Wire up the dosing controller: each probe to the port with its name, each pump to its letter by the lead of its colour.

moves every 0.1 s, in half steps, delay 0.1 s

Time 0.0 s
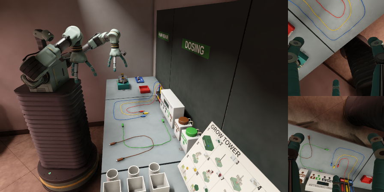C526 R405585490500600500503500600142t500418647i571541647m429541647e373556436 L445595575500600500497500400142t500582647i571459647m429459647e401549630

R498498502 L498498502
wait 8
R497496504t500501500i499500500m501500500
R497490504t500509500i492496500m508496500
R497486504t500512500i490494500m510494500
Rt500511500i491494500m509494500
R498490502t500508499i491495499m509495499
R498494502t500506500i491495500m509495500
Rt500505500i491495500m509495500
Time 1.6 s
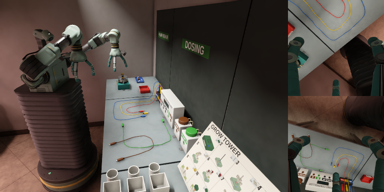C526 R405584491500600500503500600121t500431647i559534647m441534647e372555436 L445595575500600500497500400142t500582647i571459647m429459647e401549630

Rt500506500i490494500m510494500
Rt500507500i490494500m510494500
Rt500508500i490494500m510494500
Rt500508500i490494499m510494499
R495496503t500508500i490494495m510494495
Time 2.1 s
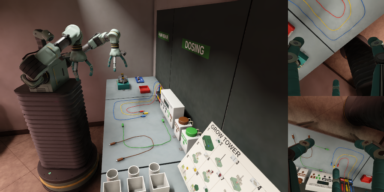C526 R405584490500600500503500600093t500441647i545526647m455526647e372555436 L445595575500600500497500400142t500582647i571459647m429459647e401549630

R495496505t500508500i490494491m510494491
Rt500508500i489493487m511493487
Rt500511496i490494490m510494490
Rt500512492i490494494m510494494
Rt500512489i490495498m510495498
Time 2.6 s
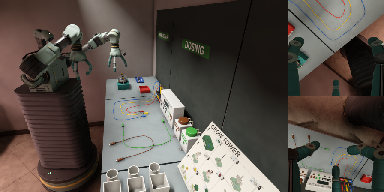C526 R405583491500600500503500600058t500454646i528516635m472516635e372555436 L445595575500600500497500400142t500582647i571459647m429459647e401549630

R498496502t500512489i489494499m511494499
Rt500510493i495498500m505498500
Rt500508497i496497500m504497500
R498492502t500506499i497498500m503498500 L497494504
R498482502t500505500e498480502 L497482504e503488496
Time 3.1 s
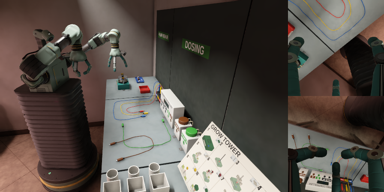C526 R405583491500600500503500600030t500472633i518510633m482510633e372554436 L445595575500600500497500400142t500582647i571459647m429459647e401549630

R498464502t500505500e498462502 L497464504e503470496
R497446504t500507500e498444502 L496444501e501452494
R495430503e499434506 L496428501e499438492
R495430503t500501500i499500500m501500500e501434504 L496430501e499438492
R498432502t500501498i496498498m504498498e503438505 L498434502e501440494
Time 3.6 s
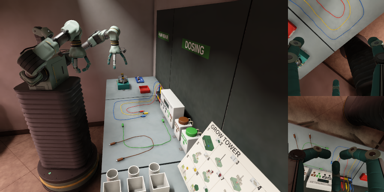C526 R405577491500600500503500600020t500481633i515508633m485508633e371548437 L445589575500600500497500400142t500582647i571459647m429459647e401543629

R498436502t500503497i494496496m506496496e504440503 L498438502e503442494
R498438502t500502500i501500500m499500500e504440503 L498438502e503442496
R498438502e504440501 L498438502e503442496
R498436502t500500502e504440503 L495436503e503440496
R498440502e504442501 L495440503e505444497
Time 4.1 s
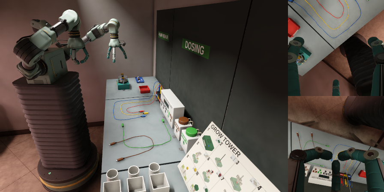C526 R405565491500600500503500600015t500483632i513507631m487507631e371536437 L445577575500600500497500400142t500582647i571459647m429459647e401531629

R497450504e506450499 L497452504e506450501
Re506468499 L498468502e508468499
L498484502
R498494502
hold
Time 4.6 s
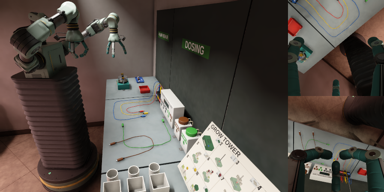C526 R405557491500600500503500600018t500483633i515508632m485508632e372527436 L445568575500600500497500400142t500582647i571459647m429459647e401522630

hold
hold
hold
B501496506
B503490517
B507483530
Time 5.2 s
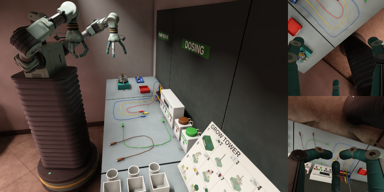C526 R405557491500600500503500600018t500483633i515508632m485508632e372527436 L445568576500600500497500400142t500582647i571459647m429459647e401522630

B510476542
B513469553
B515464563
B517460571
B518457578
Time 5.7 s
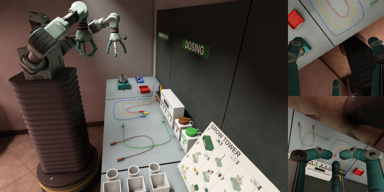C526 R419557493500600500488500599018t500483633i515508632m485508632e395527434 L445569583500600500512500401142t500582647i571459647m429459647e394522630

B520454582
B521453584
B521453584
B520454582
B519456578
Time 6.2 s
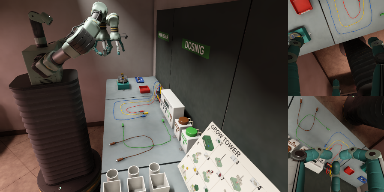C526 R443557503499600500460500592018t500483633i515508632m485508632e436527440 L443568597500600500540500408142t500582647i571459647m429459647e381522627

B517459572
B515464564
B512469555
B510476544
B507482532
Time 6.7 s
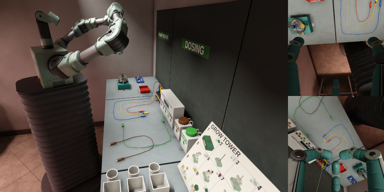C526 R461557516499600500440500580018t500483633i515508632m485508632e469527454 L438568607500600500560500420142t500582647i571459647m429459647e370522623

B504489518
hold
hold
hold
hold
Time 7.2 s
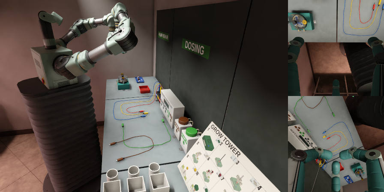C526 R464557520499600500435500576018t500483633i515508632m485508632e476527458 L437568610500600500565500424142t500582647i571459647m429459647e367522621

hold
hold
R500512500500502500500
R500530500500504500500
R502564500500508500500
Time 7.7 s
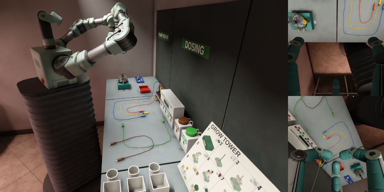C526 R464557520499600500435500576018t500483633i515508632m485508632e476527458 L437568610500600500565500424142t500582647i571459647m429459647e368522621

R508594501500510500500
R514622503500514500500
R518636503500516500500
R518644503500518500500
R516646501500518500500
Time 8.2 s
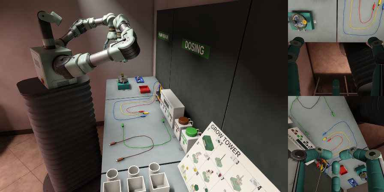C526 R466574521499600500440500580018t500483633i515508632m485508632e481539457 L436568610500600500565500424142t500582647i571459647m429459647e368522621

R514646503500518498500
R514646501500518498500
R516646503500516498500
R516644503500516500500
R516640503502516500500
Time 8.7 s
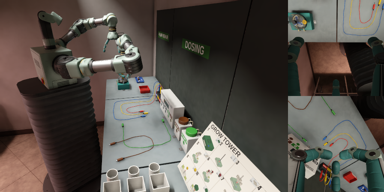C526 R471604521500600500451500587018t500483633i515508632m485508632e485561454 L436568610500600500565500424142t500582647i571459647m429459647e368522621

R514632503502516500500
R514628501502516500500
R514626501500514498500
R514626503500514498500
R514626503500514498500
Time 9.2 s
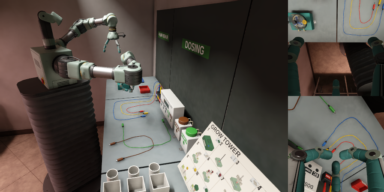C526 R474627522499600500459500591018t500483633i515508632m485508632e485572452 L437568610500600500565500424142t500582647i571459647m429459647e368522621

R514624503500516500500
R514624503500516500500
R514626503500516500500e490562510
R514626503500514498500e488564512
R514622503500514498500e487562514
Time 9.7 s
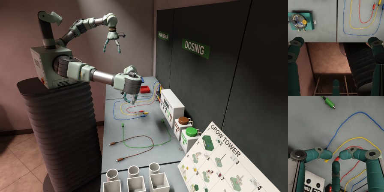C526 R477651522499600500468500595018t500483633i515508632m485508632e483585453 L437568610500600500565500424142t500582647i571459647m429459647e368522621

R512614500500514498500
R510594500
R506570501500508500500
R502540500
hold
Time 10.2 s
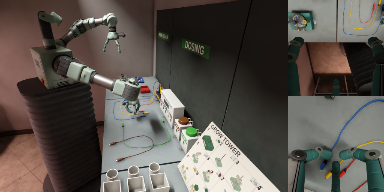C526 R480672523500600500476500597018t500483633i515508632m485508632e480596454 L437568610500600500565500424142t500582647i571459647m429459647e368522621

hold
hold
hold
R513500504
R529504507500500498500
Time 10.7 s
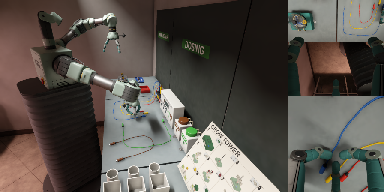C526 R480675523500600500477500597018t500483633i515508632m485508632e480597455 L436568610500600500565500424142t500582647i571459647m429459647e368522621

R549508511
R559514513
R549520511
R533526506
R514528503
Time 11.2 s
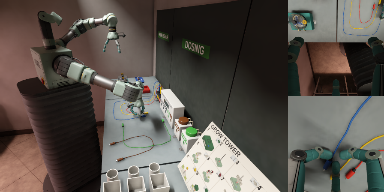C526 R489677524500600500477500597018t500483633i515508632m485508632e480598457 L437568610500600500565500424142t500582647i571459647m429459647e368522621

R504528501
R500522500
R498516500
hold
hold
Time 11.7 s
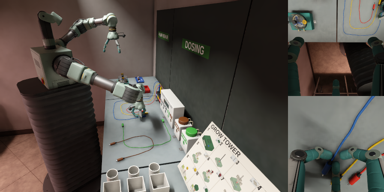C526 R490682525500600500477500597018t500483633i515508632m485508632e479600459 L436568610500600500565500424142t500582647i571459647m429459647e368522621

hold
Rt500504500i497498500m503498500
Rt500505500i496498500m504498500
hold
Rt500504500i496498500m504498500
Rt500504501i496498501m504498501
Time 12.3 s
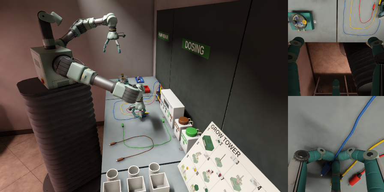C526 R490682525500600500477500597010t500488632i511506632m489506632e479601459 L436568610500600500565500424142t500582647i571459647m429459647e368522621

hold
Rt500504500i496498500m504498500
R496502499500500500500t500506499i495497499m505497499
Rt500501499i494497499m505497499
Ri498499499m506496499
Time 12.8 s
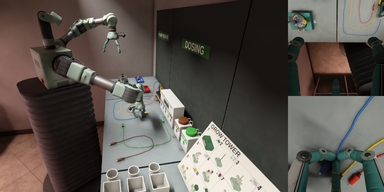C526 R490682525500600500477500597004t500491634i510505634m491505634e479601459 L436568610500600500565500424142t500582647i571459647m429459647e368522621

hold
Rm506496499
Rt500503498i496499497m503498497
Rt500505497i493497496m505497496
Rt500507495i491495493m507495493
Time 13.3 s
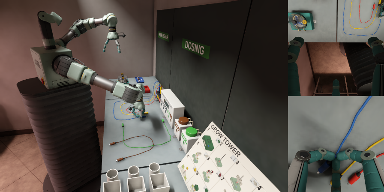C526 R490682525501600500477500597003t500489633i509505633m494504634e479601459 L436568610500600500565500424142t500582647i571459647m429459647e368522621

Ri491495494
R496500497m508495494
R496494497
R496488497
R496476497
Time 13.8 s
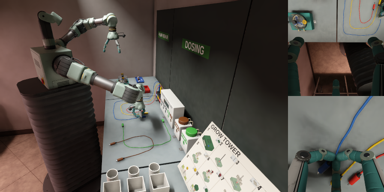C526 R490682525500600500477500597002t500490633i508504633m494504633e479601459 L436568610500600500565500424142t500582647i571459647m429459647e368522621

R498466500t500506497i493496495m507496495
R498458500t500504498i495497497m504497497
R498458502i496498497
R496468499
hold
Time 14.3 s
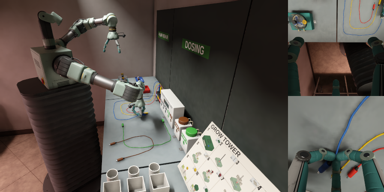C526 R490677525500600500477500597002t500490633i508505633m494504633e480598458 L437568610500600500565500424142t500582647i571459647m429459647e368522621

hold
hold
hold
R506486501i495497496m505496496
R514476501500498498500t500508495i491495493m509494493
R535458498500496498500t500511492i486492488m513492488
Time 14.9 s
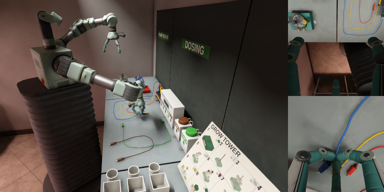C526 R490675525500600500477500597002t500490633i508505633m494504633e480597457 L437568610500600500565500424142t500582647i571459647m429459647e368522621

R553446498500492498500m514491488
R578446496501488496500
R596458495501486496500
R609480495501484494500
R609500495501484494500
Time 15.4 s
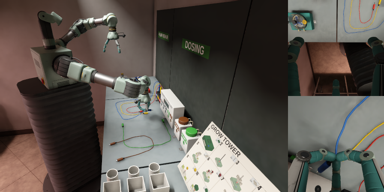C526 R503667524502600501471500596000t500491632i507504633m494504632e482592457 L437568610500600500565500424142t500582647i571459647m429459647e368522621

R598516498501486494500
R580526498
R555524500
R535518500
R518508501500498498500
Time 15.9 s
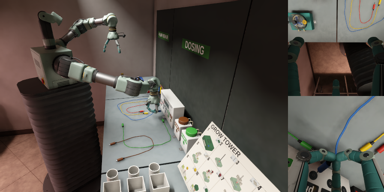C526 R520670524504600501464500593000t500491632i507504633m494504632e483592463 L437568610500600500565500424142t500582647i571459647m429459647e368522621

hold
hold
hold
hold
R501498504
R506500509
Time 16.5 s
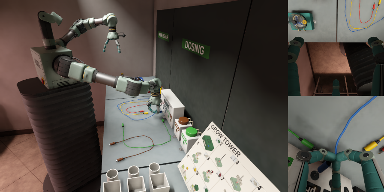C526 R522672524504600502464500593000t500491632i507504633m494504632e483593465 L437568610500600500565500424142t500582647i571459647m429459647e368522621

R508500510
R507498507
R506498503
R504496501
R506496501
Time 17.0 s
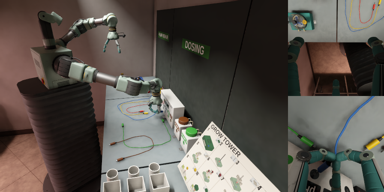C526 R523672525504600502464500593000t500491632i507504632m494504632e483593467 L437568610500600500565500424142t500582647i571459647m429459647e368522621

R508496501
R508496501
R510496502
R510494502500496500500
R508494499500494502500
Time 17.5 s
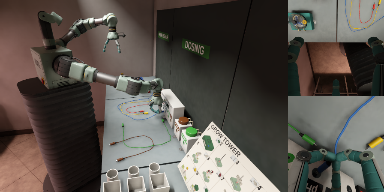C526 R526672526504600502463500593000t500491632i507504632m494504632e483593469 L437568610500600500565500424142t500582647i571459647m429459647e368522621

R509492498500492502500
R507492495500492502500
R507494497t500511492i486492487m515491487
Rt500513490i483490484m517490484
Rt500515488i481489481m519488481
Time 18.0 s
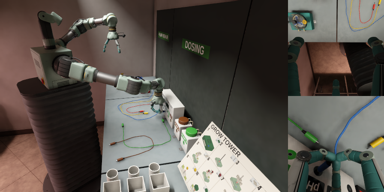C526 R527672525503600502460500591000t500491632i507504632m495504632e483593470 L436568610500600500565500424142t500582647i571459647m429459647e368522621

Rt500517486i479488478m521487478
Rt500518485i477487475m523486475
Rt500520483i475486472m525485472
hold
R500494500498498498500
R502494500501498494500
R504494501502498488500
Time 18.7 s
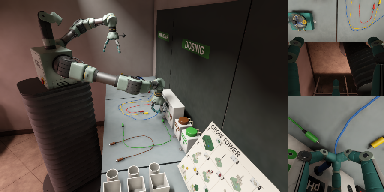C526 R527672525503600501459500591000t500493631i506504632m495504631e483593471 L436568610500600500565500424142t500582647i571459647m429459647e368522621

R508496499503500484500
R512496500503500482500
R514496503503500484500
R516496503502500488500
R518494503i475485472
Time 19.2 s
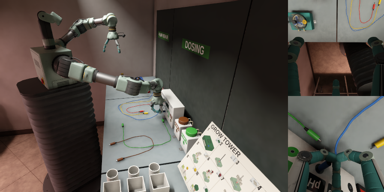C526 R528672525511599503459502591000t500493631i506505632m495504631e483593468 L436568610500600500565500424142t500582647i571459647m429459647e368522621

R518494503
R514494503
L498498500
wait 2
R506494501
R502494500
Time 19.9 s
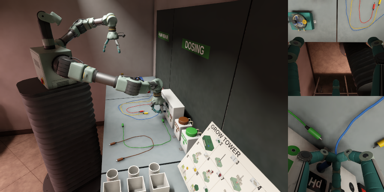C526 R529672526513599503459503591000t500493631i506505632m495504631e483594468 L436568610500600500565500424142t500582647i571459647m429459647e368522620

R496496499
R492496499i476485472m524485473
Rt500513489i482488481m518489482
Rt500501497i496497494m503497495
Rt500491501i507503500m491504501
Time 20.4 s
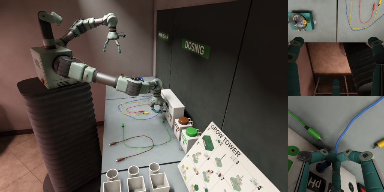C526 R529672526514599503459503591000t500493632i506504632m495503631e483593467 L437568610500600500565500424142t500582647i571459647m429459647e368522621

Rt500490501i509505500m489506501
R496496499t500490502i510506502m488506503
Rm494503502
Rt500499500i502501501m499501501
Rt500501500
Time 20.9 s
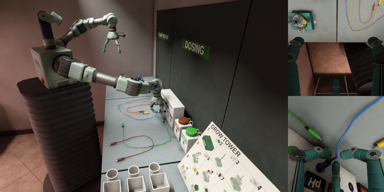C526 R529672526514599503459503591021t500481633i516510633m484509633e483593467 L436568610500600500565500424142t500582647i571459647m429459647e368522621

Rt500502500i499499500
hold
R494496499
R492496499
R490496498
R488496498500502500500
R486492499500514500500
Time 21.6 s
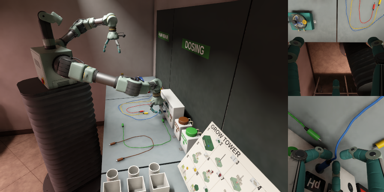C526 R528672525514599503459503591019t500483633i515509633m485509633e483593466 L436568610500600500565500424142t500582647i571459647m429459647e367522621

R486488499500528500500
R488484500500540500500
R488484500500542500500
R492486501500532500500
R492492501500520500500
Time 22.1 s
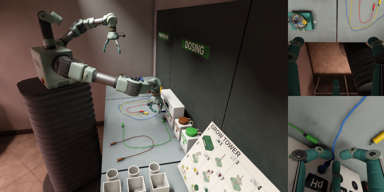C526 R526670525514599501476503597019t500483633i515509633m485509633e483593466 L436568610500600500565500424142t500582647i571459647m429459647e367522621

R496494499
R496496499
hold
hold
R492490499
R486484499
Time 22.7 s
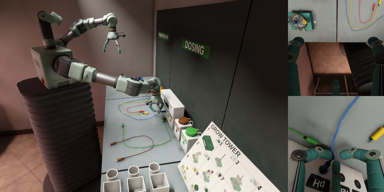C526 R526670525514599500483503598019t500483633i515509633m485509633e483593466 L437568610500600500565500424142t500582647i571459647m429459647e367522621

R470476507500502502500e504484501
R452472516499502506500
R431474532500506510500
R418482546501508514500
R408492556501510518500
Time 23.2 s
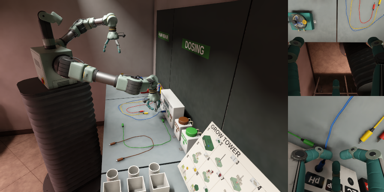C526 R517666528510599500485502599019t500483633i515509633m485509633e483590466 L436568610500600500565500424142t500582647i571459647m429459647e367522621

R410500559501510518500
R424502549501508516500
R445502535
R466500520
hold
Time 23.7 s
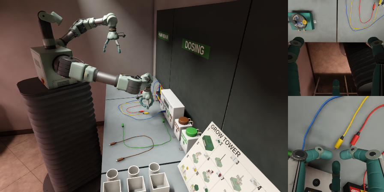C526 R504667537501600500489500599019t500483633i515509633m485509633e483593471 L436568610500600500565500424142t500582647i571459647m429459647e368522621

R491498504500500502500
R496498501
hold
hold
R486510499500502500500
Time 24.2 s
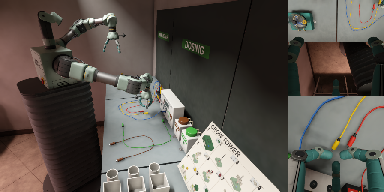C526 R504667538500600500489500599019t500483633i515509633m485509633e483593472 L436568610500600500565500424142t500582647i571459647m429459647e368522621

R472524497
R456542494500504500500
R450554495
R454556494
R466552498502502500500
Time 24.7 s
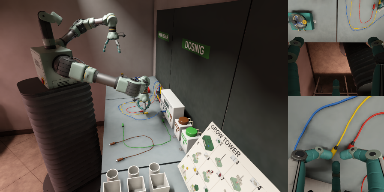C526 R498673537500600500491500600019t500483633i515509633m485509633e482596471 L436568610500600500565500424142t500582647i571459647m429459647e368522621

R480544498
R488538500
R494528499
R496520499
hold
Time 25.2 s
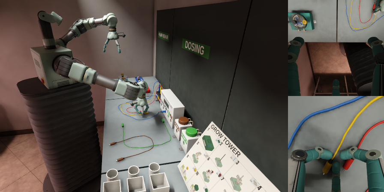C526 R495682537499600500492500600019t500483633i515509633m485509633e480602471 L436568610500600500565500424142t500582647i571459647m429459647e368522621

hold
hold
hold
Rt500504500i496498500m503498500
Rm504497500
Rt500504500i496497500m504497500
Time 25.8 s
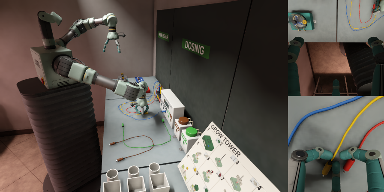C526 R495682537500600501492499600015t500485632i514508633m487508632e479602471 L436568610500600500565500424142t500582647i571459647m429459647e368522621

Rt500504500i496497500m504497500
Rt500504500i496497500m504498500
Rt500504500i496498500m504498500
Rt500504500i496498500m504497500
Rt500505500i495497500m505497500
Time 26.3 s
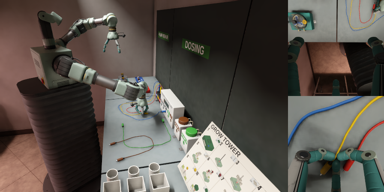C526 R495682537500600501492499600005t500490633i509505633m491505633e479602471 L436568610500600500565500424142t500582647i571459647m429459647e368522621

Rt500500499
Rt500500499i499500499m506496499
Rm506496498
Rm506496499
Rt500503498i495497497m503498497
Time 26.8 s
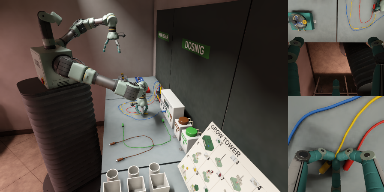C526 R495682537500600501492499600003t500488633i509505633m495504634e479602471 L436568610500600500565500424142t500582647i571459647m429459647e368522621

Rt500505497i493495496m505497495
Rt500507496i491494494m507495493
R496496497t500507496
R496488497m507495494
R496476497
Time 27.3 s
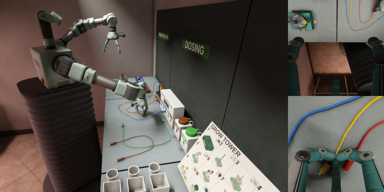C526 R495682537500600501492499600001t500489633i507504633m495504633e479602471 L436568610500600500565500424142t500582647i571459647m429459647e368522621

R498466500t500505497i493496495m506496495
R498458500t500504498i495497497m504497497
R498458500t500503498i496498497m503497497
R496468499
hold
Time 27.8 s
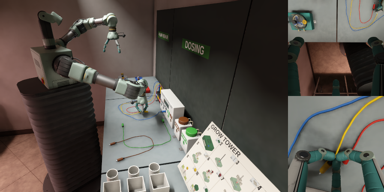C526 R495677537500600501492499600001t500489633i507504633m495504633e481600470 L436568610500600500565500424142t500582647i571459647m429459647e368522621

hold
R498494500
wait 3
R503490505500498498500t500504498i495497497m505496496
R510482512500496498500t500507495i491494493m509494492
R526468523500490498500t500511493i486492489m513492488
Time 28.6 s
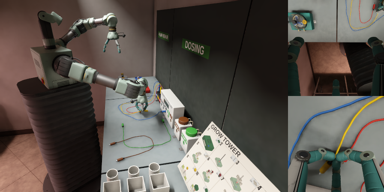C526 R495675537500600501492499600001t500489633i507504633m495504633e481599469 L436568610500600500565500424142t500582647i571459647m429459647e368522621

R538456535498486498500t500511492i486492488m513491487
R554454547498480498500
R563460554498478498500
R567478557500476498500
R565494555500478498500
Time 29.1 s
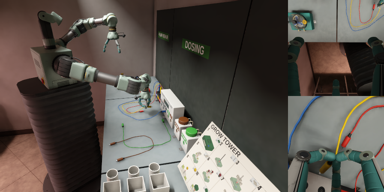C526 R503669543501600500483500598000t500490632i507504632m495504633e482594477 L436568610500600500565500424142t500582647i571459647m429459647e368522621

R559508545500482498500
R553514534501486496500
R539514521
R524512511
R513506504
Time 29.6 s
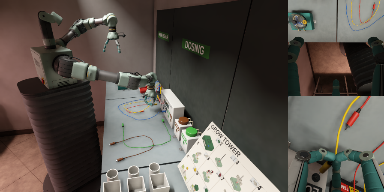C526 R514670552501600500471500596000t500490632i507504632m495504633e480594491 L436568610500600500565500424142t500582647i571459647m429459647e367522621

R504502501
hold
hold
hold
R502496500
R508496501
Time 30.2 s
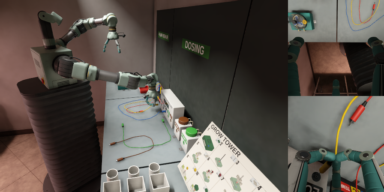C526 R516671552502600501471500596000t500490632i507504632m495504632e480594493 L436568610500600500565500424142t500582647i571459647m429459647e367522621

R512496502
R512496502
R512496502
R510496502
R510496502
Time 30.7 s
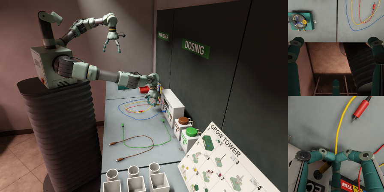C526 R519671553502600501471500596000t500490632i507504632m495504632e479594496 L436568610500600500565500424142t500582647i571459647m429459647e367522621

R508496501
R508496501
R508498499500498498500
R508498499501498496500
R509498498t500511493i485492488m514491487
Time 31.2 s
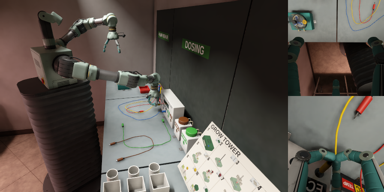C526 R521672553502600501471500596000t500490632i506504632m495504632e478594498 L436568610500600500565500424142t500582647i571459647m429459647e367522621

R507496497501498496500t500513491i483490485m517489484
R507496497t500515488i481489481m519488480
Rt500517487i478488478m521486477
Rt500518485i477487475m523485474
Rt500520483i475485471m525484470
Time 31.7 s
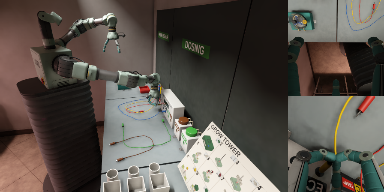C526 R521672554503600501470500595000t500491632i506504632m496504632e478594498 L436568610500600500565500424142t500582647i571459647m429459647e368522621

hold
Ri475486472
Rm525485472
hold
R505496497500500498500i474487473
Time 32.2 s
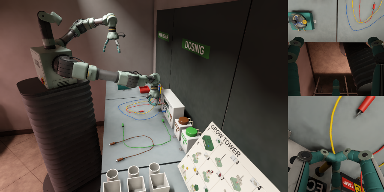C526 R521672554504600501470500595000t500494631i506501631m496503632e478594498 L436568610500600500565500424142t500582647i571459647m429459647e368522621

R507496495501500494500
R509496496502500488500
R513496494503500484500m525485471
R511496496503500482500
R515496495503500482500
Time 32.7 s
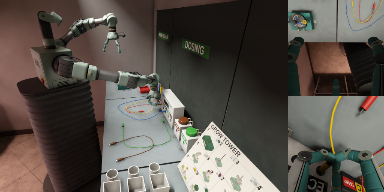C526 R522672554508600502470501595000t500493631i506501631m496503632e479594496 L436568610500600500565500424142t500582647i571459647m429459647e368522621

R517496495503500486500
R521496498502500490500
R521494498
R521494498
hold
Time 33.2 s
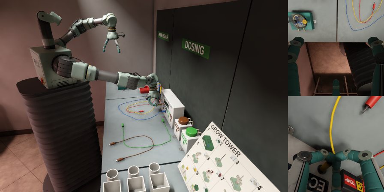C526 R523672553515599503470502595000t500493631i507502631m497503632e479595493 L436568610500600500565500424142t500582647i571459647m429459647e368522621

hold
hold
R519492497
R521492498
R523492498
R525490498
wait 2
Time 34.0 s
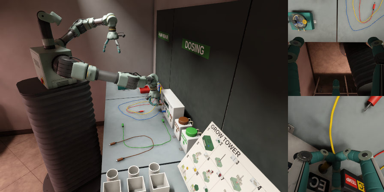C526 R524672554515599503470502595000t500493631i507502631m497503632e479595494 L436568610500600500565500424142t500582647i571459647m429459647e368522621

hold
Ri474487472
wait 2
R513492496
R507492497
R498494498
R494496497t500518485i474487473m524485472
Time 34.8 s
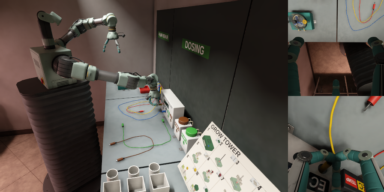C526 R524672554515599503470502595000t500493631i506502631m497503632e479595494 L436568610500600500565500424142t500582647i571459647m429459647e368522621

R492496499t500512490i481491482m518489481
Rt500500497i495499494m502498494
Rt500491501i507506500m490505500
R496496497t500489502i509508501m488506501
Rt500489503i510508502m487506502
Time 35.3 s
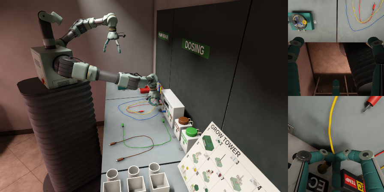C526 R524672554516599503470502595000t500491630i507502630m495504630e480595493 L437568610500600500565500424142t500582647i571459647m429459647e368522621

Rt500494502i506504502m493503502
Rt500499501i501501501m498501501
Rt500502500m501500500
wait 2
R494496499
R492496499
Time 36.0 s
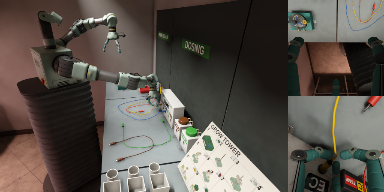C526 R524672554516599503470502595019t500483633i515509633m485509633e480595493 L436568610500600500565500424142t500582647i571459647m429459647e367522621

R488494498
R487494496
R484488497
R482482497
hold
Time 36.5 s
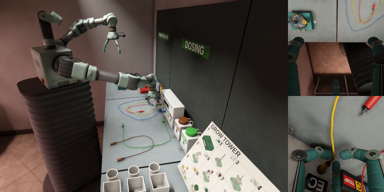C526 R522672553516599503470502595019t500483633i515509633m485509633e480595491 L436568610500600500565500424142t500582647i571459647m429459647e367522621

R490486498
hold
hold
hold
R492490497
R485484495
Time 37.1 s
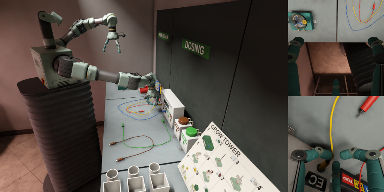C526 R521670553516599503470502595019t500483633i515509633m485509633e481594490 L436568610500600500565500424142t500582647i571459647m429459647e367522621

R467474490500502502500
R444470486499504506500
R419474477498508512500
R400482469497512518500
R390494468496514522500
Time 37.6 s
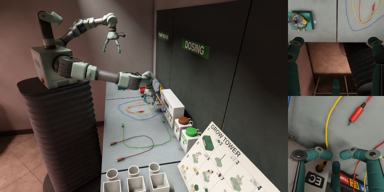C526 R513666551513599503472501596019t500483633i515509633m485509633e482592485 L436568610500600500565500424142t500582647i571459647m429459647e367522621

R392500468496514522500
R411504474497510518500
R435502480497508514500
R460500487
hold
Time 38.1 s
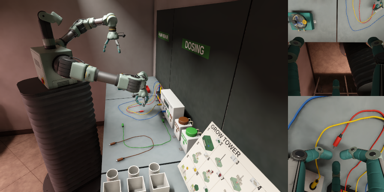C526 R496667546501600500479500598019t500483633i515509633m485509633e482593478 L436568610500600500565500424142t500582647i571459647m429459647e367522621

hold
hold
hold
R486510497
R474526495
R459544490
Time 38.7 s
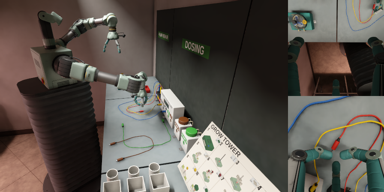C526 R493668545500600500480500598019t500483633i515509633m485509633e482595477 L436568610500600500565500424142t500582647i571459647m429459647e368522621

R451554489502502500500
R455556490
R467554492
R480546496
R488538498
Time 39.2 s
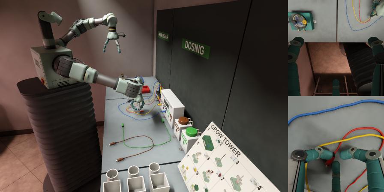C526 R486679543500600500481500598019t500483633i515509633m485509633e480601475 L436568610500600500565500424142t500582647i571459647m429459647e368522621

R494528499
R496518499
hold
R498502500
hold
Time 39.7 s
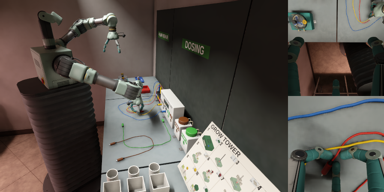C526 R486682543500600500481499598019t500483632i515509633m485509632e479604476 L436568610500600500565500424142t500582647i571459647m429459647e368522621

hold
Rt500504500i496498500m503498500
Ri496497500m504497500
Rt500504500i496497500
Rt500504500i496497500m504497500
Rt500504500i496498500m504498500
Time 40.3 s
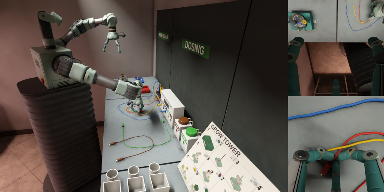C526 R486682544500600500481499598009t500488632i511506632m489506632e479604476 L436568610500600500565500424142t500582647i571459647m429459647e368522621

Rt500504500i496498500m504498500
Rt500504500i496498500m504498500
Rt500505500i495497500m504497500
Rt500500499i499500499m505497499
Rt500500499m505496499
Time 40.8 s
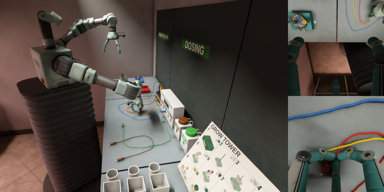C526 R486682544500600501481499598005t500490634i509505634m492505634e479604476 L436568610500600500565500424142t500582647i571459647m429459647e368522621

Rm506496499
hold
Ri499499499m501499499
Rt500504498i496497498m504497497
Rt500506496i494496495m506496494
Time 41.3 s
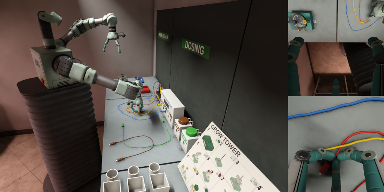C526 R486682544500600501481499598003t500489633i509506633m495504633e479604476 L436568610500600500565500424142t500582647i571459647m429459647e368522621

Rt500507496i492495495m508495494
Rt500506496
R496494497i493496495
R496488497
R498476498
R498466500t500504498i496497497m505496496
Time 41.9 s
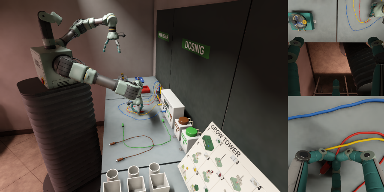C526 R486682543500600500481499598001t500490633i508505632m495504633e479603475 L436568610500600500565500424142t500582647i571459647m429459647e368522621

R498458500t500503498i498498498m504497497
R496460499e511472504
R498468500e509478506
R498480500
hold
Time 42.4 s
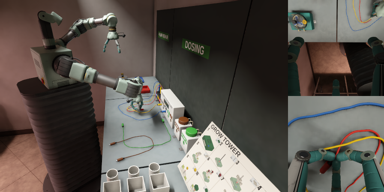C526 R486676543500600501481499598002t500489633i508505632m495504633e481600475 L436568610500600500565500424142t500582647i571459647m429459647e368522621

hold
hold
R505486497t500504498i496497497m505496496
R515476495500498498500t500507496i492495494m509494493
R536456492500496498500t500511493i488492490m513492488
R559444486500494498500m514491488
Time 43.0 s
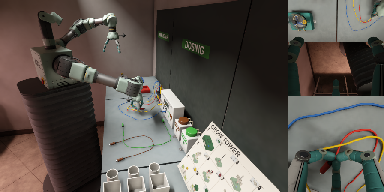C526 R487674543500600500481499598002t500490633i508505632m495504633e481598475 L436568610500600500565500424142t500582647i571459647m429459647e368522621

R585446481500492498500i488492490
R604456478500492498500t500510493
R612480476499492496500
R614498478499492496500i488493489
R599516482501492496500
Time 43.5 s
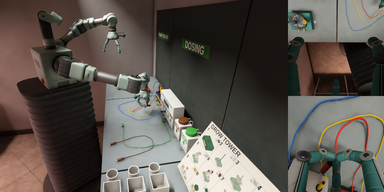C526 R502666540501600501476500597000t500491632i507504632m495504633e483592473 L436568610500600500565500424142t500582647i571459647m429459647e368522621

R582524487
R558524494500496498500
R537520499
hold
hold
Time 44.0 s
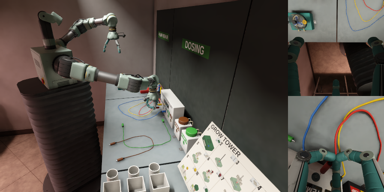C526 R517671538502600501473500596000t500491632i507504632m495504633e483593478 L437568610500600500565500424142t500582647i571459647m429459647e367522621

R500498500500500498500
hold
hold
hold
hold
R504496499
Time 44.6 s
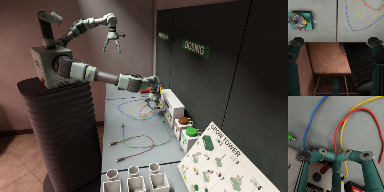C526 R519671538503600501473500596000t500491632i507504632m495504633e483593479 L436568610500600500565500424142t500582647i571459647m429459647e367522621

R510496500
R514496501
R514496503
R512496502
R510496502
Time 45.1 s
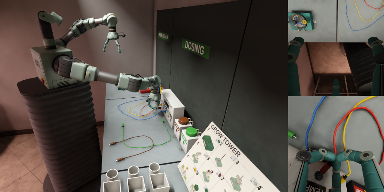C526 R521671538503600501473500596000t500491632i507504632m495504633e482593480 L436568610500600500565500424142t500582647i571459647m429459647e367522621

R510496502
R508496501
R510496502500502498500
R508498503501504496500
R508498503501504494500
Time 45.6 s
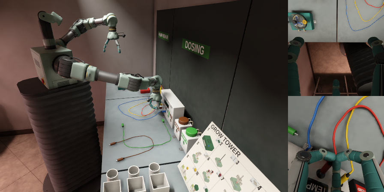C526 R523671539503600501473500596000t500491632i507504632m495504633e482593482 L436568610500600500565500424142t500582647i571459647m429459647e367522621

R508498503501504492500
Rt500512491i485492487m516489485
R504496501501502496500t500514489i483490483m519488481
Rt500516487i481489480m521487478
Rt500518486i479488478m523485475
Rt500519484i477487475m524484472
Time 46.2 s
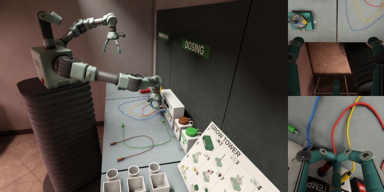C526 R525672539506600501475500597000t500491632i506504632m496504632e482593482 L436568610500600500565500424142t500582647i571459647m429459647e368522621

Rt500520483i476486473m525484470
hold
R502496498501500494500
R504496499502500488500
R508496499503500484500
R510496500504500480500
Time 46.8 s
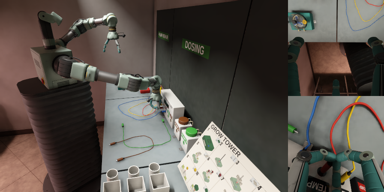C526 R525672539508600502475500597000t500492631i506504631m496504632e482594482 L436568610500600500565500424142t500582647i571459647m429459647e368522621

R514496501503500482500
R516496501503500484500
R518496501
R520496502
hold
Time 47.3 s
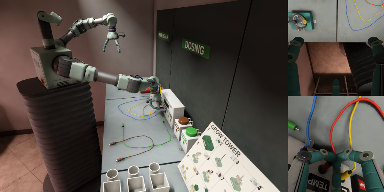C526 R526672540517599503475501597000t500492631i506504631m497504632e482594479 L436568610500600500565500424142t500582647i571459647m429459647e368522621

R514494501
hold
hold
R506494499
R502496498
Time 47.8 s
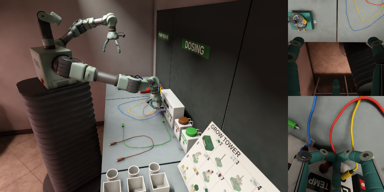C526 R527672540518598503475501597000t500492631i506504631m497503632e482594479 L436568610500600500565500424142t500582647i571459647m429459647e368522620

R496496497
R494496499t500519484i476486474m524485472
Rt500513489i482489482m517488481
R496496499t500501497i496497494m502497494
Rt500492501i507504501m490504500
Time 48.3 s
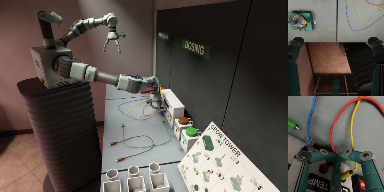C526 R527672540518598504475501597000t500491631i507504631m496503632e482594478 L437568610500600500565500424142t500582647i571459647m429459647e368522621

Rt500491501i509505501m488506501
Rt500491503i510506503m487506502
Ri506503502m493504502
Rt500499500i502501500m495502501
Ri499500500m496501501
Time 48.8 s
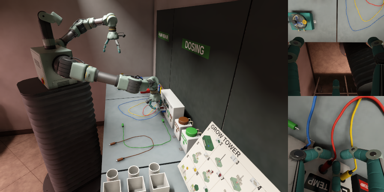C526 R526672540519598504475501597020t500481633i516509633m486509632e482594478 L436568610500600500565500424142t500582647i571459647m429459647e368522621

Ri499499500
Rt500501500
R496496499m496500501
R494496499
R490494498
R488492498
R484488497
R482484497m501500500
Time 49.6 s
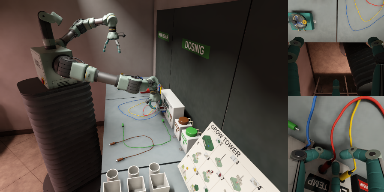C526 R526672540519598504475501597020t500483633i515508633m483509633e482594477 L437568610500600500565500424142t500582647i571459647m429459647e368522621

R486484497m503500500
hold
hold
hold
hold
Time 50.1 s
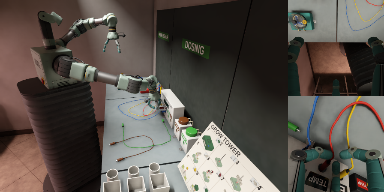C526 R524670539518598504475501597019t500483633i515508633m485509633e483593476 L436568610500600500565500424142t500582647i571459647m429459647e367522621

R492490497
R487482492500502500500
R482472474500506500500
R480468452500512502500
R485472416501522506500
R495480383501532508500
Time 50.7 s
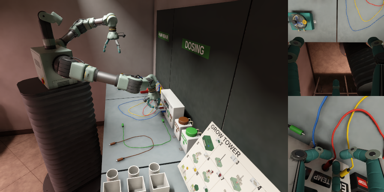C526 R522667535518598503478501598019t500483633i515508633m485509633e483592472 L436568610500600500565500424142t500582647i571459647m429459647e367522621

R505488363502538511500
R513494352502542511500
R520496349502542511500
R523496350502542511500
R525502352504542511500
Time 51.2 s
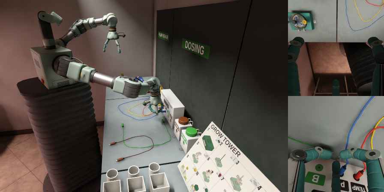C526 R524666507512599500505499600019t500483633i515508633m485509633e481589449 L437568610500600500565500424142t500582647i571459647m429459647e367522621

R528508357504542511500
R530522367504538509500
R531532384503534507500
R528534412503526505500
R522528437501518504500
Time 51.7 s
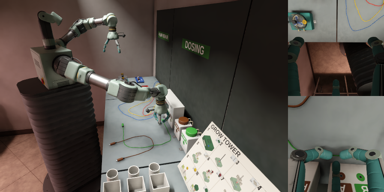C526 R529669485506600501528498596019t500483633i515508633m485509633e478588438 L436568610500600500565500424142t500582647i571459647m429459647e367522621

R513516464
hold
hold
hold
hold
R506502501
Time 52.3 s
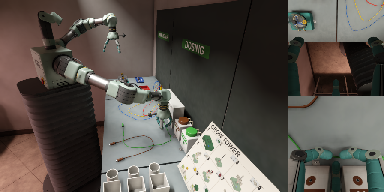C526 R532672479504600501533498594019t500483633i515508633m485509633e477590436 L436568610500600500565500424142t500582647i571459647m429459647e367522621

R516510503
R527516507500500498500
R533520510
R533524508
R527528507
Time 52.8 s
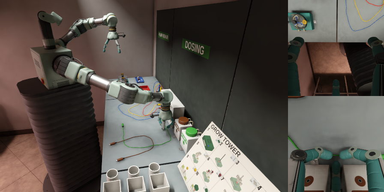C526 R536675480505600501533497594019t500483633i515508633m485509633e478591440 L437568610500600500565500424142t500582647i571459647m429459647e367522621

R518532503
R506532501
R500526500
R498518500
R498510502
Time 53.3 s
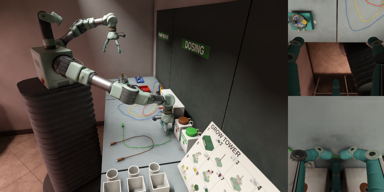C526 R539681480505600501533497594019t500483633i515508633m485509633e479596447 L437568610500600500565500424142t500582647i571459647m429459647e367522621

hold
hold
Rt500504500i496499500m504497499
Ri496498500
Rt500504500i496498500m505497499
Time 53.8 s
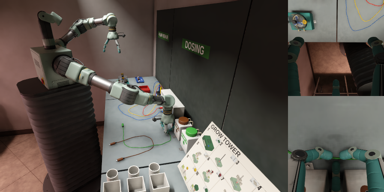C526 R539682480505600501533497594015t500485632i513508632m487508633e479597448 L436568610500600500565500424142t500582647i571459647m429459647e367522621

Rt500504500i496498500m504498500
Rt500503501i496498501m504498501
Rt500503501m504498501
Rt500504501i497498501m504497500
Rt500504500i496498500m505497499
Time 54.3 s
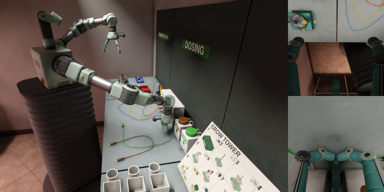C526 R539682480505600501533497594004t500490633i508505633m492505633e479597448 L436568610500600500565500424142t500582647i571459647m429459647e368522621

Rt500505500i495497500m505497499
Rt500500499i497498499m503498499
Rt500506496i492495494m508495494
Rt500512491i486492487m515491486
R494500497t500516488i481489482m520489481
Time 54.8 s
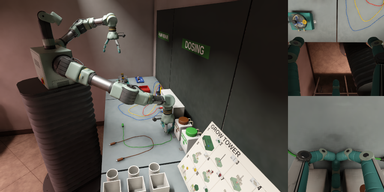C526 R540682481505600501533497594002t500491633i507504634m493504634e479596448 L436568610500600500565500424142t500582647i571459647m429459647e368522621

R492494499m519489482
R488488498
R486484497t500514489i482489483
R486480497
R490482498
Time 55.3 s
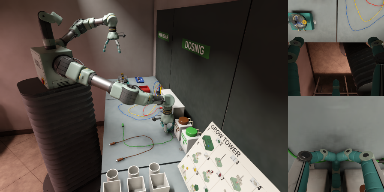C526 R539681480505600501533497594000t500492633i507504633m494504634e478596446 L437568610500600500565500424142t500582647i571459647m429459647e368522621

hold
hold
hold
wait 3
R496494501
hold
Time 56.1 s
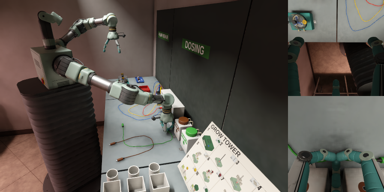C526 R538680480505600501533497594000t500492633i507504633m494504634e478595445 L437568610500600500565500424142t500582647i571459647m429459647e367522621

hold
hold
hold
R486496497
R472494497500500502500
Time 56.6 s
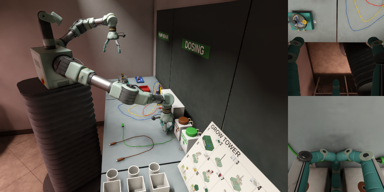C526 R538680480505600501533497594000t500492633i507504633m494504634e478595445 L437568610500600500565500424142t500582647i571459647m429459647e367522621

R454494494499500506500
R443496492499502508500
R430496493499500508500
R421498496499500506500e489484459
R414496501499500504500
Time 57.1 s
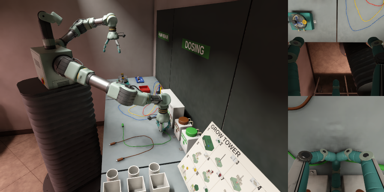C526 R529679479502600500534499594000t500492633i507504633m494504634e477593439 L436568610500600500565500424142t500582647i571459647m429459647e367522621

R410498504
R407498507
R409500508
R417502507
R430504503
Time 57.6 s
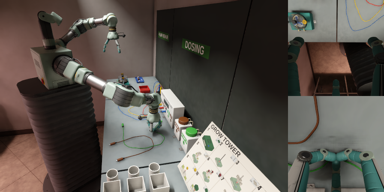C526 R513680480501600500534500594000t500492633i507504633m494504634e474590430 L436568610500600500565500424142t500582647i571459647m429459647e367522621

R447506500
R464504499m518489483
R476502498t500509492i487493488m512493487
R488500498t500499497i498499496m501499495
Rt500492499i507504499m493504499
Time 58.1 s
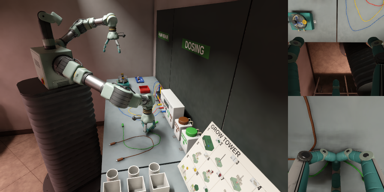C526 R505681480500600500534500594000t500492633i507504633m494504633e472590426 L436568610500600500565500424142t500582647i571459647m429459647e368522621

Rt500491500i508505500m491505499
Rt500491501i509505501m491505501
Rt500496501i504503501m495503501
Rt500499500i501501500m499501500
Rt500501500m501500500
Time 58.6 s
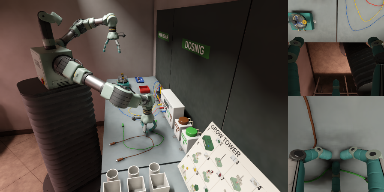C526 R505681480500600500534500594020t500482633i515509632m484509632e472590426 L437568610500600500565500424142t500582647i571459647m429459647e368522621

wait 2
R496490499
R498482500
R498464502500496500500
R499448504500488500500
R502428509500470500500
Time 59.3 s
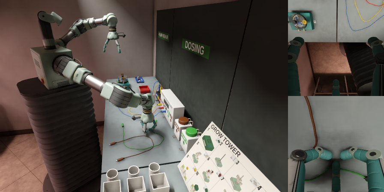C526 R505680480500600500533500594019t500483632i515509632m485509632e471589426 L437568610500600500565500424142t500582647i571459647m429459647e368522621

R506420511500448500500
R513426519500422500500
R516442523500400500500
R519464528500382500500
R521480530500374500500
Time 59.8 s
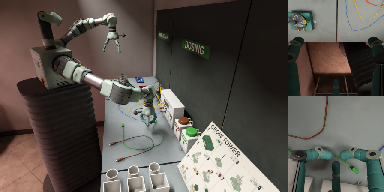C526 R507667482500600500500500600019t500483632i515509632m485509632e472584425 L436568610500600500565500424142t500582647i571459647m429459647e368522621

R521494530500372500500
R521504530498376500500
R519522530500384500500
R516540525498396498500e518518546
R512548521500418498500e515518541
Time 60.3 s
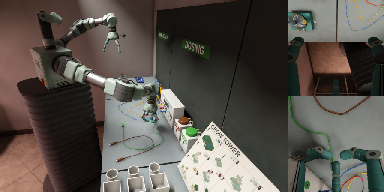C526 R511666488499600500429500570019t500483632i515509632m485509632e476584431 L437568610500600500565500424142t500582647i571459647m429459647e368522621

R508546514500440498500
R503532507500464500500
hold
hold
hold
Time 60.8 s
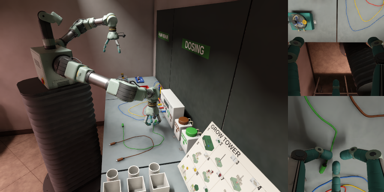C526 R513674490499600500407500538019t500483632i515509632m485509632e477587436 L437568610500600500565500424142t500582647i571459647m429459647e367522621

hold
R498496502
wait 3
R498496502
hold
hold
R505500515
R513504531500498498500
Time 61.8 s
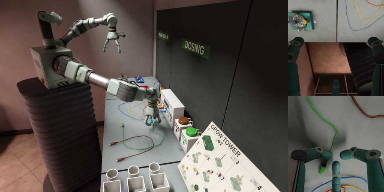C526 R513675491499600500407500537019t500483632i515509632m485509632e477587437 L436568610500600500565500424142t500582647i571459647m429459647e367522621

R522508549
R524512557
R520518548
R512524533
R505528517
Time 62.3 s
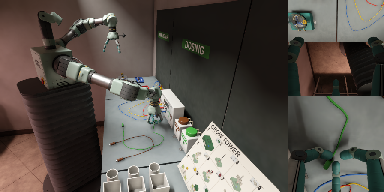C526 R517678499500600500407500536019t500483632i515509632m485509632e480590446 L437568610500600500565500424142t500582647i571459647m429459647e367522621

R499528506
R498522502
R496516499
hold
hold
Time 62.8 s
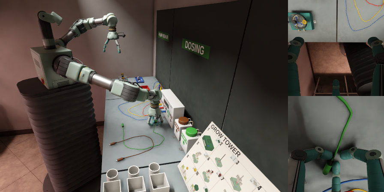C526 R518682500500600500407500536019t500483632i515509632m485509632e480593448 L436568610500600500565500424142t500582647i571459647m429459647e367522621

hold
R496498499500498500500i500499501
hold
Rm499500501
R498500500t500500501
hold
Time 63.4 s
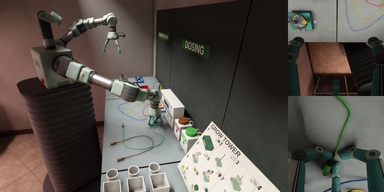C526 R518682500500600500406500535018t500483632i514508632m486509632e480593448 L436568610500600500565500424142t500582647i571459647m429459647e368522621

hold
hold
Rt500505500i496497500m504497500
hold
Ri496498500
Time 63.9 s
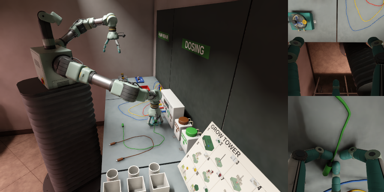C526 R518682500500600500406500535016t500484633i514508632m486508633e480593448 L436568610500600500565500424142t500582647i571459647m429459647e368522621

Rt500504500i496498500m504498500
Rt500504500i496498500m504498500
Rt500504500m504498500
R496500499t500505500i496498500m504497500
Rt500503500i495497500m505497500
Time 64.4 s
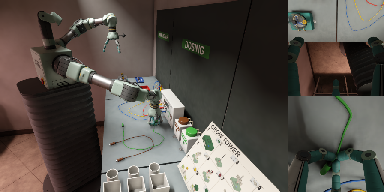C526 R518682500500600500406500535005t500490633i510505633m491506633e480593448 L436568610500600500565500424142t500582647i571459647m429459647e368522621

Rt500500499i499500499
Rt500502498i498499498m502498498
Rt500505497i495497496m505497496
Rt500507496i492496495m507496495
R496498499t500508496i491495494m508495494
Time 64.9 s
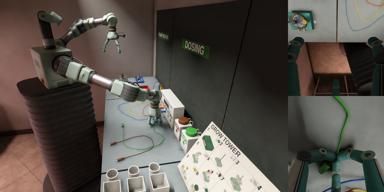C526 R518682500500600500406500535004t500491633i509505633m492505633e480593448 L436568610500600500565500424142t500582647i571459647m429459647e368522621

R496494499
R496486499
R496474499
R498464500
R498458500
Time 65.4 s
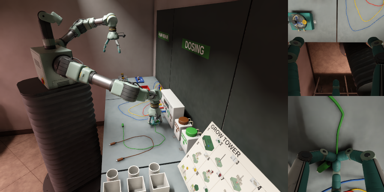C526 R518681500500600500406500535002t500492633i509505633m492505633e480593448 L437568610500600500565500424142t500582647i571459647m429459647e368522621

R498460500
R496470499
hold
hold
hold
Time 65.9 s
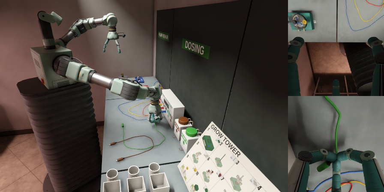C526 R518676500500600500406500535002t500492633i509505633m493505633e480589446 L436568610500600500565500424142t500582647i571459647m429459647e367522621

hold
R499486504500510498500t500508494i489493491m510493491
R501476506502522498500t500514489i481489483m518488483
R506460513503544496500t500521482i474485471m525484472
R507450518505564495500t500521481i474485470m526484471
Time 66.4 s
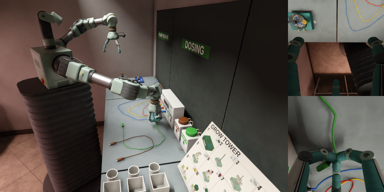C526 R518673501501600501410500543000t500493632i507504632m493505632e480589446 L437568610500600500565500424142t500582647i571459647m429459647e367522621

R510456522505582493500t500520482i475486471m525484472
R514472525505590493500t500519483i476486473m523485474
R518496524503582492500
R520512522503568494500
R519518518503546496500i475485473m523485473
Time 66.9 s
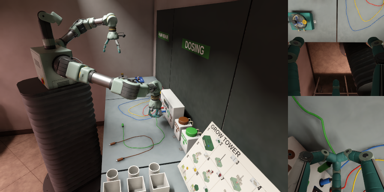C526 R521669505505600502439502579000t500495631i506504631m496504631e481588446 L436568610500600500565500424142t500582647i571459647m429459647e367522621

R518514511
R511508506500512498500
hold
hold
hold
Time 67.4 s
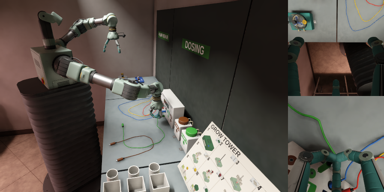C526 R524671507507600502452502588000t500495632i506504631m496504631e481591450 L437568610500600500565500424142t500582647i571459647m429459647e367522621

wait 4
R496496499
hold
hold
R505498497
R511498496
R515498497
R515496497
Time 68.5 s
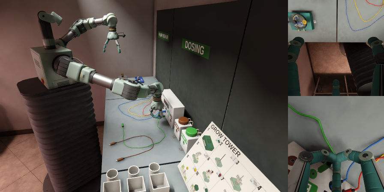C526 R526672506507600501452502588000t500495632i506504631m496504631e481591451 L436568610500600500565500424142t500582647i571459647m429459647e367522621

R513496498
R508496499
R506496501
R506496501
R506496501
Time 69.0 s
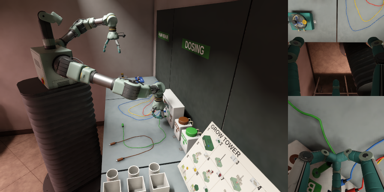C526 R528672506507600501452502588000t500495632i506504631m496504631e481591452 L437568610500600500565500424142t500582647i571459647m429459647e367522621

R508496503
R508496503
R509496504500502498500
R508496503501504496500
R507496505501506494500
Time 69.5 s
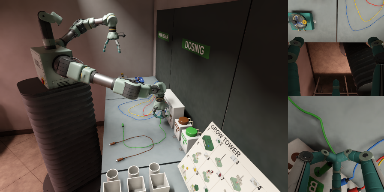C526 R529672506507600501453502588000t500495632i506504631m496504631e481592453 L436568610500600500565500424142t500582647i571459647m429459647e367522621

R509496506501506492500
R509498506501506492500
hold
hold
R508494503
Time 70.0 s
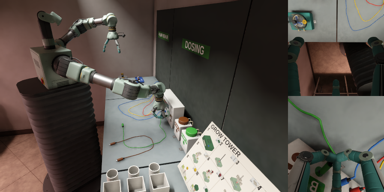C526 R530672507510599502456503590000t500495631i506504631m496504631e481592454 L436568610500600500565500424142t500582647i571459647m429459647e368522621

hold
hold
R500492500500498500500
R490492498
R481492494500496502500
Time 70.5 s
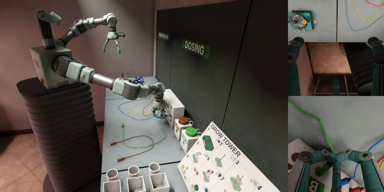C526 R530672507510599502456503590000t500495631i506504631m496504631e481592453 L436568610500600500565500424142t500582647i571459647m429459647e368522620

R471494493499494504500
R465496490499494506500
R463496489499494506500t500517486i478487478m520487478
Rt500515488i481489482m518488482
Ri480488481m518488481
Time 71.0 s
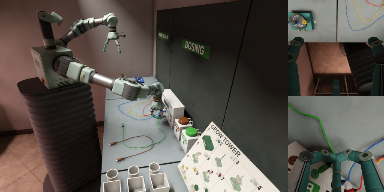C526 R525672506508600502453502588000t500495632i506504632m496504631e481592450 L437568610500600500565500424142t500582647i571459647m429459647e368522621

R490496498i480488480
Rt500516487m519487480
Ri479488479m519487479
Rt500517486i478488478m520487478
R498496500t500517485i478487477
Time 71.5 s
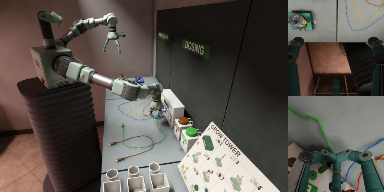C526 R524672505507600502452502588000t500495632i506503632m496504631e480591449 L437568610500600500565500424142t500582647i571459647m429459647e367522621

R506496501t500518485m521486477
R512496502i477487476
R517498505t500518484i477487475m522486476
R520498504t500519484m522486475
R517498505t500519483i476486474m522485474
R514496503i476486473m523485474
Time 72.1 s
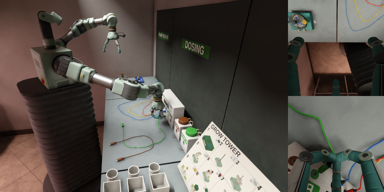C526 R526672506507600502452502588000t500495632i506503632m496504631e481592451 L436568610500600500565500424142t500582647i571459647m429459647e367522621

R509496504i475486473m523485473
R510496502t500520482i475486472
R510496502
R509496504500502500500
R507496505500506498500
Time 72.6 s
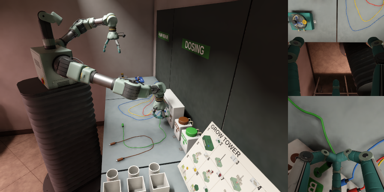C526 R529672506507600502452502588000t500495632i506504632m496504631e481592453 L436568610500600500565500424142t500582647i571459647m429459647e367522621

R507496507501510496500
R507494507501512494500
R509494508501510494500
R507494507501508496500
Ri475485472
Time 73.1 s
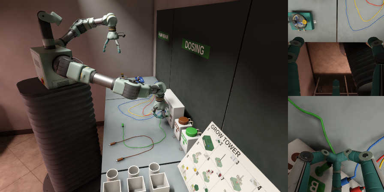C526 R530672507509600502457502590000t500495632i506504632m496504631e481592454 L436568610500600500565500424142t500582647i571459647m429459647e368522621

hold
hold
hold
hold
R508496499501500496500
R511496498
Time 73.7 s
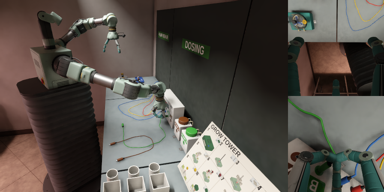C526 R530672508509600501459502591000t500495632i506504632m496504631e481593455 L436568610500600500565500424142t500582647i571459647m429459647e368522621

R513496498501500494500
R514494499501500492500
R518494499
R520494500
R522494500501500494500
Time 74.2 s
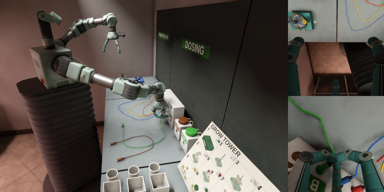C526 R531672508512599502459503591000t500495632i506504632m496505631e481593454 L436568610500600500565500424142t500582647i571459647m429459647e368522621

R522494500501500496500
hold
hold
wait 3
R518494499
R520492500
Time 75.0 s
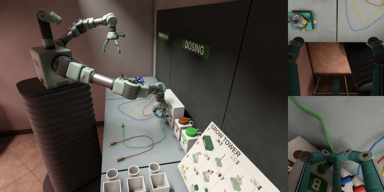C526 R532672508513599502459503591000t500495632i506504632m496505631e481593455 L436568610500600500565500424142t500582647i571459647m429459647e368522620

R522492500
hold
hold
hold
hold
R514494501
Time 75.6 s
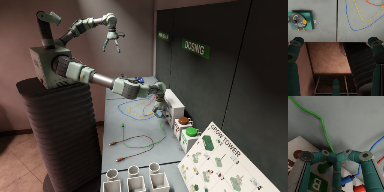C526 R533672508512599502459503591000t500495631i506504632m496505631e481593456 L436568610500600500565500424142t500582647i571459647m429459647e368522620

R508494499
R502496500
R496496499t500519483i475485473
R496496499t500512488i481489481m516488481
R496496499t500499496i496497494m502496494
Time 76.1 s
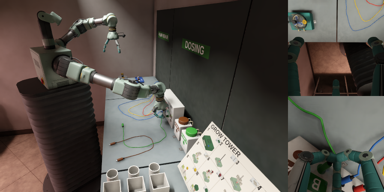C526 R532672508513599502459503591000t500495632i506504632m496505631e481593455 L436568610500600500565500424142t500582647i571459647m429459647e368522620

Rt500489501i507504501m491503501
Rt500488502i509506502m488505502
Rt500488502i509507502m487505503
Rt500494501i507505502m491503502
Rt500499500i503502501m498501501
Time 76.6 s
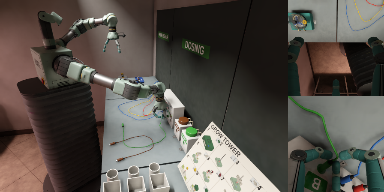C526 R532672508514599502459503591021t500481633i515509632m484509632e481593454 L437568610500600500565500424142t500582647i571459647m429459647e368522621

Rt500502500i500499500
Ri498499500m502499500
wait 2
R494496499
R492496499
R488496498500502500500
R486492499500512500500
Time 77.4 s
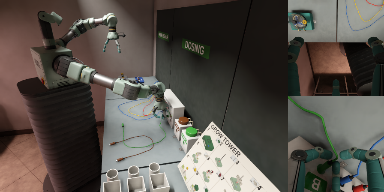C526 R532672508513599502459503591018t500483633i515509633m485509633e481593453 L436568610500600500565500424142t500582647i571459647m429459647e367522621

R486490499500524500500
R486484499500538500500
R488484498500544500500
R490486498500536500500
hold
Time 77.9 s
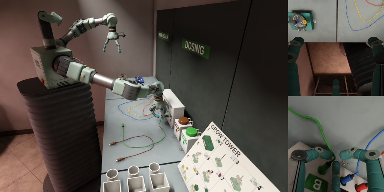C526 R530671507514599500473503596018t500483633i515509633m485509633e481592453 L436568610500600500565500424142t500582647i571459647m429459647e367522621

hold
hold
hold
hold
R492488499
R483480495500494500500
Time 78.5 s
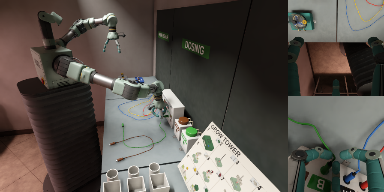C526 R529670507513599499483503598018t500483633i515509633m485509633e481592453 L437568610500600500565500424142t500582647i571459647m429459647e367522621

R468472484500478500500
R454468473500458500500
R441474457500428502500
R429480442499404504500e481462415
R423490433497384506500
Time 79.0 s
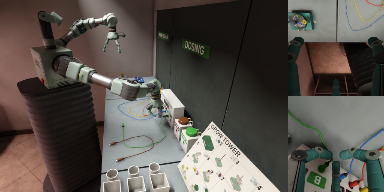C526 R523666503513599502461503592018t500483633i515509633m485509633e480589445 L436568610500600500565500424142t500582647i571459647m429459647e367522621

R418494428497372506500
R416496426497366506500
R416496426495364503500
R418496426495364503500
R418496428495366503500
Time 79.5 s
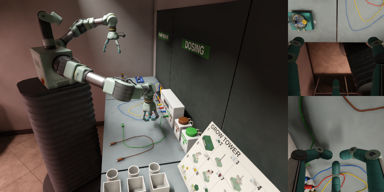C526 R508665490506600508406503534018t500483633i515509633m485509633e475582428 L436568610500600500565500424142t500582647i571459647m429459647e367522621

R420496428493368503500
R420496428494368501500
R420496428494366499500
R418498426494364499500
R416498426494364499500
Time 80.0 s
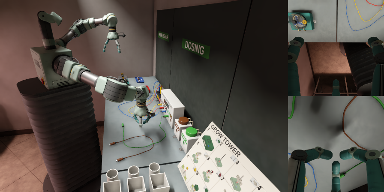C526 R494665477499600506413502452018t500483633i515509633m485509633e468577416 L436568610500600500565500424142t500582647i571459647m429459647e368522621

R416498426494364497500
R416506428496366497500
R419514430497368495500
R423532433497374495500
R428544436499382496500
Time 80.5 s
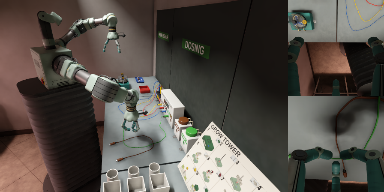C526 R479667463498600501480501402018t500483633i515509633m485509633e460571406 L436568610500600500565500424142t500582647i571459647m429459647e368522621

R438546448498402498500
R452538461498426498500
R470524476500454500500
hold
hold
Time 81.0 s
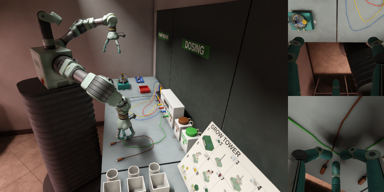C526 R469674454500600500534500406018t500483633i515509633m485509633e456569403 L436568610500600500565500424142t500582647i571459647m429459647e368522621

hold
R496498499
hold
R494498499
R483500495500500498500
R465502490
R448506484
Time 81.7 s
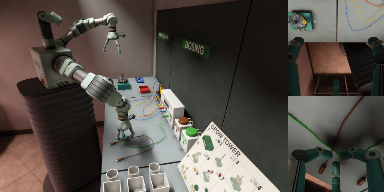C526 R469675454499600500536500407018t500483633i515509633m485509633e456569403 L436568610500600500565500424142t500582647i571459647m429459647e368522621

R437510480
R446518484
R459526488
R479530494498500500500
R488530498
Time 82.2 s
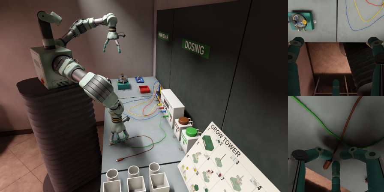C526 R460678451500600500536500407018t500483633i515509633m485509633e454569402 L436568610500600500565500424142t500582647i571459647m429459647e368522621

R496524499
R498516500
R498508500
hold
hold
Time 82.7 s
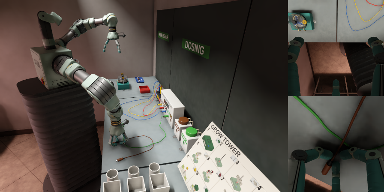C526 R459682450500600499536499407018t500483633i515509633m485509633e456571403 L437568610500600500565500424142t500582647i571459647m429459647e368522621

hold
hold
Rt500504500i496497500m504497500
hold
Rt500504500i496497500m504498500
R496500499t500504500i496498500m504498500
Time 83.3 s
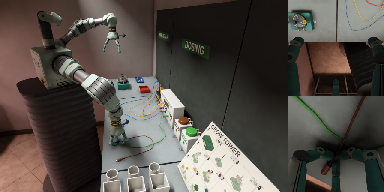C526 R459682450500600499536499407011t500487632i512507632m488507632e456571403 L436568610500600500565500424142t500582647i571459647m429459647e368522621

Rt500504500i496498500m504498500
Rt500504500i496498500m504498500
Rt500504500i496497500m504497500
Rt500505500i495497500m504497500
Rt500500499i499500500m505497500
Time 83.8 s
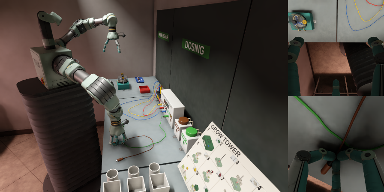C526 R459682450500600499536499407005t500490633i509505633m491505633e456571403 L436568610500600500565500424142t500582647i571459647m429459647e368522621

Rt500499499m505496499
Rm506496499
Ri499500499m505496499
Rm501499499
Rt500503498i496498497m503498497
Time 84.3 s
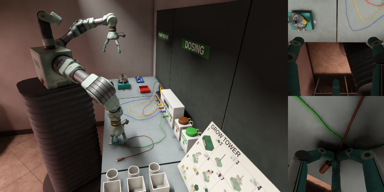C526 R459682450500600499536499407003t500488633i509505633m495503633e456571403 L436568610500600500565500424142t500582647i571459647m429459647e368522620

Rt500505497i493496495m506496495
Rt500506496i492495494m508495494
R498498502
R498492502
R498482502
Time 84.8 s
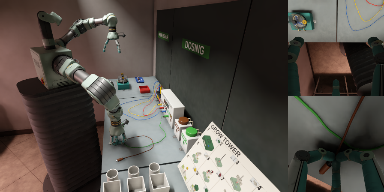C526 R459682450500600499536499407000t500489632i507504632m496503632e456572403 L436568610500600500565500424142t500582647i571459647m429459647e368522621

R498470502t500505498i495497497m506496496
R498462500t500503499i497498498m503498497
R498458500t500502499i498499499m503498498
R498464500
R498474502
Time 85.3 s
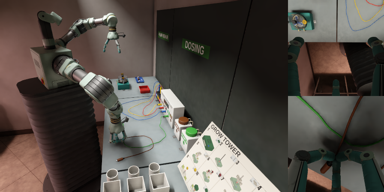C526 R459677450500600499536499407001t500489632i507504632m495504633e455569402 L436568610500600500565500424142t500582647i571459647m429459647e368522621

hold
hold
hold
hold
R501486504500516498500
R504474511500534498500e491500492 Le504502499
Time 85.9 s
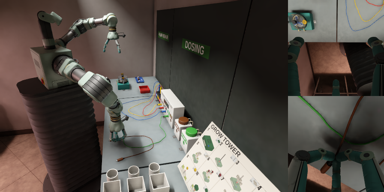C526 R459675451500600499536499407001t500489632i507504632m496504633e453567401 L437568610500600500565500424142t500582647i571459647m429459647e368522621

R511456518500560500500
R516446525500578500500
R519448528500592500500
R521456530500600500500
R521470532500604500500
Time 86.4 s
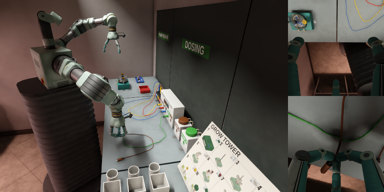C526 R462668454500600499496499400001t500489632i507504632m496504633e452566399 L436568610500600500565500424142t500582647i571459647m429459647e368522621

R521482532500604500500t500503499i497498498m504497497
R522492533500604500500t500504498i496497497m504496496
R522496533500604500500m505496496
R522498533500606500500t500505497i495497496m506495495
R522496533500606498500i494496496
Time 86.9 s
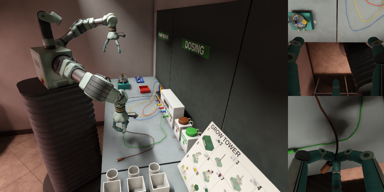C526 R466665460500600499440499420001t500489632i507504632m496504633e455568402 L437568610500600500565500424142t500582647i571459647m429459647e368522621

R522496533500606500500i494496495m507495494
R521496532500604500500t500505497
R522498533500604500500
R522498533500604498500
R521498532500604498500
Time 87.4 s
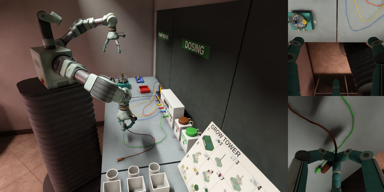C526 R470665466499600499403499475000t500489632i507504632m496504632e459571406 L436568610500600500565500424142t500582647i571459647m429459647e368522621

R521496532500604498500
R521496532500604500500
R522496533500606500500
R522498533500606500500
R522500533500606500500e525512529
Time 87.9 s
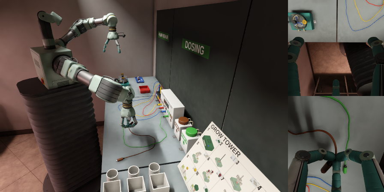C526 R475665472500600500409500541000t500490632i507504632m496504632e463574410 L436568610500600500565500424142t500582647i571459647m429459647e368522621

R522506533500606498500
R521514532500604498500
R519522532500602500500
R515528529500594500500
R506534521500574500500
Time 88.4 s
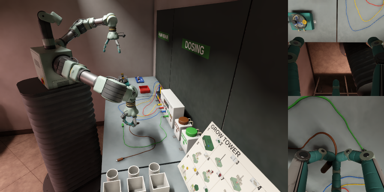C526 R479667478500600500454500589000t500490632i507504632m496504632e467577416 L436568610500600500565500424142t500582647i571459647m429459647e368522621

R494538513500548500500t500504498i496498497m505496496
R483540503500526498500t500502499i498499499m503497498
R478538498
R474538495
R474536495
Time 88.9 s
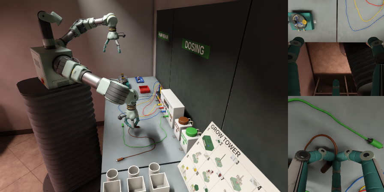C526 R479675480500600500486500599000t500489632i507504632m496504633e469581419 L437568610500600500565500424142t500582647i571459647m429459647e368522621

R474530497
R478526498
R484516499
R488510498
Rt500500499i501500499m499499498
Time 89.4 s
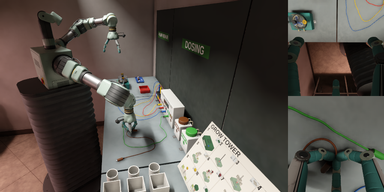C526 R475681480500600500487500599000t500489632i507504632m496504633e469584420 L436568610500600500565500424142t500582647i571459647m429459647e368522621

Rt500494500i507504500m492504500
Rt500491500i511506500m487506500
Rt500491500i510506501m487506500
hold
hold
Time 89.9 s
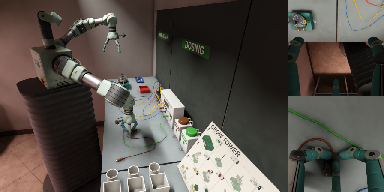C526 R475681479500600500487500599022t500480632i517509632m484509632e469585420 L436568610500600500565500424142t500582647i571459647m429459647e368522621

hold
hold
hold
hold
R498492500
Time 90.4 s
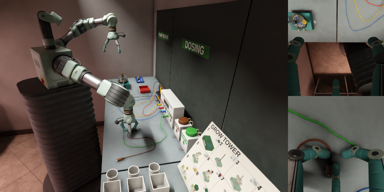C526 R475681479500600500487500599027t500478632i518511633m481511632e469584420 L436568610500600500565500424142t500582647i571459647m429459647e368522621

R496486499
R492474499
R484466497t500505500i496498500m503498500
R467464494t500502499i498499498m502499499
R449466491t500504498i495497497m505497497
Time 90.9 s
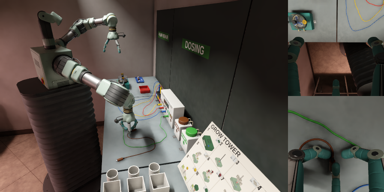C526 R474678479500600500487500599024t500481632i517510633m482510632e469583419 L437568610500600500565500424142t500582647i571459647m429459647e368522621

R443476490t500499500i499500500m501500500
R449482491t500501500i497498499m502499499
R465490494t500501502i500500502m500500502
Rt500501500i499499500m501499500
Rt500501501i501500502m500500502
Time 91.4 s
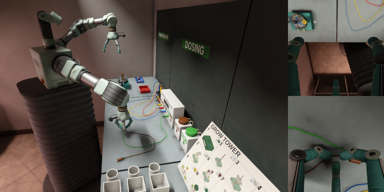C526 R465675477500600500487500599018t500483632i514508632m485509632e467581416 L436568610500600500565500424142t500582647i571459647m429459647e368522621

Ri500500501m500500501
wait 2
R496484499500490500500
R498468498500474500500
R500450498500446500500
R505440497500420500500
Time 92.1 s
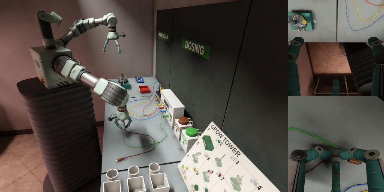C526 R465673477500600500483500599018t500483633i514508633m485509633e466581415 L437568610500600500565500424142t500582647i571459647m429459647e368522621

R505450495500396500500
R507464493500382500500
R507482493500376500500
R507492493500374500500
R507498493500372500500e504492503
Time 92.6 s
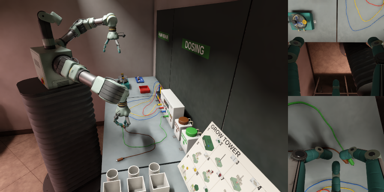C526 R466665476500600500429500571018t500483633i514508633m485509633e465576413 L436568610500600500565500424142t500582647i571459647m429459647e368522621

R507506493500372500500
R507524493500378500500
R505542493500390500500
R503550494500412500500
R501546496500436498500
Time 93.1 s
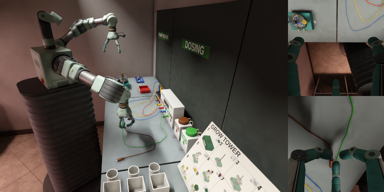C526 R468668475499600500400499499018t500483633i514508633m485509633e465576413 L436568610500600500565500424142t500582647i571459647m429459647e368522621

R500530498500462498500
R498516500
hold
hold
hold
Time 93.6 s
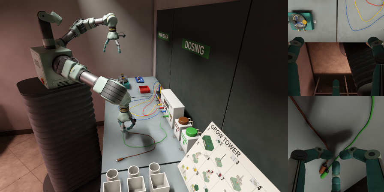C526 R469675475500600500404500471018t500483633i514508633m485509633e466578415 L437568610500600500565500424142t500582647i571459647m429459647e368522621

hold
R493500515
R490504533500498500500
R484508552500496500500
R483514560
R485520550
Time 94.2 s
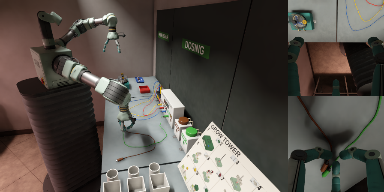C526 R468676479500600500405500470018t500483633i514508633m485509633e468580418 L436568610500600500565500424142t500582647i571459647m429459647e368522621

R490526533
R493530515
R495528505e510514522
R496522501
R498514502
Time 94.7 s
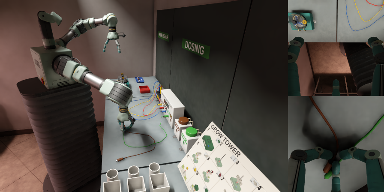C526 R466681484500600500405500469018t500483633i514508633m485509633e471585424 L436568610500600500565500424142t500582647i571459647m429459647e368522621

R498508502
hold
hold
hold
R498502498498500498500t500504500i496498500m501498502
Rt500505500i495497500m502498501
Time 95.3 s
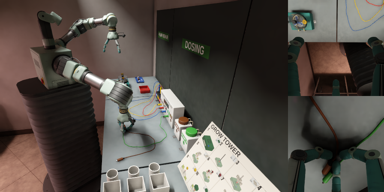C526 R466682485499600501405500469017t500483633i514508633m487509631e472585425 L436568610500600500565500424142t500582647i571459647m429459647e368522621

Rt500505500
Rt500505500i495497500m498500501
Rt500505500i495497500
Rt500505500
Rt500505500i495497500
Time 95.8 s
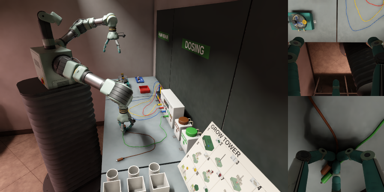C526 R466682484500600500405500469007t500491633i508505633m488508632e472585425 L436568610500600500565500424142t500582647i571459647m429459647e368522621

R498502500t500506499i499499499
Rt500503498i496497497m502498499
Rt500505496i493495495m505496497
R496502499t500506495i491493493m508494496
R496496499
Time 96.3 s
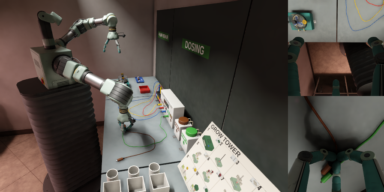C526 R467682484500600500405500469005t500492633i508506633m489508631e472585425 L436568610500600500565500424142t500582647i571459647m429459647e368522621

R496488499m505496497
R496478499
R498466500t500505497i492494495m504497498
R498460500t500503498i494496496m501499499
R498458500i495496497
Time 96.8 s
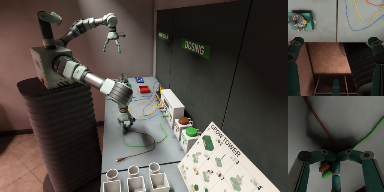C526 R466680484500600500405500469003t500492633i508505634m490506631e472585425 L437568610500600500565500424142t500582647i571459647m429459647e368522621

R496468499m501499499
hold
hold
hold
hold
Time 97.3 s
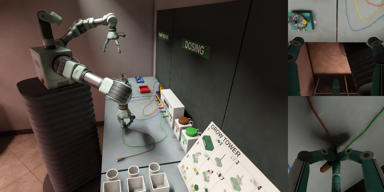C526 R466675484500600500405500469004t500492633i508505634m490507631e471582423 L436568610500600500565500424142t500582647i571459647m429459647e368522621

R506488503500506500500t500505497i493495495m503498498
R516478503502514500500t500508495i489493492m507495496
R535460506502528500500t500511491i485491487m511493491
R554448506504544501500i485490487
R577444510504562499500t500511492i485490487m511493491
R596452511506578499500
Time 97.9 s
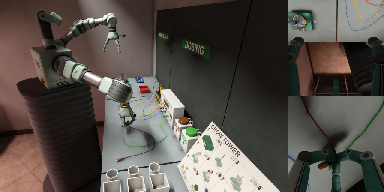C526 R470671485500600501402500480001t500493633i507505633m491506631e471580422 L436568610500600500565500424142t500582647i571459647m429459647e368522621

R611466516509592498500
R621480516509600498500
R625490517509602496500
R625494517507602495500e522506537
R627498517507602493500
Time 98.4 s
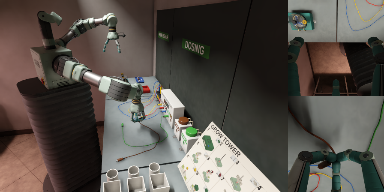C526 R491665488503600505406501535001t500493633i506505633m491506631e472579422 L437568610500600500565500424142t500582647i571459647m429459647e368522621

R625500519506602491500
R619510518506598491500
R613518517504592491500
R597528514503574492500
R579530510501556494500t500513490i483489484m513492489
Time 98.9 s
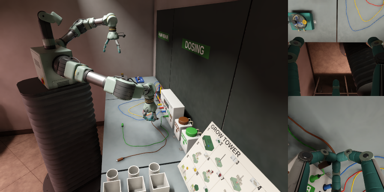C526 R516667491511599504451502587001t500493632i506505633m491506631e477583433 L436568610500600500565500424142t500582647i571459647m429459647e368522621

R555526508501536496500t500515488i480487481m515490486
R535516506t500514489i481488482m515491487
Rt500510492i486490487m510493492
R506502501
hold
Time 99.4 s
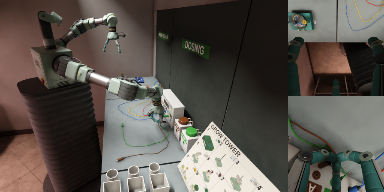C526 R526672493513599502470502595000t500494632i506505633m492506630e479586439 L437568610500600500565500424142t500582647i571459647m429459647e367522621

hold
hold
hold
hold
hold
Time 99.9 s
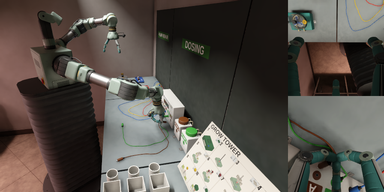C526 R526672493513599502470502595000t500494632i506505633m492506630e479586439 L436568610500600500565500424142t500582647i571459647m429459647e367522621

hold
hold
R498496500500492498500
R500494500501482496500
R500494498501472494500
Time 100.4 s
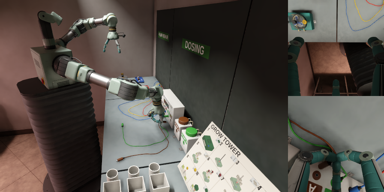C526 R526672493513599502470502595000t500494632i506505633m492506630e479586439 L436568610500600500565500424142t500582647i571459647m429459647e367522621

R500494498499466492500
R500496498499466492500
R500496500499468492500
R500496500501478494500
hold
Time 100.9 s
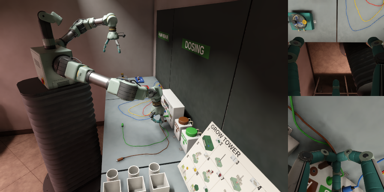C526 R527672492517598505452504588000t500494632i506505633m492506630e478586437 L436568610500600500565500424142t500582647i571459647m429459647e367522621

hold
hold
hold
R504496501
R510496500
R516496501
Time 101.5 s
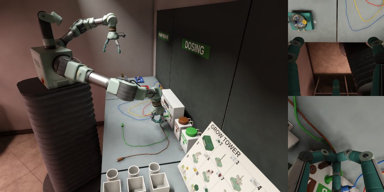C526 R527672492518598507447504585000t500494632i506505633m492506630e478586436 L436568610500600500565500424142t500582647i571459647m429459647e367522621

R518496501
R516496503
R514496503
R509496504
R508496503
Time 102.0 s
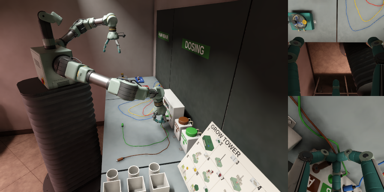C526 R531672493518598507447504585000t500494632i506505633m492506630e478586439 L437568610500600500565500424142t500582647i571459647m429459647e367522621

R508496503
R508496501
R510496502
R509494504500502502500
R511494504t500512491i483489484m512491490
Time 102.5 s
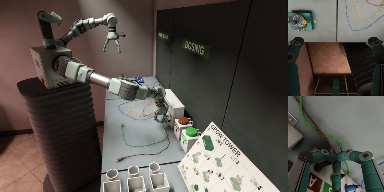C526 R533672493517598506448504585000t500494632i506505633m492506630e479587440 L436568610500600500565500424142t500582647i571459647m429459647e367522621

R511494506500504502500t500514488i480487480m515490487
Rt500516486i478486477m517489484
Rt500518485i476485474m519487482
Rt500520483i474484471m521486479
Rt500520482i474483469m522485477
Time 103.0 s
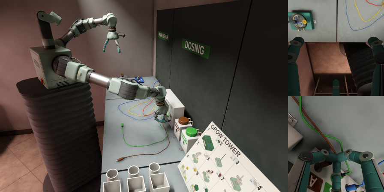C526 R533672493516599506449503586000t500494632i506505633m492506630e479587442 L436568610500600500565500424142t500582647i571459647m429459647e368522620

hold
Ri473482469
hold
hold
R502496498
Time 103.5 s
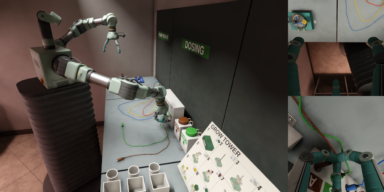C526 R533672494516599506449503586000t500495632i506506633m493507630e479587442 L436568610500600500565500424142t500582647i571459647m429459647e368522621

R492496497500498498500
R483496493501498496500
R473496493501496496500
R465498492t500520481
R463496491500496498500t500518485i476484474m519487482
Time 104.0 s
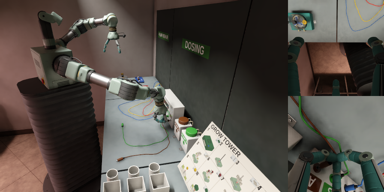C526 R531672493517598506448504585000t500495632i506506634m493506630e479587440 L437568610500600500565500424142t500582647i571459647m429459647e368522621

R470496495t500515488i480486480m515490487
Rt500511492i484489486m510492492
Ri485489486
hold
R498496500
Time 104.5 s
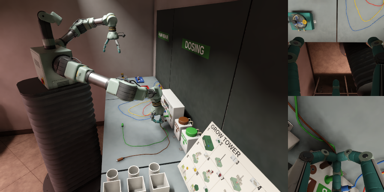C526 R527672492518598507447504585000t500494633i506505634m493506631e477586436 L436568610500600500565500424142t500582647i571459647m429459647e367522621

hold
Ri484489485
hold
hold
hold
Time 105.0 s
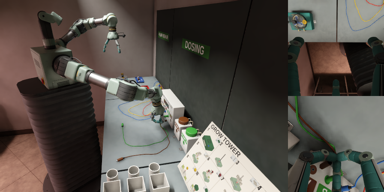C526 R527671492518598507447504585000t500494633i506505634m493506631e477586436 L436568610500600500565500424142t500582647i571459647m429459647e367522621

R498496500
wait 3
R502494498
R509492496
R515492495
R517492495
R514494499
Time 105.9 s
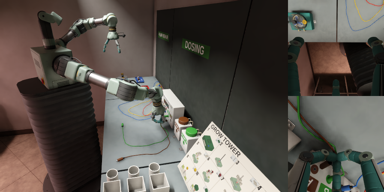C526 R529671491518598507447504585000t500494633i506505634m493506631e478586436 L436568610500600500565500424142t500582647i571459647m429459647e367522621

R510494500
R506496501
R506496501
R506496501
R508496501
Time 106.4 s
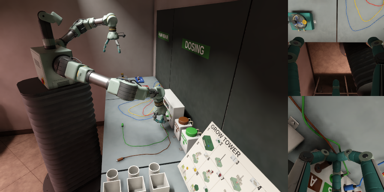C526 R531671491517598507447504585000t500494633i506505634m493506631e478586437 L437568610500600500565500424142t500582647i571459647m429459647e367522621

R508496503
R508496503
R507496505500506498500
R505498507501510496500
R504498509501514494500t500512490i483488483m511491490
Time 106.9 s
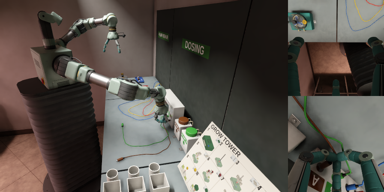C526 R533671492518598507448504585000t500494633i506505634m493506631e479586439 L436568610500600500565500424142t500582647i571459647m429459647e367522621

R504498509501516494500t500514488i480487480m514490487
R506498511501516494500t500516486i478486477m516489485
R506498509501516494500t500518484i476484473m518487482
Rt500520482i474483470m520486479
R505496505t500521480i472482466m522485476
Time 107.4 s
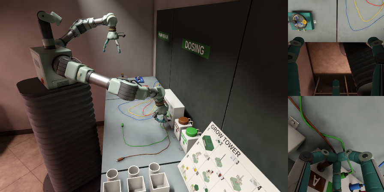C526 R533671493521598505456505590000t500495633i506505634m493506630e479587440 L436568610500600500565500424142t500582647i571459647m429459647e368522621

hold
hold
hold
Rt500522480
hold
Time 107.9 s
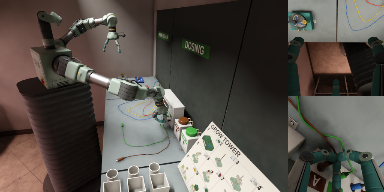C526 R534672493522597505458505591000t500494633i507506634m493506630e479587440 L436568610500600500565500424142t500582647i571459647m429459647e368522621

R506494503
R508494503
R511494504
R515494505
R517494505
R519492506
R521492506
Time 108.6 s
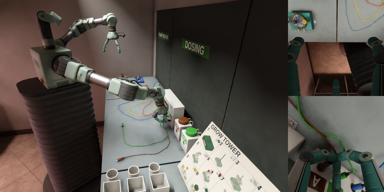C526 R534672494521598505459505591000t500494633i507506634m493506630e479588441 L436568610500600500565500424142t500582647i571459647m429459647e368522621

hold
hold
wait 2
R515494505
R519494506
hold
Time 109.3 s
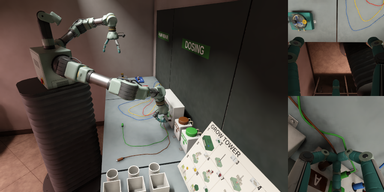C526 R535672494521598505459505591000t500495633i507506635m493506630e479588442 L436568610500600500565500424142t500582647i571459647m429459647e368522620

hold
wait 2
R514494503
R508494501
R500496500
R494496499i472481466
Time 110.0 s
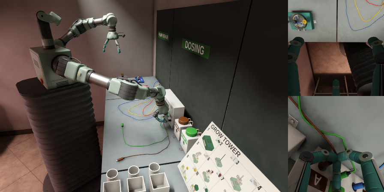C526 R535671494521598504459505591000t500495633i507506635m493506630e479588442 L436568610500600500565500424142t500582647i571459647m429459647e368522620

R494496499t500515486i479485476m516489484
R494496499t500500495i494494491m503496496
Rt500490499i506502497m493502501
Rt500488500i509504498m491504502
Rt500489501i509505500m490505504
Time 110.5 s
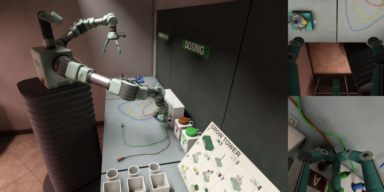C526 R535672494522597505458505591002t500491632i508504632m493504629e479588441 L437568610500600500565500424142t500582647i571459647m429459647e368522621

Rt500494501i507503501m495503503
Rt500499500i502501501m499501501
Rt500502500
Ri499499500
hold
hold
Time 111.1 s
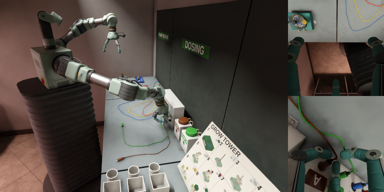C526 R535671494522597505458505591019t500483633i515508633m485509633e479587440 L436568610500600500565500424142t500582647i571459647m429459647e367522621

R494496499i499500500
R490496498
R488496498500502500500
R486492497500514500500e503494505
R486490499500528500500
R488484500500540500500
R488484500500546500500
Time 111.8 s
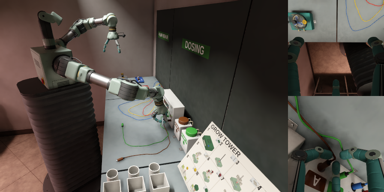C526 R533671493522597503465505594019t500483633i515509633m485509633e479586440 L436568610500600500565500424142t500582647i571459647m429459647e367522621

R490486500500536500500
hold
hold
hold
hold
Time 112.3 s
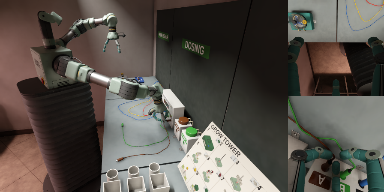C526 R532669493523597499483505598019t500483633i515509633m485509633e479586440 L436568610500600500565500424142t500582647i571459647m429459647e367522621

hold
R492490499
R485482493500494500500
R471474480500478500500
R460470464500456502500
R448474442497424504500
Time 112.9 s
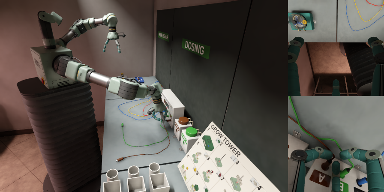C526 R530667492522597500478505597019t500483633i515509633m485509633e479585439 L437568610500600500565500424142t500582647i571459647m429459647e367522621

R441482422497398506500
R437490411497378508500
R438494407494370509500
R438496405495364507500
R438496405493364507500
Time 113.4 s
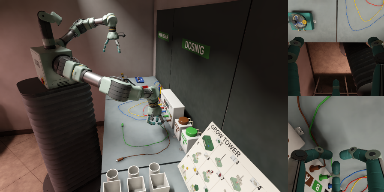C526 R519665478514598511422505563019t500483633i515509633m485509633e472579422 L436568610500600500565500424142t500582647i571459647m429459647e367522621

R438496405493362505500
R436496405491362502500
R436496407492362501500
R436496407492362501500
R438496407490362498500
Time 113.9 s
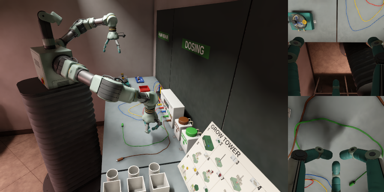C526 R507665459500599512404503472019t500483633i515509633m485509633e462572409 L436568610500600500565500424142t500582647i571459647m429459647e368522621

R436496407490362498500
R436496407491362496500
R436498407493362495500e455472457
R436506407495364493500e453472459
R436516407495364493500e452472461
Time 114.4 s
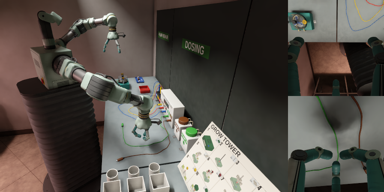C526 R496665443496600504453502412019t500483633i515509633m485509633e455567402 L437568610500600500565500424142t500582647i571459647m429459647e368522621

R437532411498368491500e459480468
R442544416498376491500e469482478
R449546432499398494500
R463538448499424496500
R475524469498454498500
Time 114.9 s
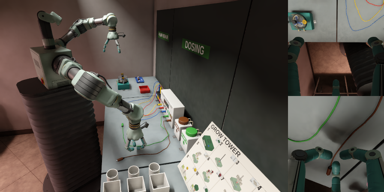C526 R486672427499600500530501404019t500483633i515509633m485509633e448563396 L436568610500600500565500424142t500582647i571459647m429459647e368522621

R487512483500476498500
hold
R496498497
hold
hold
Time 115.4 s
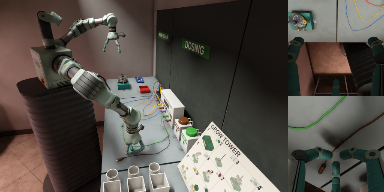C526 R484674424500600500544500410019t500483633i515509633m485509633e447562396 L436568610500600500565500424142t500582647i571459647m429459647e368522621

R483500495
R466504488
R447508480498502500500
R438512474
R447520480
R462526485
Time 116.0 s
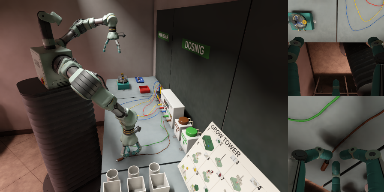C526 R479676422500600500543500410018t500483633i515509633m485509633e445561395 L437568610500600500565500424142t500582647i571459647m429459647e368522621

R479530492
R490528498
R496524499
R498516502
hold
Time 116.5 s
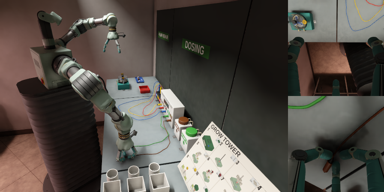C526 R474681420500600500543500410018t500483633i515509633m485509633e446562395 L437568610500600500565500424142t500582647i571459647m429459647e368522621

hold
hold
R496500499
hold
hold
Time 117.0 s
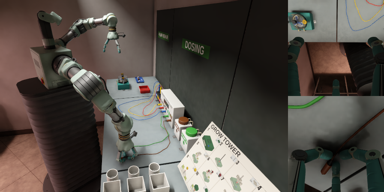C526 R474682420500600500543500410018t500483632i515509632m485509632e447563396 L436568610500600500565500424142t500582647i571459647m429459647e368522621

Rt500504500i497498500m503498500
Ri496497500m504497500
Rt500504500
Rt500504500i496498500m504498500
Rt500504500i496498500m504498500
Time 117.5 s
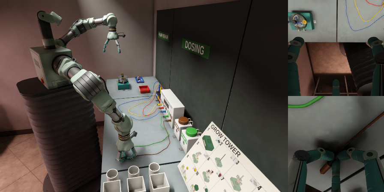C526 R474682420500600500543500410010t500487632i511506632m489507632e447563396 L436568610500600500565500424142t500582647i571459647m429459647e368522621

Rt500504500i496498500m504498500
Rt500505500i496497500m499500500
Rt500505500i496497500m499500500
Rt500500499i499499499m500499499
Rt500502498i496497497m504496498
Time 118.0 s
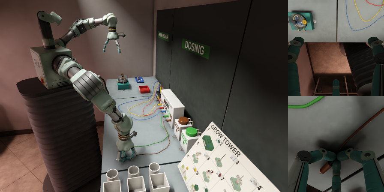C526 R474682420500600500543500410006t500491634i509506634m490508633e447563396 L436568610500600500565500424142t500582647i571459647m429459647e368522621

Rt500504497i493496495m508494496
Rt500507496i491495494m509494494
hold
R498494502m505495496
R498486502
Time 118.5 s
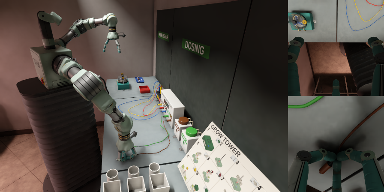C526 R474682420500600500543500410002t500491632i509505633m495505631e447563396 L436568610500600500565500424142t500582647i571459647m429459647e368522621

R498476502
R498466500t500504498i494496496m501496498
R496460499t500503498i496498497m500497499
R496458499
R496468501t500503498
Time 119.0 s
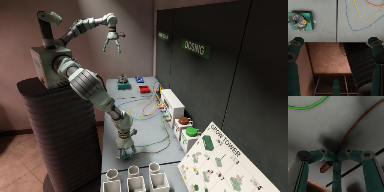C526 R474678420500600500543500410002t500490633i509505633m495505631e445561395 L436568610500600500565500424142t500582647i571459647m429459647e368522621

hold
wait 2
R498496500
hold
R498496500500502500500t500504497i494496496m501497498
R503490505500510500500t500507495i490494493m505494495e496508497
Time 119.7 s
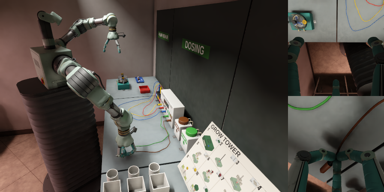C526 R474675420500600500543500410002t500490633i509505633m495505631e443558393 L437568610500600500565500424142t500582647i571459647m429459647e368522621

R508482510500522500500t500511492i486492488m509492491
R521468518500544502500i486492488m510492491
R529454528500564502500
R540448536500582502500
R545450541500592502500
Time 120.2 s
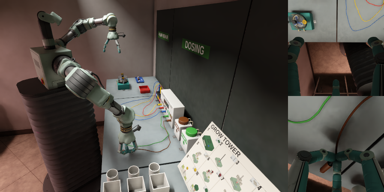C526 R478670423499600500516500401000t500492632i508504632m496506630e442559393 L436568610500600500565500424142t500582647i571459647m429459647e368522621

R549460544501598504500
R551474546501602504500t500512492i484491486m512490489
R551484546501604504500t500514490i481490483m514489486
R552492548502606502500t500516488i479489480m517487483
R553494546502606502500t500517486i477488477m519486480
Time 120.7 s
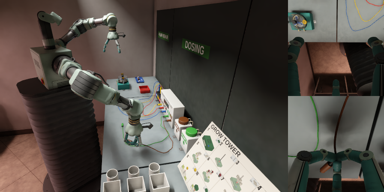C526 R487665430497600501460500409000t500492632i507503632m496506630e445561395 L436568610500600500565500424142t500582647i571459647m429459647e368522621

R553496546502606500500t500519484i476487473m521484476
R551496546504606501500t500520483i475487472m522484475
R551496546504606501500i475487472
R551496546504604501500
R551496546504604501500m522484475
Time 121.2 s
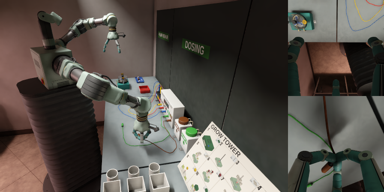C526 R497665439498600505411500455000t500494631i506502632m497506630e452566399 L436568610500600500565500424142t500582647i571459647m429459647e368522621

R551496546502604500500
R551498546502606500500
R551498546502606498500
R551496546504606499500
R551498546505606497500
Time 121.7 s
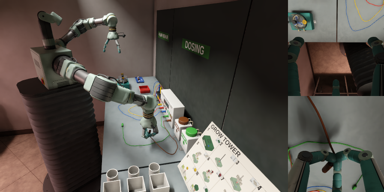C526 R508665449502600507404500527000t500494631i507502632m497505630e459570406 L437568610500600500565500424142t500582647i571459647m429459647e368522621

R551498546503606496500
R550502548503606496500e541520544
R550506548503606496500t500518485i475488475m520485477e542520550
R551510544503600496500i475488474m520485476e541520552
R551512542501590496500t500519483i474487472m521484474e544524559
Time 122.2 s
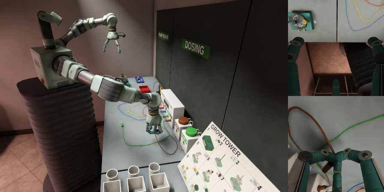C526 R517666456508600506436501577000t500494631i507502632m497505631e464573411 L436568610500600500565500424142t500582647i571459647m429459647e368522621

R551516534500568498500
R552518528500548498500t500517486i477489477m518486479
R552520518t500513490i481491483m515488485
R548520513500514498500t500510493i485494488m510490490
R539516509t500509494i486494489m509491491
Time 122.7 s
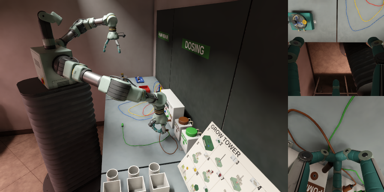C526 R528670462510599503470501595000t500494632i507502632m497505631e472578423 L437568610500600500565500424142t500582647i571459647m429459647e367522621

R527510507
hold
R506500501
hold
hold
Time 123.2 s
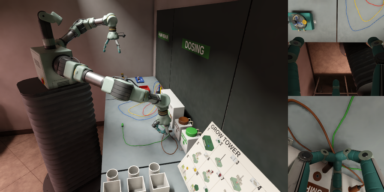C526 R532672463511599502471501596000t500494632i507502632m497505631e474580426 L436568610500600500565500424142t500582647i571459647m429459647e367522621

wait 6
R504494499
R511492498
R517490497
R517490497
R514492499
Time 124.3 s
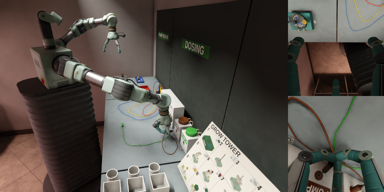C526 R534672463511599502471501596000t500494632i507502632m497505631e474580427 L436568610500600500565500424142t500582647i571459647m429459647e367522621

hold
R506496501
R506496503
R508496501
R509496504
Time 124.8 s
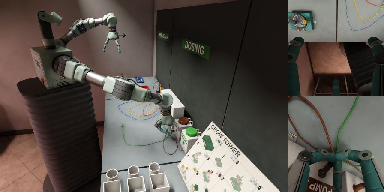C526 R536671462511599502471501596000t500494632i507502632m497505631e475581429 L437568610500600500565500424142t500582647i571459647m429459647e367522621

R509496504
R508496503500502498500
R507496505501506494500
R505498507501510492500
R505498507502512490500
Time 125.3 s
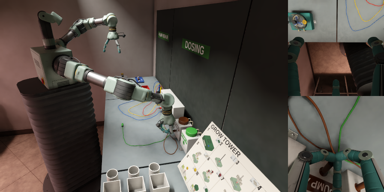C526 R538671463512599503472501596000t500494632i507502632m497505631e476582430 L437568610500600500565500424142t500582647i571459647m429459647e367522621

R505498507502510490500t500511492i484493487m511490489
R503498505501508492500t500513490i482492484m513489486
Rt500515488i479491481m516487483
Rt500516487i477489478m518486480
Rt500518485i475488475m520485477
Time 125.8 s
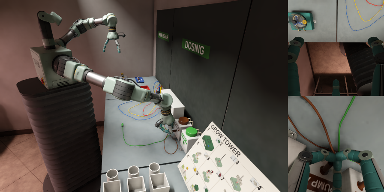C526 R539672464517599503478501598000t500494632i507502632m497505631e475582429 L436568610500600500565500424142t500582647i571459647m429459647e368522621

R502496500t500520483i474487471m521484474
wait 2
R504496501500500498500i473487471
R508496501501500496500
R512496502
R516496503501500494500
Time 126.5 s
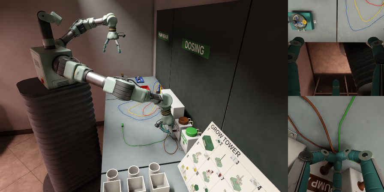C526 R539672464517598503478501598000t500494632i507502632m498506631e475582429 L436568610500600500565500424142t500582647i571459647m429459647e368522621

R518494503
R520494504
hold
hold
hold
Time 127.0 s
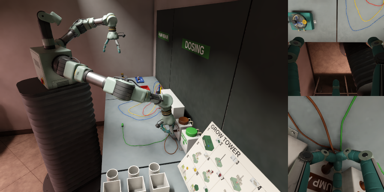C526 R541672464519598503479501598000t500495631i507502632m498506631e475582430 L436568610500600500565500424142t500582647i571459647m429459647e368522621

hold
hold
R506494501
R500494500m521483473
R496494499
R494496499t500519483i474487472m522484474
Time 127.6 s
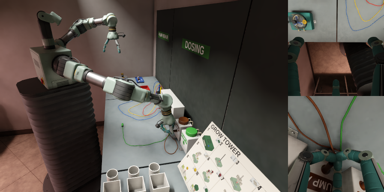C526 R541672464519598503478501598000t500495631i507502632m498506631e475582430 L436568610500600500565500424142t500582647i571459647m429459647e368522621

R494496501t500513488i480490480m515488482
Rt500499497i495499494m501496495
Rt500490501i506506500m490503501
R496494499t500488502i508507501m487504502
Rt500488503i509509502m486504504
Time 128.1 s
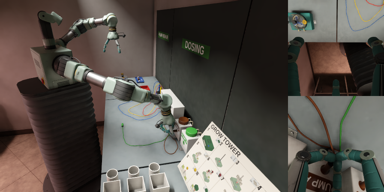C526 R541672465520598503478501598004t500489631i509504631m495507630e475582429 L437568610500600500565500424142t500582647i571459647m429459647e368522621

Rt500494501i505504501m488503503
Rt500499500i502501500m491501502
Rm492500501
Rt500502500i499499500
hold
R500494502
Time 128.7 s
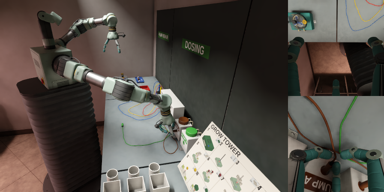C526 R540672464520598503478501598020t500483633i515509632m484510632e475582429 L436568610500600500565500424142t500582647i571459647m429459647e368522621

R496494501m495499502
R494492501
R490492500m496499502
R486486497m498499501
R484482497m499498501
Rm501498500
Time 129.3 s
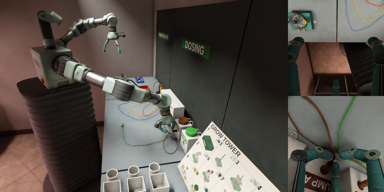C526 R539672464520598503478501598021t500483633i515509632m481509634e474581428 L437568610500600500565500424142t500582647i571459647m429459647e368522621

Rm503499499
R494492501m504500499
hold
hold
hold
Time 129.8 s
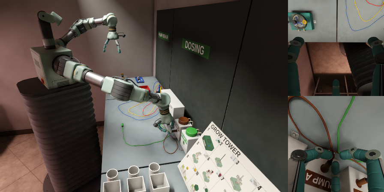C526 R538670464520598503478501598019t500483633i515509632m484508633e474580426 L436568610500600500565500424142t500582647i571459647m429459647e367522621

R490488498
R480480498500496500500
R455472502500486502500
R428468507499470504500
R396472513499450506500
R372478521497432508500
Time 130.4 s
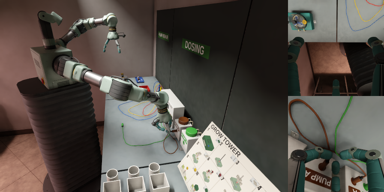C526 R532667464518598504471501596019t500483633i515509632m485508633e470577420 L437568610500600500565500424142t500582647i571459647m429459647e367522621

R355486528496420509500
R346492531494414511500
R344496532492412511500
R342498532490412510500
R342498532490412508500
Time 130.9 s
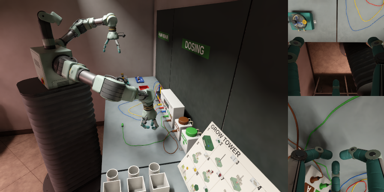C526 R508665469511599508432501573019t500483633i515509632m485508633e465574413 L436568610500600500565500424142t500582647i571459647m429459647e368522621

R344498532490412508500
R348502531491414506500
R352512530489416506500
R365530528489424504500
R382544525491434502500e531532544
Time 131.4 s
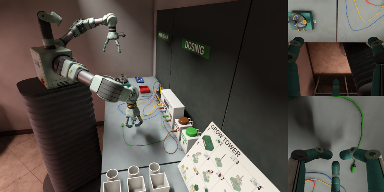C526 R479666474502600505403501525019t500483633i515509632m485508633e464574411 L436568610500600500565500424142t500582647i571459647m429459647e368522621

R409548520493450503500
R434540514496464501500
R460524509
hold
R489502502500496500500
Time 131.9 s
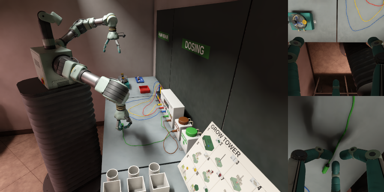C526 R463674478500600500400500492019t500483633i515509632m485508633e468579417 L437568610500600500565500424142t500582647i571459647m429459647e368522621

hold
R498498500
R498498500
R498498502
R497500516
R496504534
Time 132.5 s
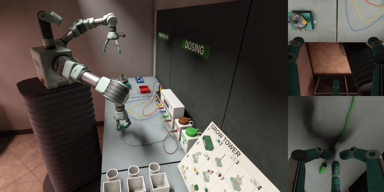C526 R462674478500600500400500490019t500483633i515509632m485508633e468580418 L436568610500600500565500424142t500582647i571459647m429459647e368522621

R494510554
R493516562
R494522554
R495528536
R495530517
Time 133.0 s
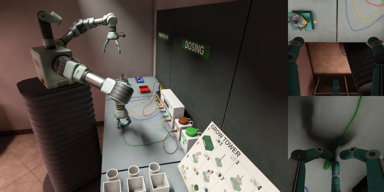C526 R461677487500600500401500490019t500483633i515509632m485508633e473584426 L437568610500600500565500424142t500582647i571459647m429459647e368522621

R495528505
R498522502
R498516502
hold
hold
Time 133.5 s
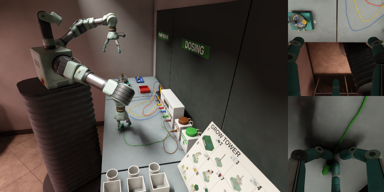C526 R461682489500600500400500490018t500483633i515509632m485508633e474588429 L436568610500600500565500424142t500582647i571459647m429459647e368522621

R498500500
hold
Rm500501500
hold
Rt500503500i497498500m504498500
Rt500504500i496497500
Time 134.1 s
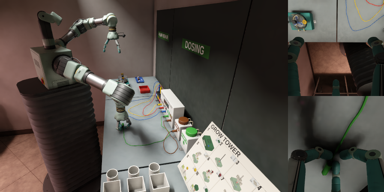C526 R461682489500600500400500490018t500483632i515509632m485508632e474588430 L436568610500600500565500424142t500582647i571459647m429459647e368522621

Rt500504500
Rt500504500i496498500m504497500
Rt500504500i496498500m504497500
Rt500504500
Rt500504500i496498500m504497500
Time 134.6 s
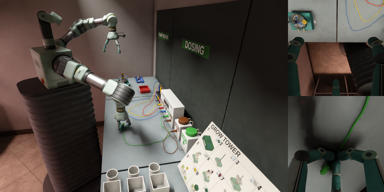C526 R461682489500600500400500490007t500488632i510506632m490506632e474588430 L436568610500600500565500424142t500582647i571459647m429459647e368522621

Rt500505500i496497500m504497500
Rt500500499i495497500m505497500
Rt500500499i499499499m505497499
Rt500503498i497498497m503498497
Rt500506497i495497496m505497496
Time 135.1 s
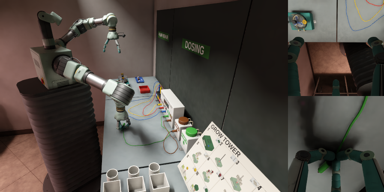C526 R461682489500600500400500490003t500489633i508505634m494504634e474588429 L436568610500600500565500424142t500582647i571459647m429459647e368522621

Rt500508496i492495494m507496494
hold
hold
R496494499
R496488499
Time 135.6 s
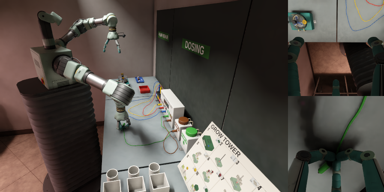C526 R461682489500600500400500490002t500490633i508505633m494505633e474588429 L436568610500600500565500424142t500582647i571459647m429459647e368522621

R498476500
R498466500t500505497i494497496m504496496
R498460500t500503498i496498497m503497497
R496460499
R496468499
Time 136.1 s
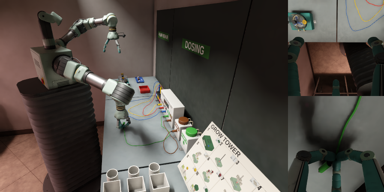C526 R461679489500600500400500490002t500491633i508505633m494505633e474586428 L437568610500600500565500424142t500582647i571459647m429459647e368522621

hold
hold
R498496500
hold
hold
hold
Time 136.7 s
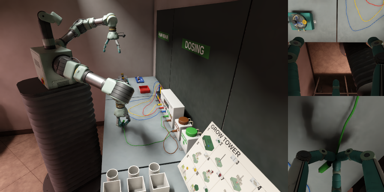C526 R461675489500600500400500490002t500491633i508505633m494505633e473584427 L437568610500600500565500424142t500582647i571459647m429459647e368522621

hold
R498500502
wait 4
R505490493500502500500t500506497i493496495m506495495
R513480484500508500500t500509494i489493491m510493491
R532462469500518498500t500511492i486492488m513491488
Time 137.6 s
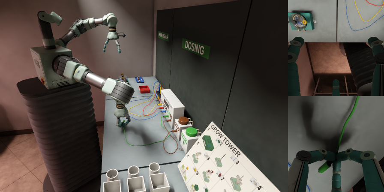C526 R461676489500600500400500490002t500491633i508505633m494505633e473585427 L436568610500600500565500424142t500582647i571459647m429459647e368522621

R549448456500528498500
R568444441502538498500
R580448429502546498500t500510493
R590462419502554498500m512491489
R599476412502558498500
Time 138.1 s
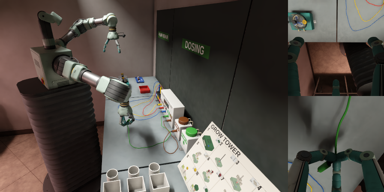C526 R470668481500600501400500508000t500492632i507504632m495505632e468578417 L436568610500600500565500424142t500582647i571459647m429459647e368522621

R604486409502560498500
R604494407502560498500
R604496407503560496500
R602496407503560496500
R602496407503560496500
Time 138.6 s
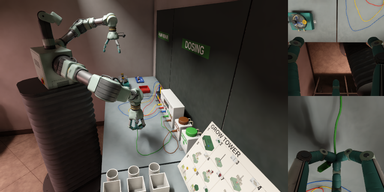C526 R490665464501600502410500544000t500492632i507504632m495505632e461572408 L437568610500600500565500424142t500582647i571459647m429459647e368522621

R602496407503560496500
R602496409501560496500
R602496411501558496500
R597500414501556496500
R594502418501554496500
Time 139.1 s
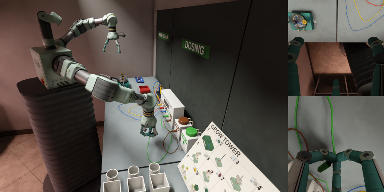C526 R509665447504600502433501575000t500492632i507504632m495505632e460571407 L436568610500600500565500424142t500582647i571459647m429459647e368522621

R588506429501548496500
R582510442501540496500e539520542
R574516465501528496500e540524550
R568518484
R560518497498508498500
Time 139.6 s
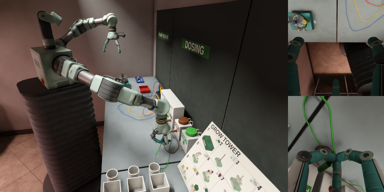C526 R526668434506600502458501591000t500492632i507504632m495505632e464574412 L436568610500600500565500424142t500582647i571459647m429459647e367522621

R552518505
R540514505
R528510505
R516504503
hold
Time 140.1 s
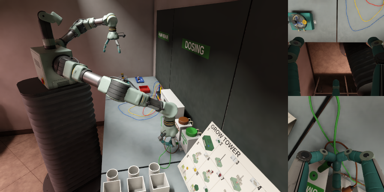C526 R536671434506600501462501592000t500492632i507504632m495505632e471579421 L437568610500600500565500424142t500582647i571459647m429459647e367522621

hold
hold
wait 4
R496494501
hold
hold
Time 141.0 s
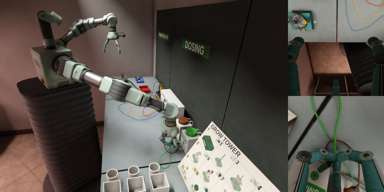C526 R538672435507600501462502592000t500492632i507504632m495505632e472580423 L436568610500600500565500424142t500582647i571459647m429459647e367522621

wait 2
R503498505
R509498508
R512498510
R513498508
R511496508
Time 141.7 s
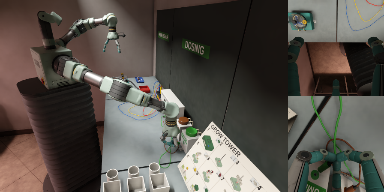C526 R539672435507600501462502592000t500492632i507504632m495505632e472580424 L436568610500600500565500424142t500582647i571459647m429459647e367522621

R508496503
R506496503
R504496503
R506496503
R506496503
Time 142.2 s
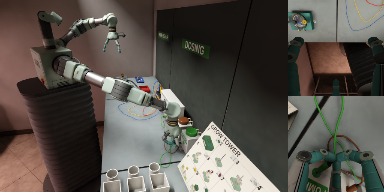C526 R541672436507600501462502592000t500492632i507504632m495505632e474581427 L436568610500600500565500424142t500582647i571459647m429459647e367522621

R508496501
R508496501500498498500
R508496499500494498500
R509494498501490496500
R509494498501490494500t500511492i486492487m513490488
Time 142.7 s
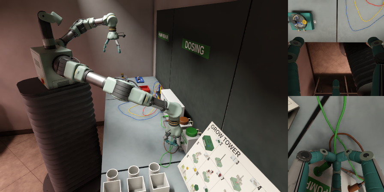C526 R543672436507600501461502592000t500492632i507504632m495505632e475582429 L436568610500600500565500424142t500582647i571459647m429459647e367522621

R509494498501490494500t500513490i484490484m516489485
R506494499501492496500t500515489i481489481m518487482
Rt500516487i479487478m520486479
Rt500518485i477486475m522485476
Rt500519484i475485472m523484473
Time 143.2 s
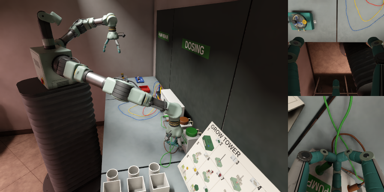C526 R544672435509600502456502590000t500493631i507505632m496505631e475583429 L436568610500600500565500424142t500582647i571459647m429459647e368522621

hold
Ri475484472
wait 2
R506494503501500496500
R508494503501500494500
R511494504501500492500
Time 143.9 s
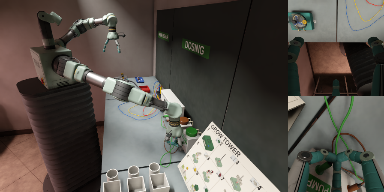C526 R544672436509600502456502590000t500493631i507505632m496505631e475583429 L436568610500600500565500424142t500582647i571459647m429459647e368522621

R515492507502500490500
R517494507m523484473
R519494508
Rt500519484
hold
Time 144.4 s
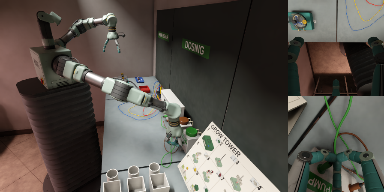C526 R545672435513599503456503590000t500494631i506505632m496505631e474583429 L436568610500600500565500424142t500582647i571459647m429459647e368522621

Rt500519483
R509492506
hold
hold
R505492505
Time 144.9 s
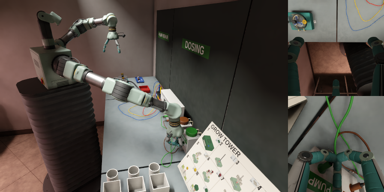C526 R546672436513599503456503590000t500494631i506505632m496506631e475583429 L436568610500600500565500424142t500582647i571459647m429459647e368522621

R500494502
R496494501
R494496499
R494496501t500513489i482488481m517487482
Rt500500497i496496494m502496495
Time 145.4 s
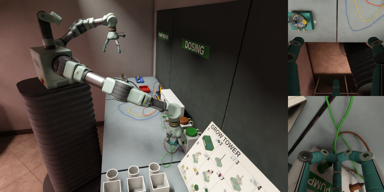C526 R546672436514599503456503590000t500494631i506505632m496506631e474583428 L437568610500600500565500424142t500582647i571459647m429459647e368522621

Rt500490501i507503500m491502501
Rt500489502i509505501m488504502
R498494500t500489502i510506502m487504503
Rt500495501i508504502m490503502
Rt500499500i503501501m498501500
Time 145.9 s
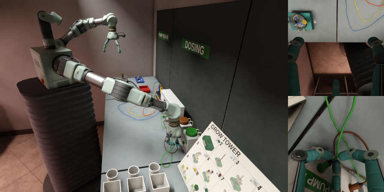C526 R546672436514599503456503590019t500482633i515509632m485508633e474582427 L437568610500600500565500424142t500582647i571459647m429459647e367522621

Rt500502500i499499500
hold
Rm502499500
R494496499
R492496499
R488496498
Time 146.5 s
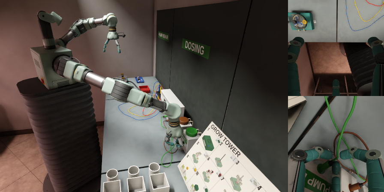C526 R545672436514599503456503590018t500483633i515509633m485508633e474582427 L436568610500600500565500424142t500582647i571459647m429459647e367522621

R486494499500504500500
R486492499500518500500
R486488499500534500500
R488484500500544500500
R488484500500546500500
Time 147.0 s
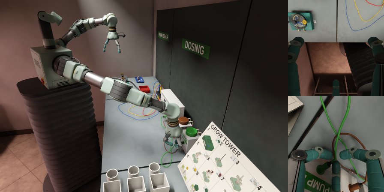C526 R544672435514599502462503592018t500483633i515509633m485508633e473581425 L436568610500600500565500424142t500582647i571459647m429459647e367522621

R490486500500536500500
hold
hold
hold
hold
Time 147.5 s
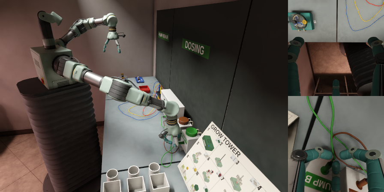C526 R543670435514599499482503598018t500483633i515509633m485508633e472580423 L436568610500600500565500424142t500582647i571459647m429459647e367522621

hold
R492488499
R482476497t500496500i504502500m496502500
R465454494t500487500i511506500m489507500
R443430490t500483504i518510507m482511507
R423410486t500480511i518511512m482511512
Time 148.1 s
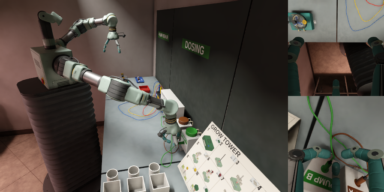C526 R540667435514599499482503598031t500476633i520512633m480512633e471578421 L437568610500600500565500424142t500582647i571459647m429459647e367522621

R410398483t500484513i514508512m486508512
R401394484t500490509i509505508m491505508
R399392484
R399392484
R403394484e417476432
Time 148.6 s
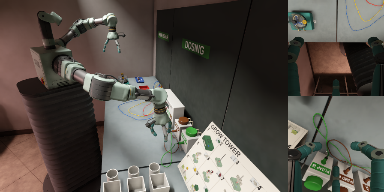C526 R524649432514599499483503598072t500457647i539522646m462522647e457568404 L436568610500600500565500424142t500582647i571459647m429459647e367522621

R417412485t500498500e428482448
R437432488
R461460493
hold
R490490500
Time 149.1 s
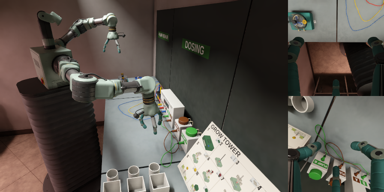C526 R511635429514599499482503598074t500455647i539522647m461522647e443564393 L436568610500600500565500424142t500582647i571459647m429459647e368522621

hold
hold
hold
hold
hold
hold
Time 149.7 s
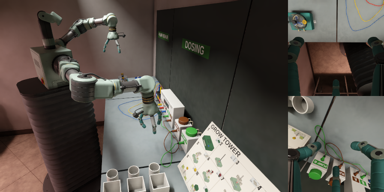C526 R511635429514599499482503598074t500455647i539522647m461522647e443564393 L436568610500600500565500424142t500582647i571459647m429459647e368522621

hold
hold
hold
hold
hold
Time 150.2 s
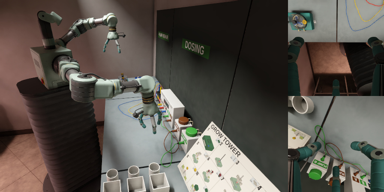C526 R511635429514599499482503598074t500455647i539522647m461522647e443564393 L437568610500600500565500424142t500582647i571459647m429459647e368522621

hold
hold
hold
hold
hold
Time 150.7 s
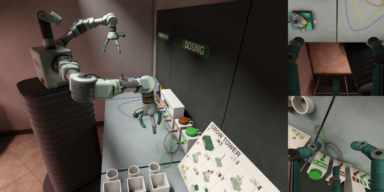C526 R511635429514599499482503598074t500455647i539522647m461522647e443564393 L436568610500600500565500424142t500582647i571459647m429459647e368522621

done
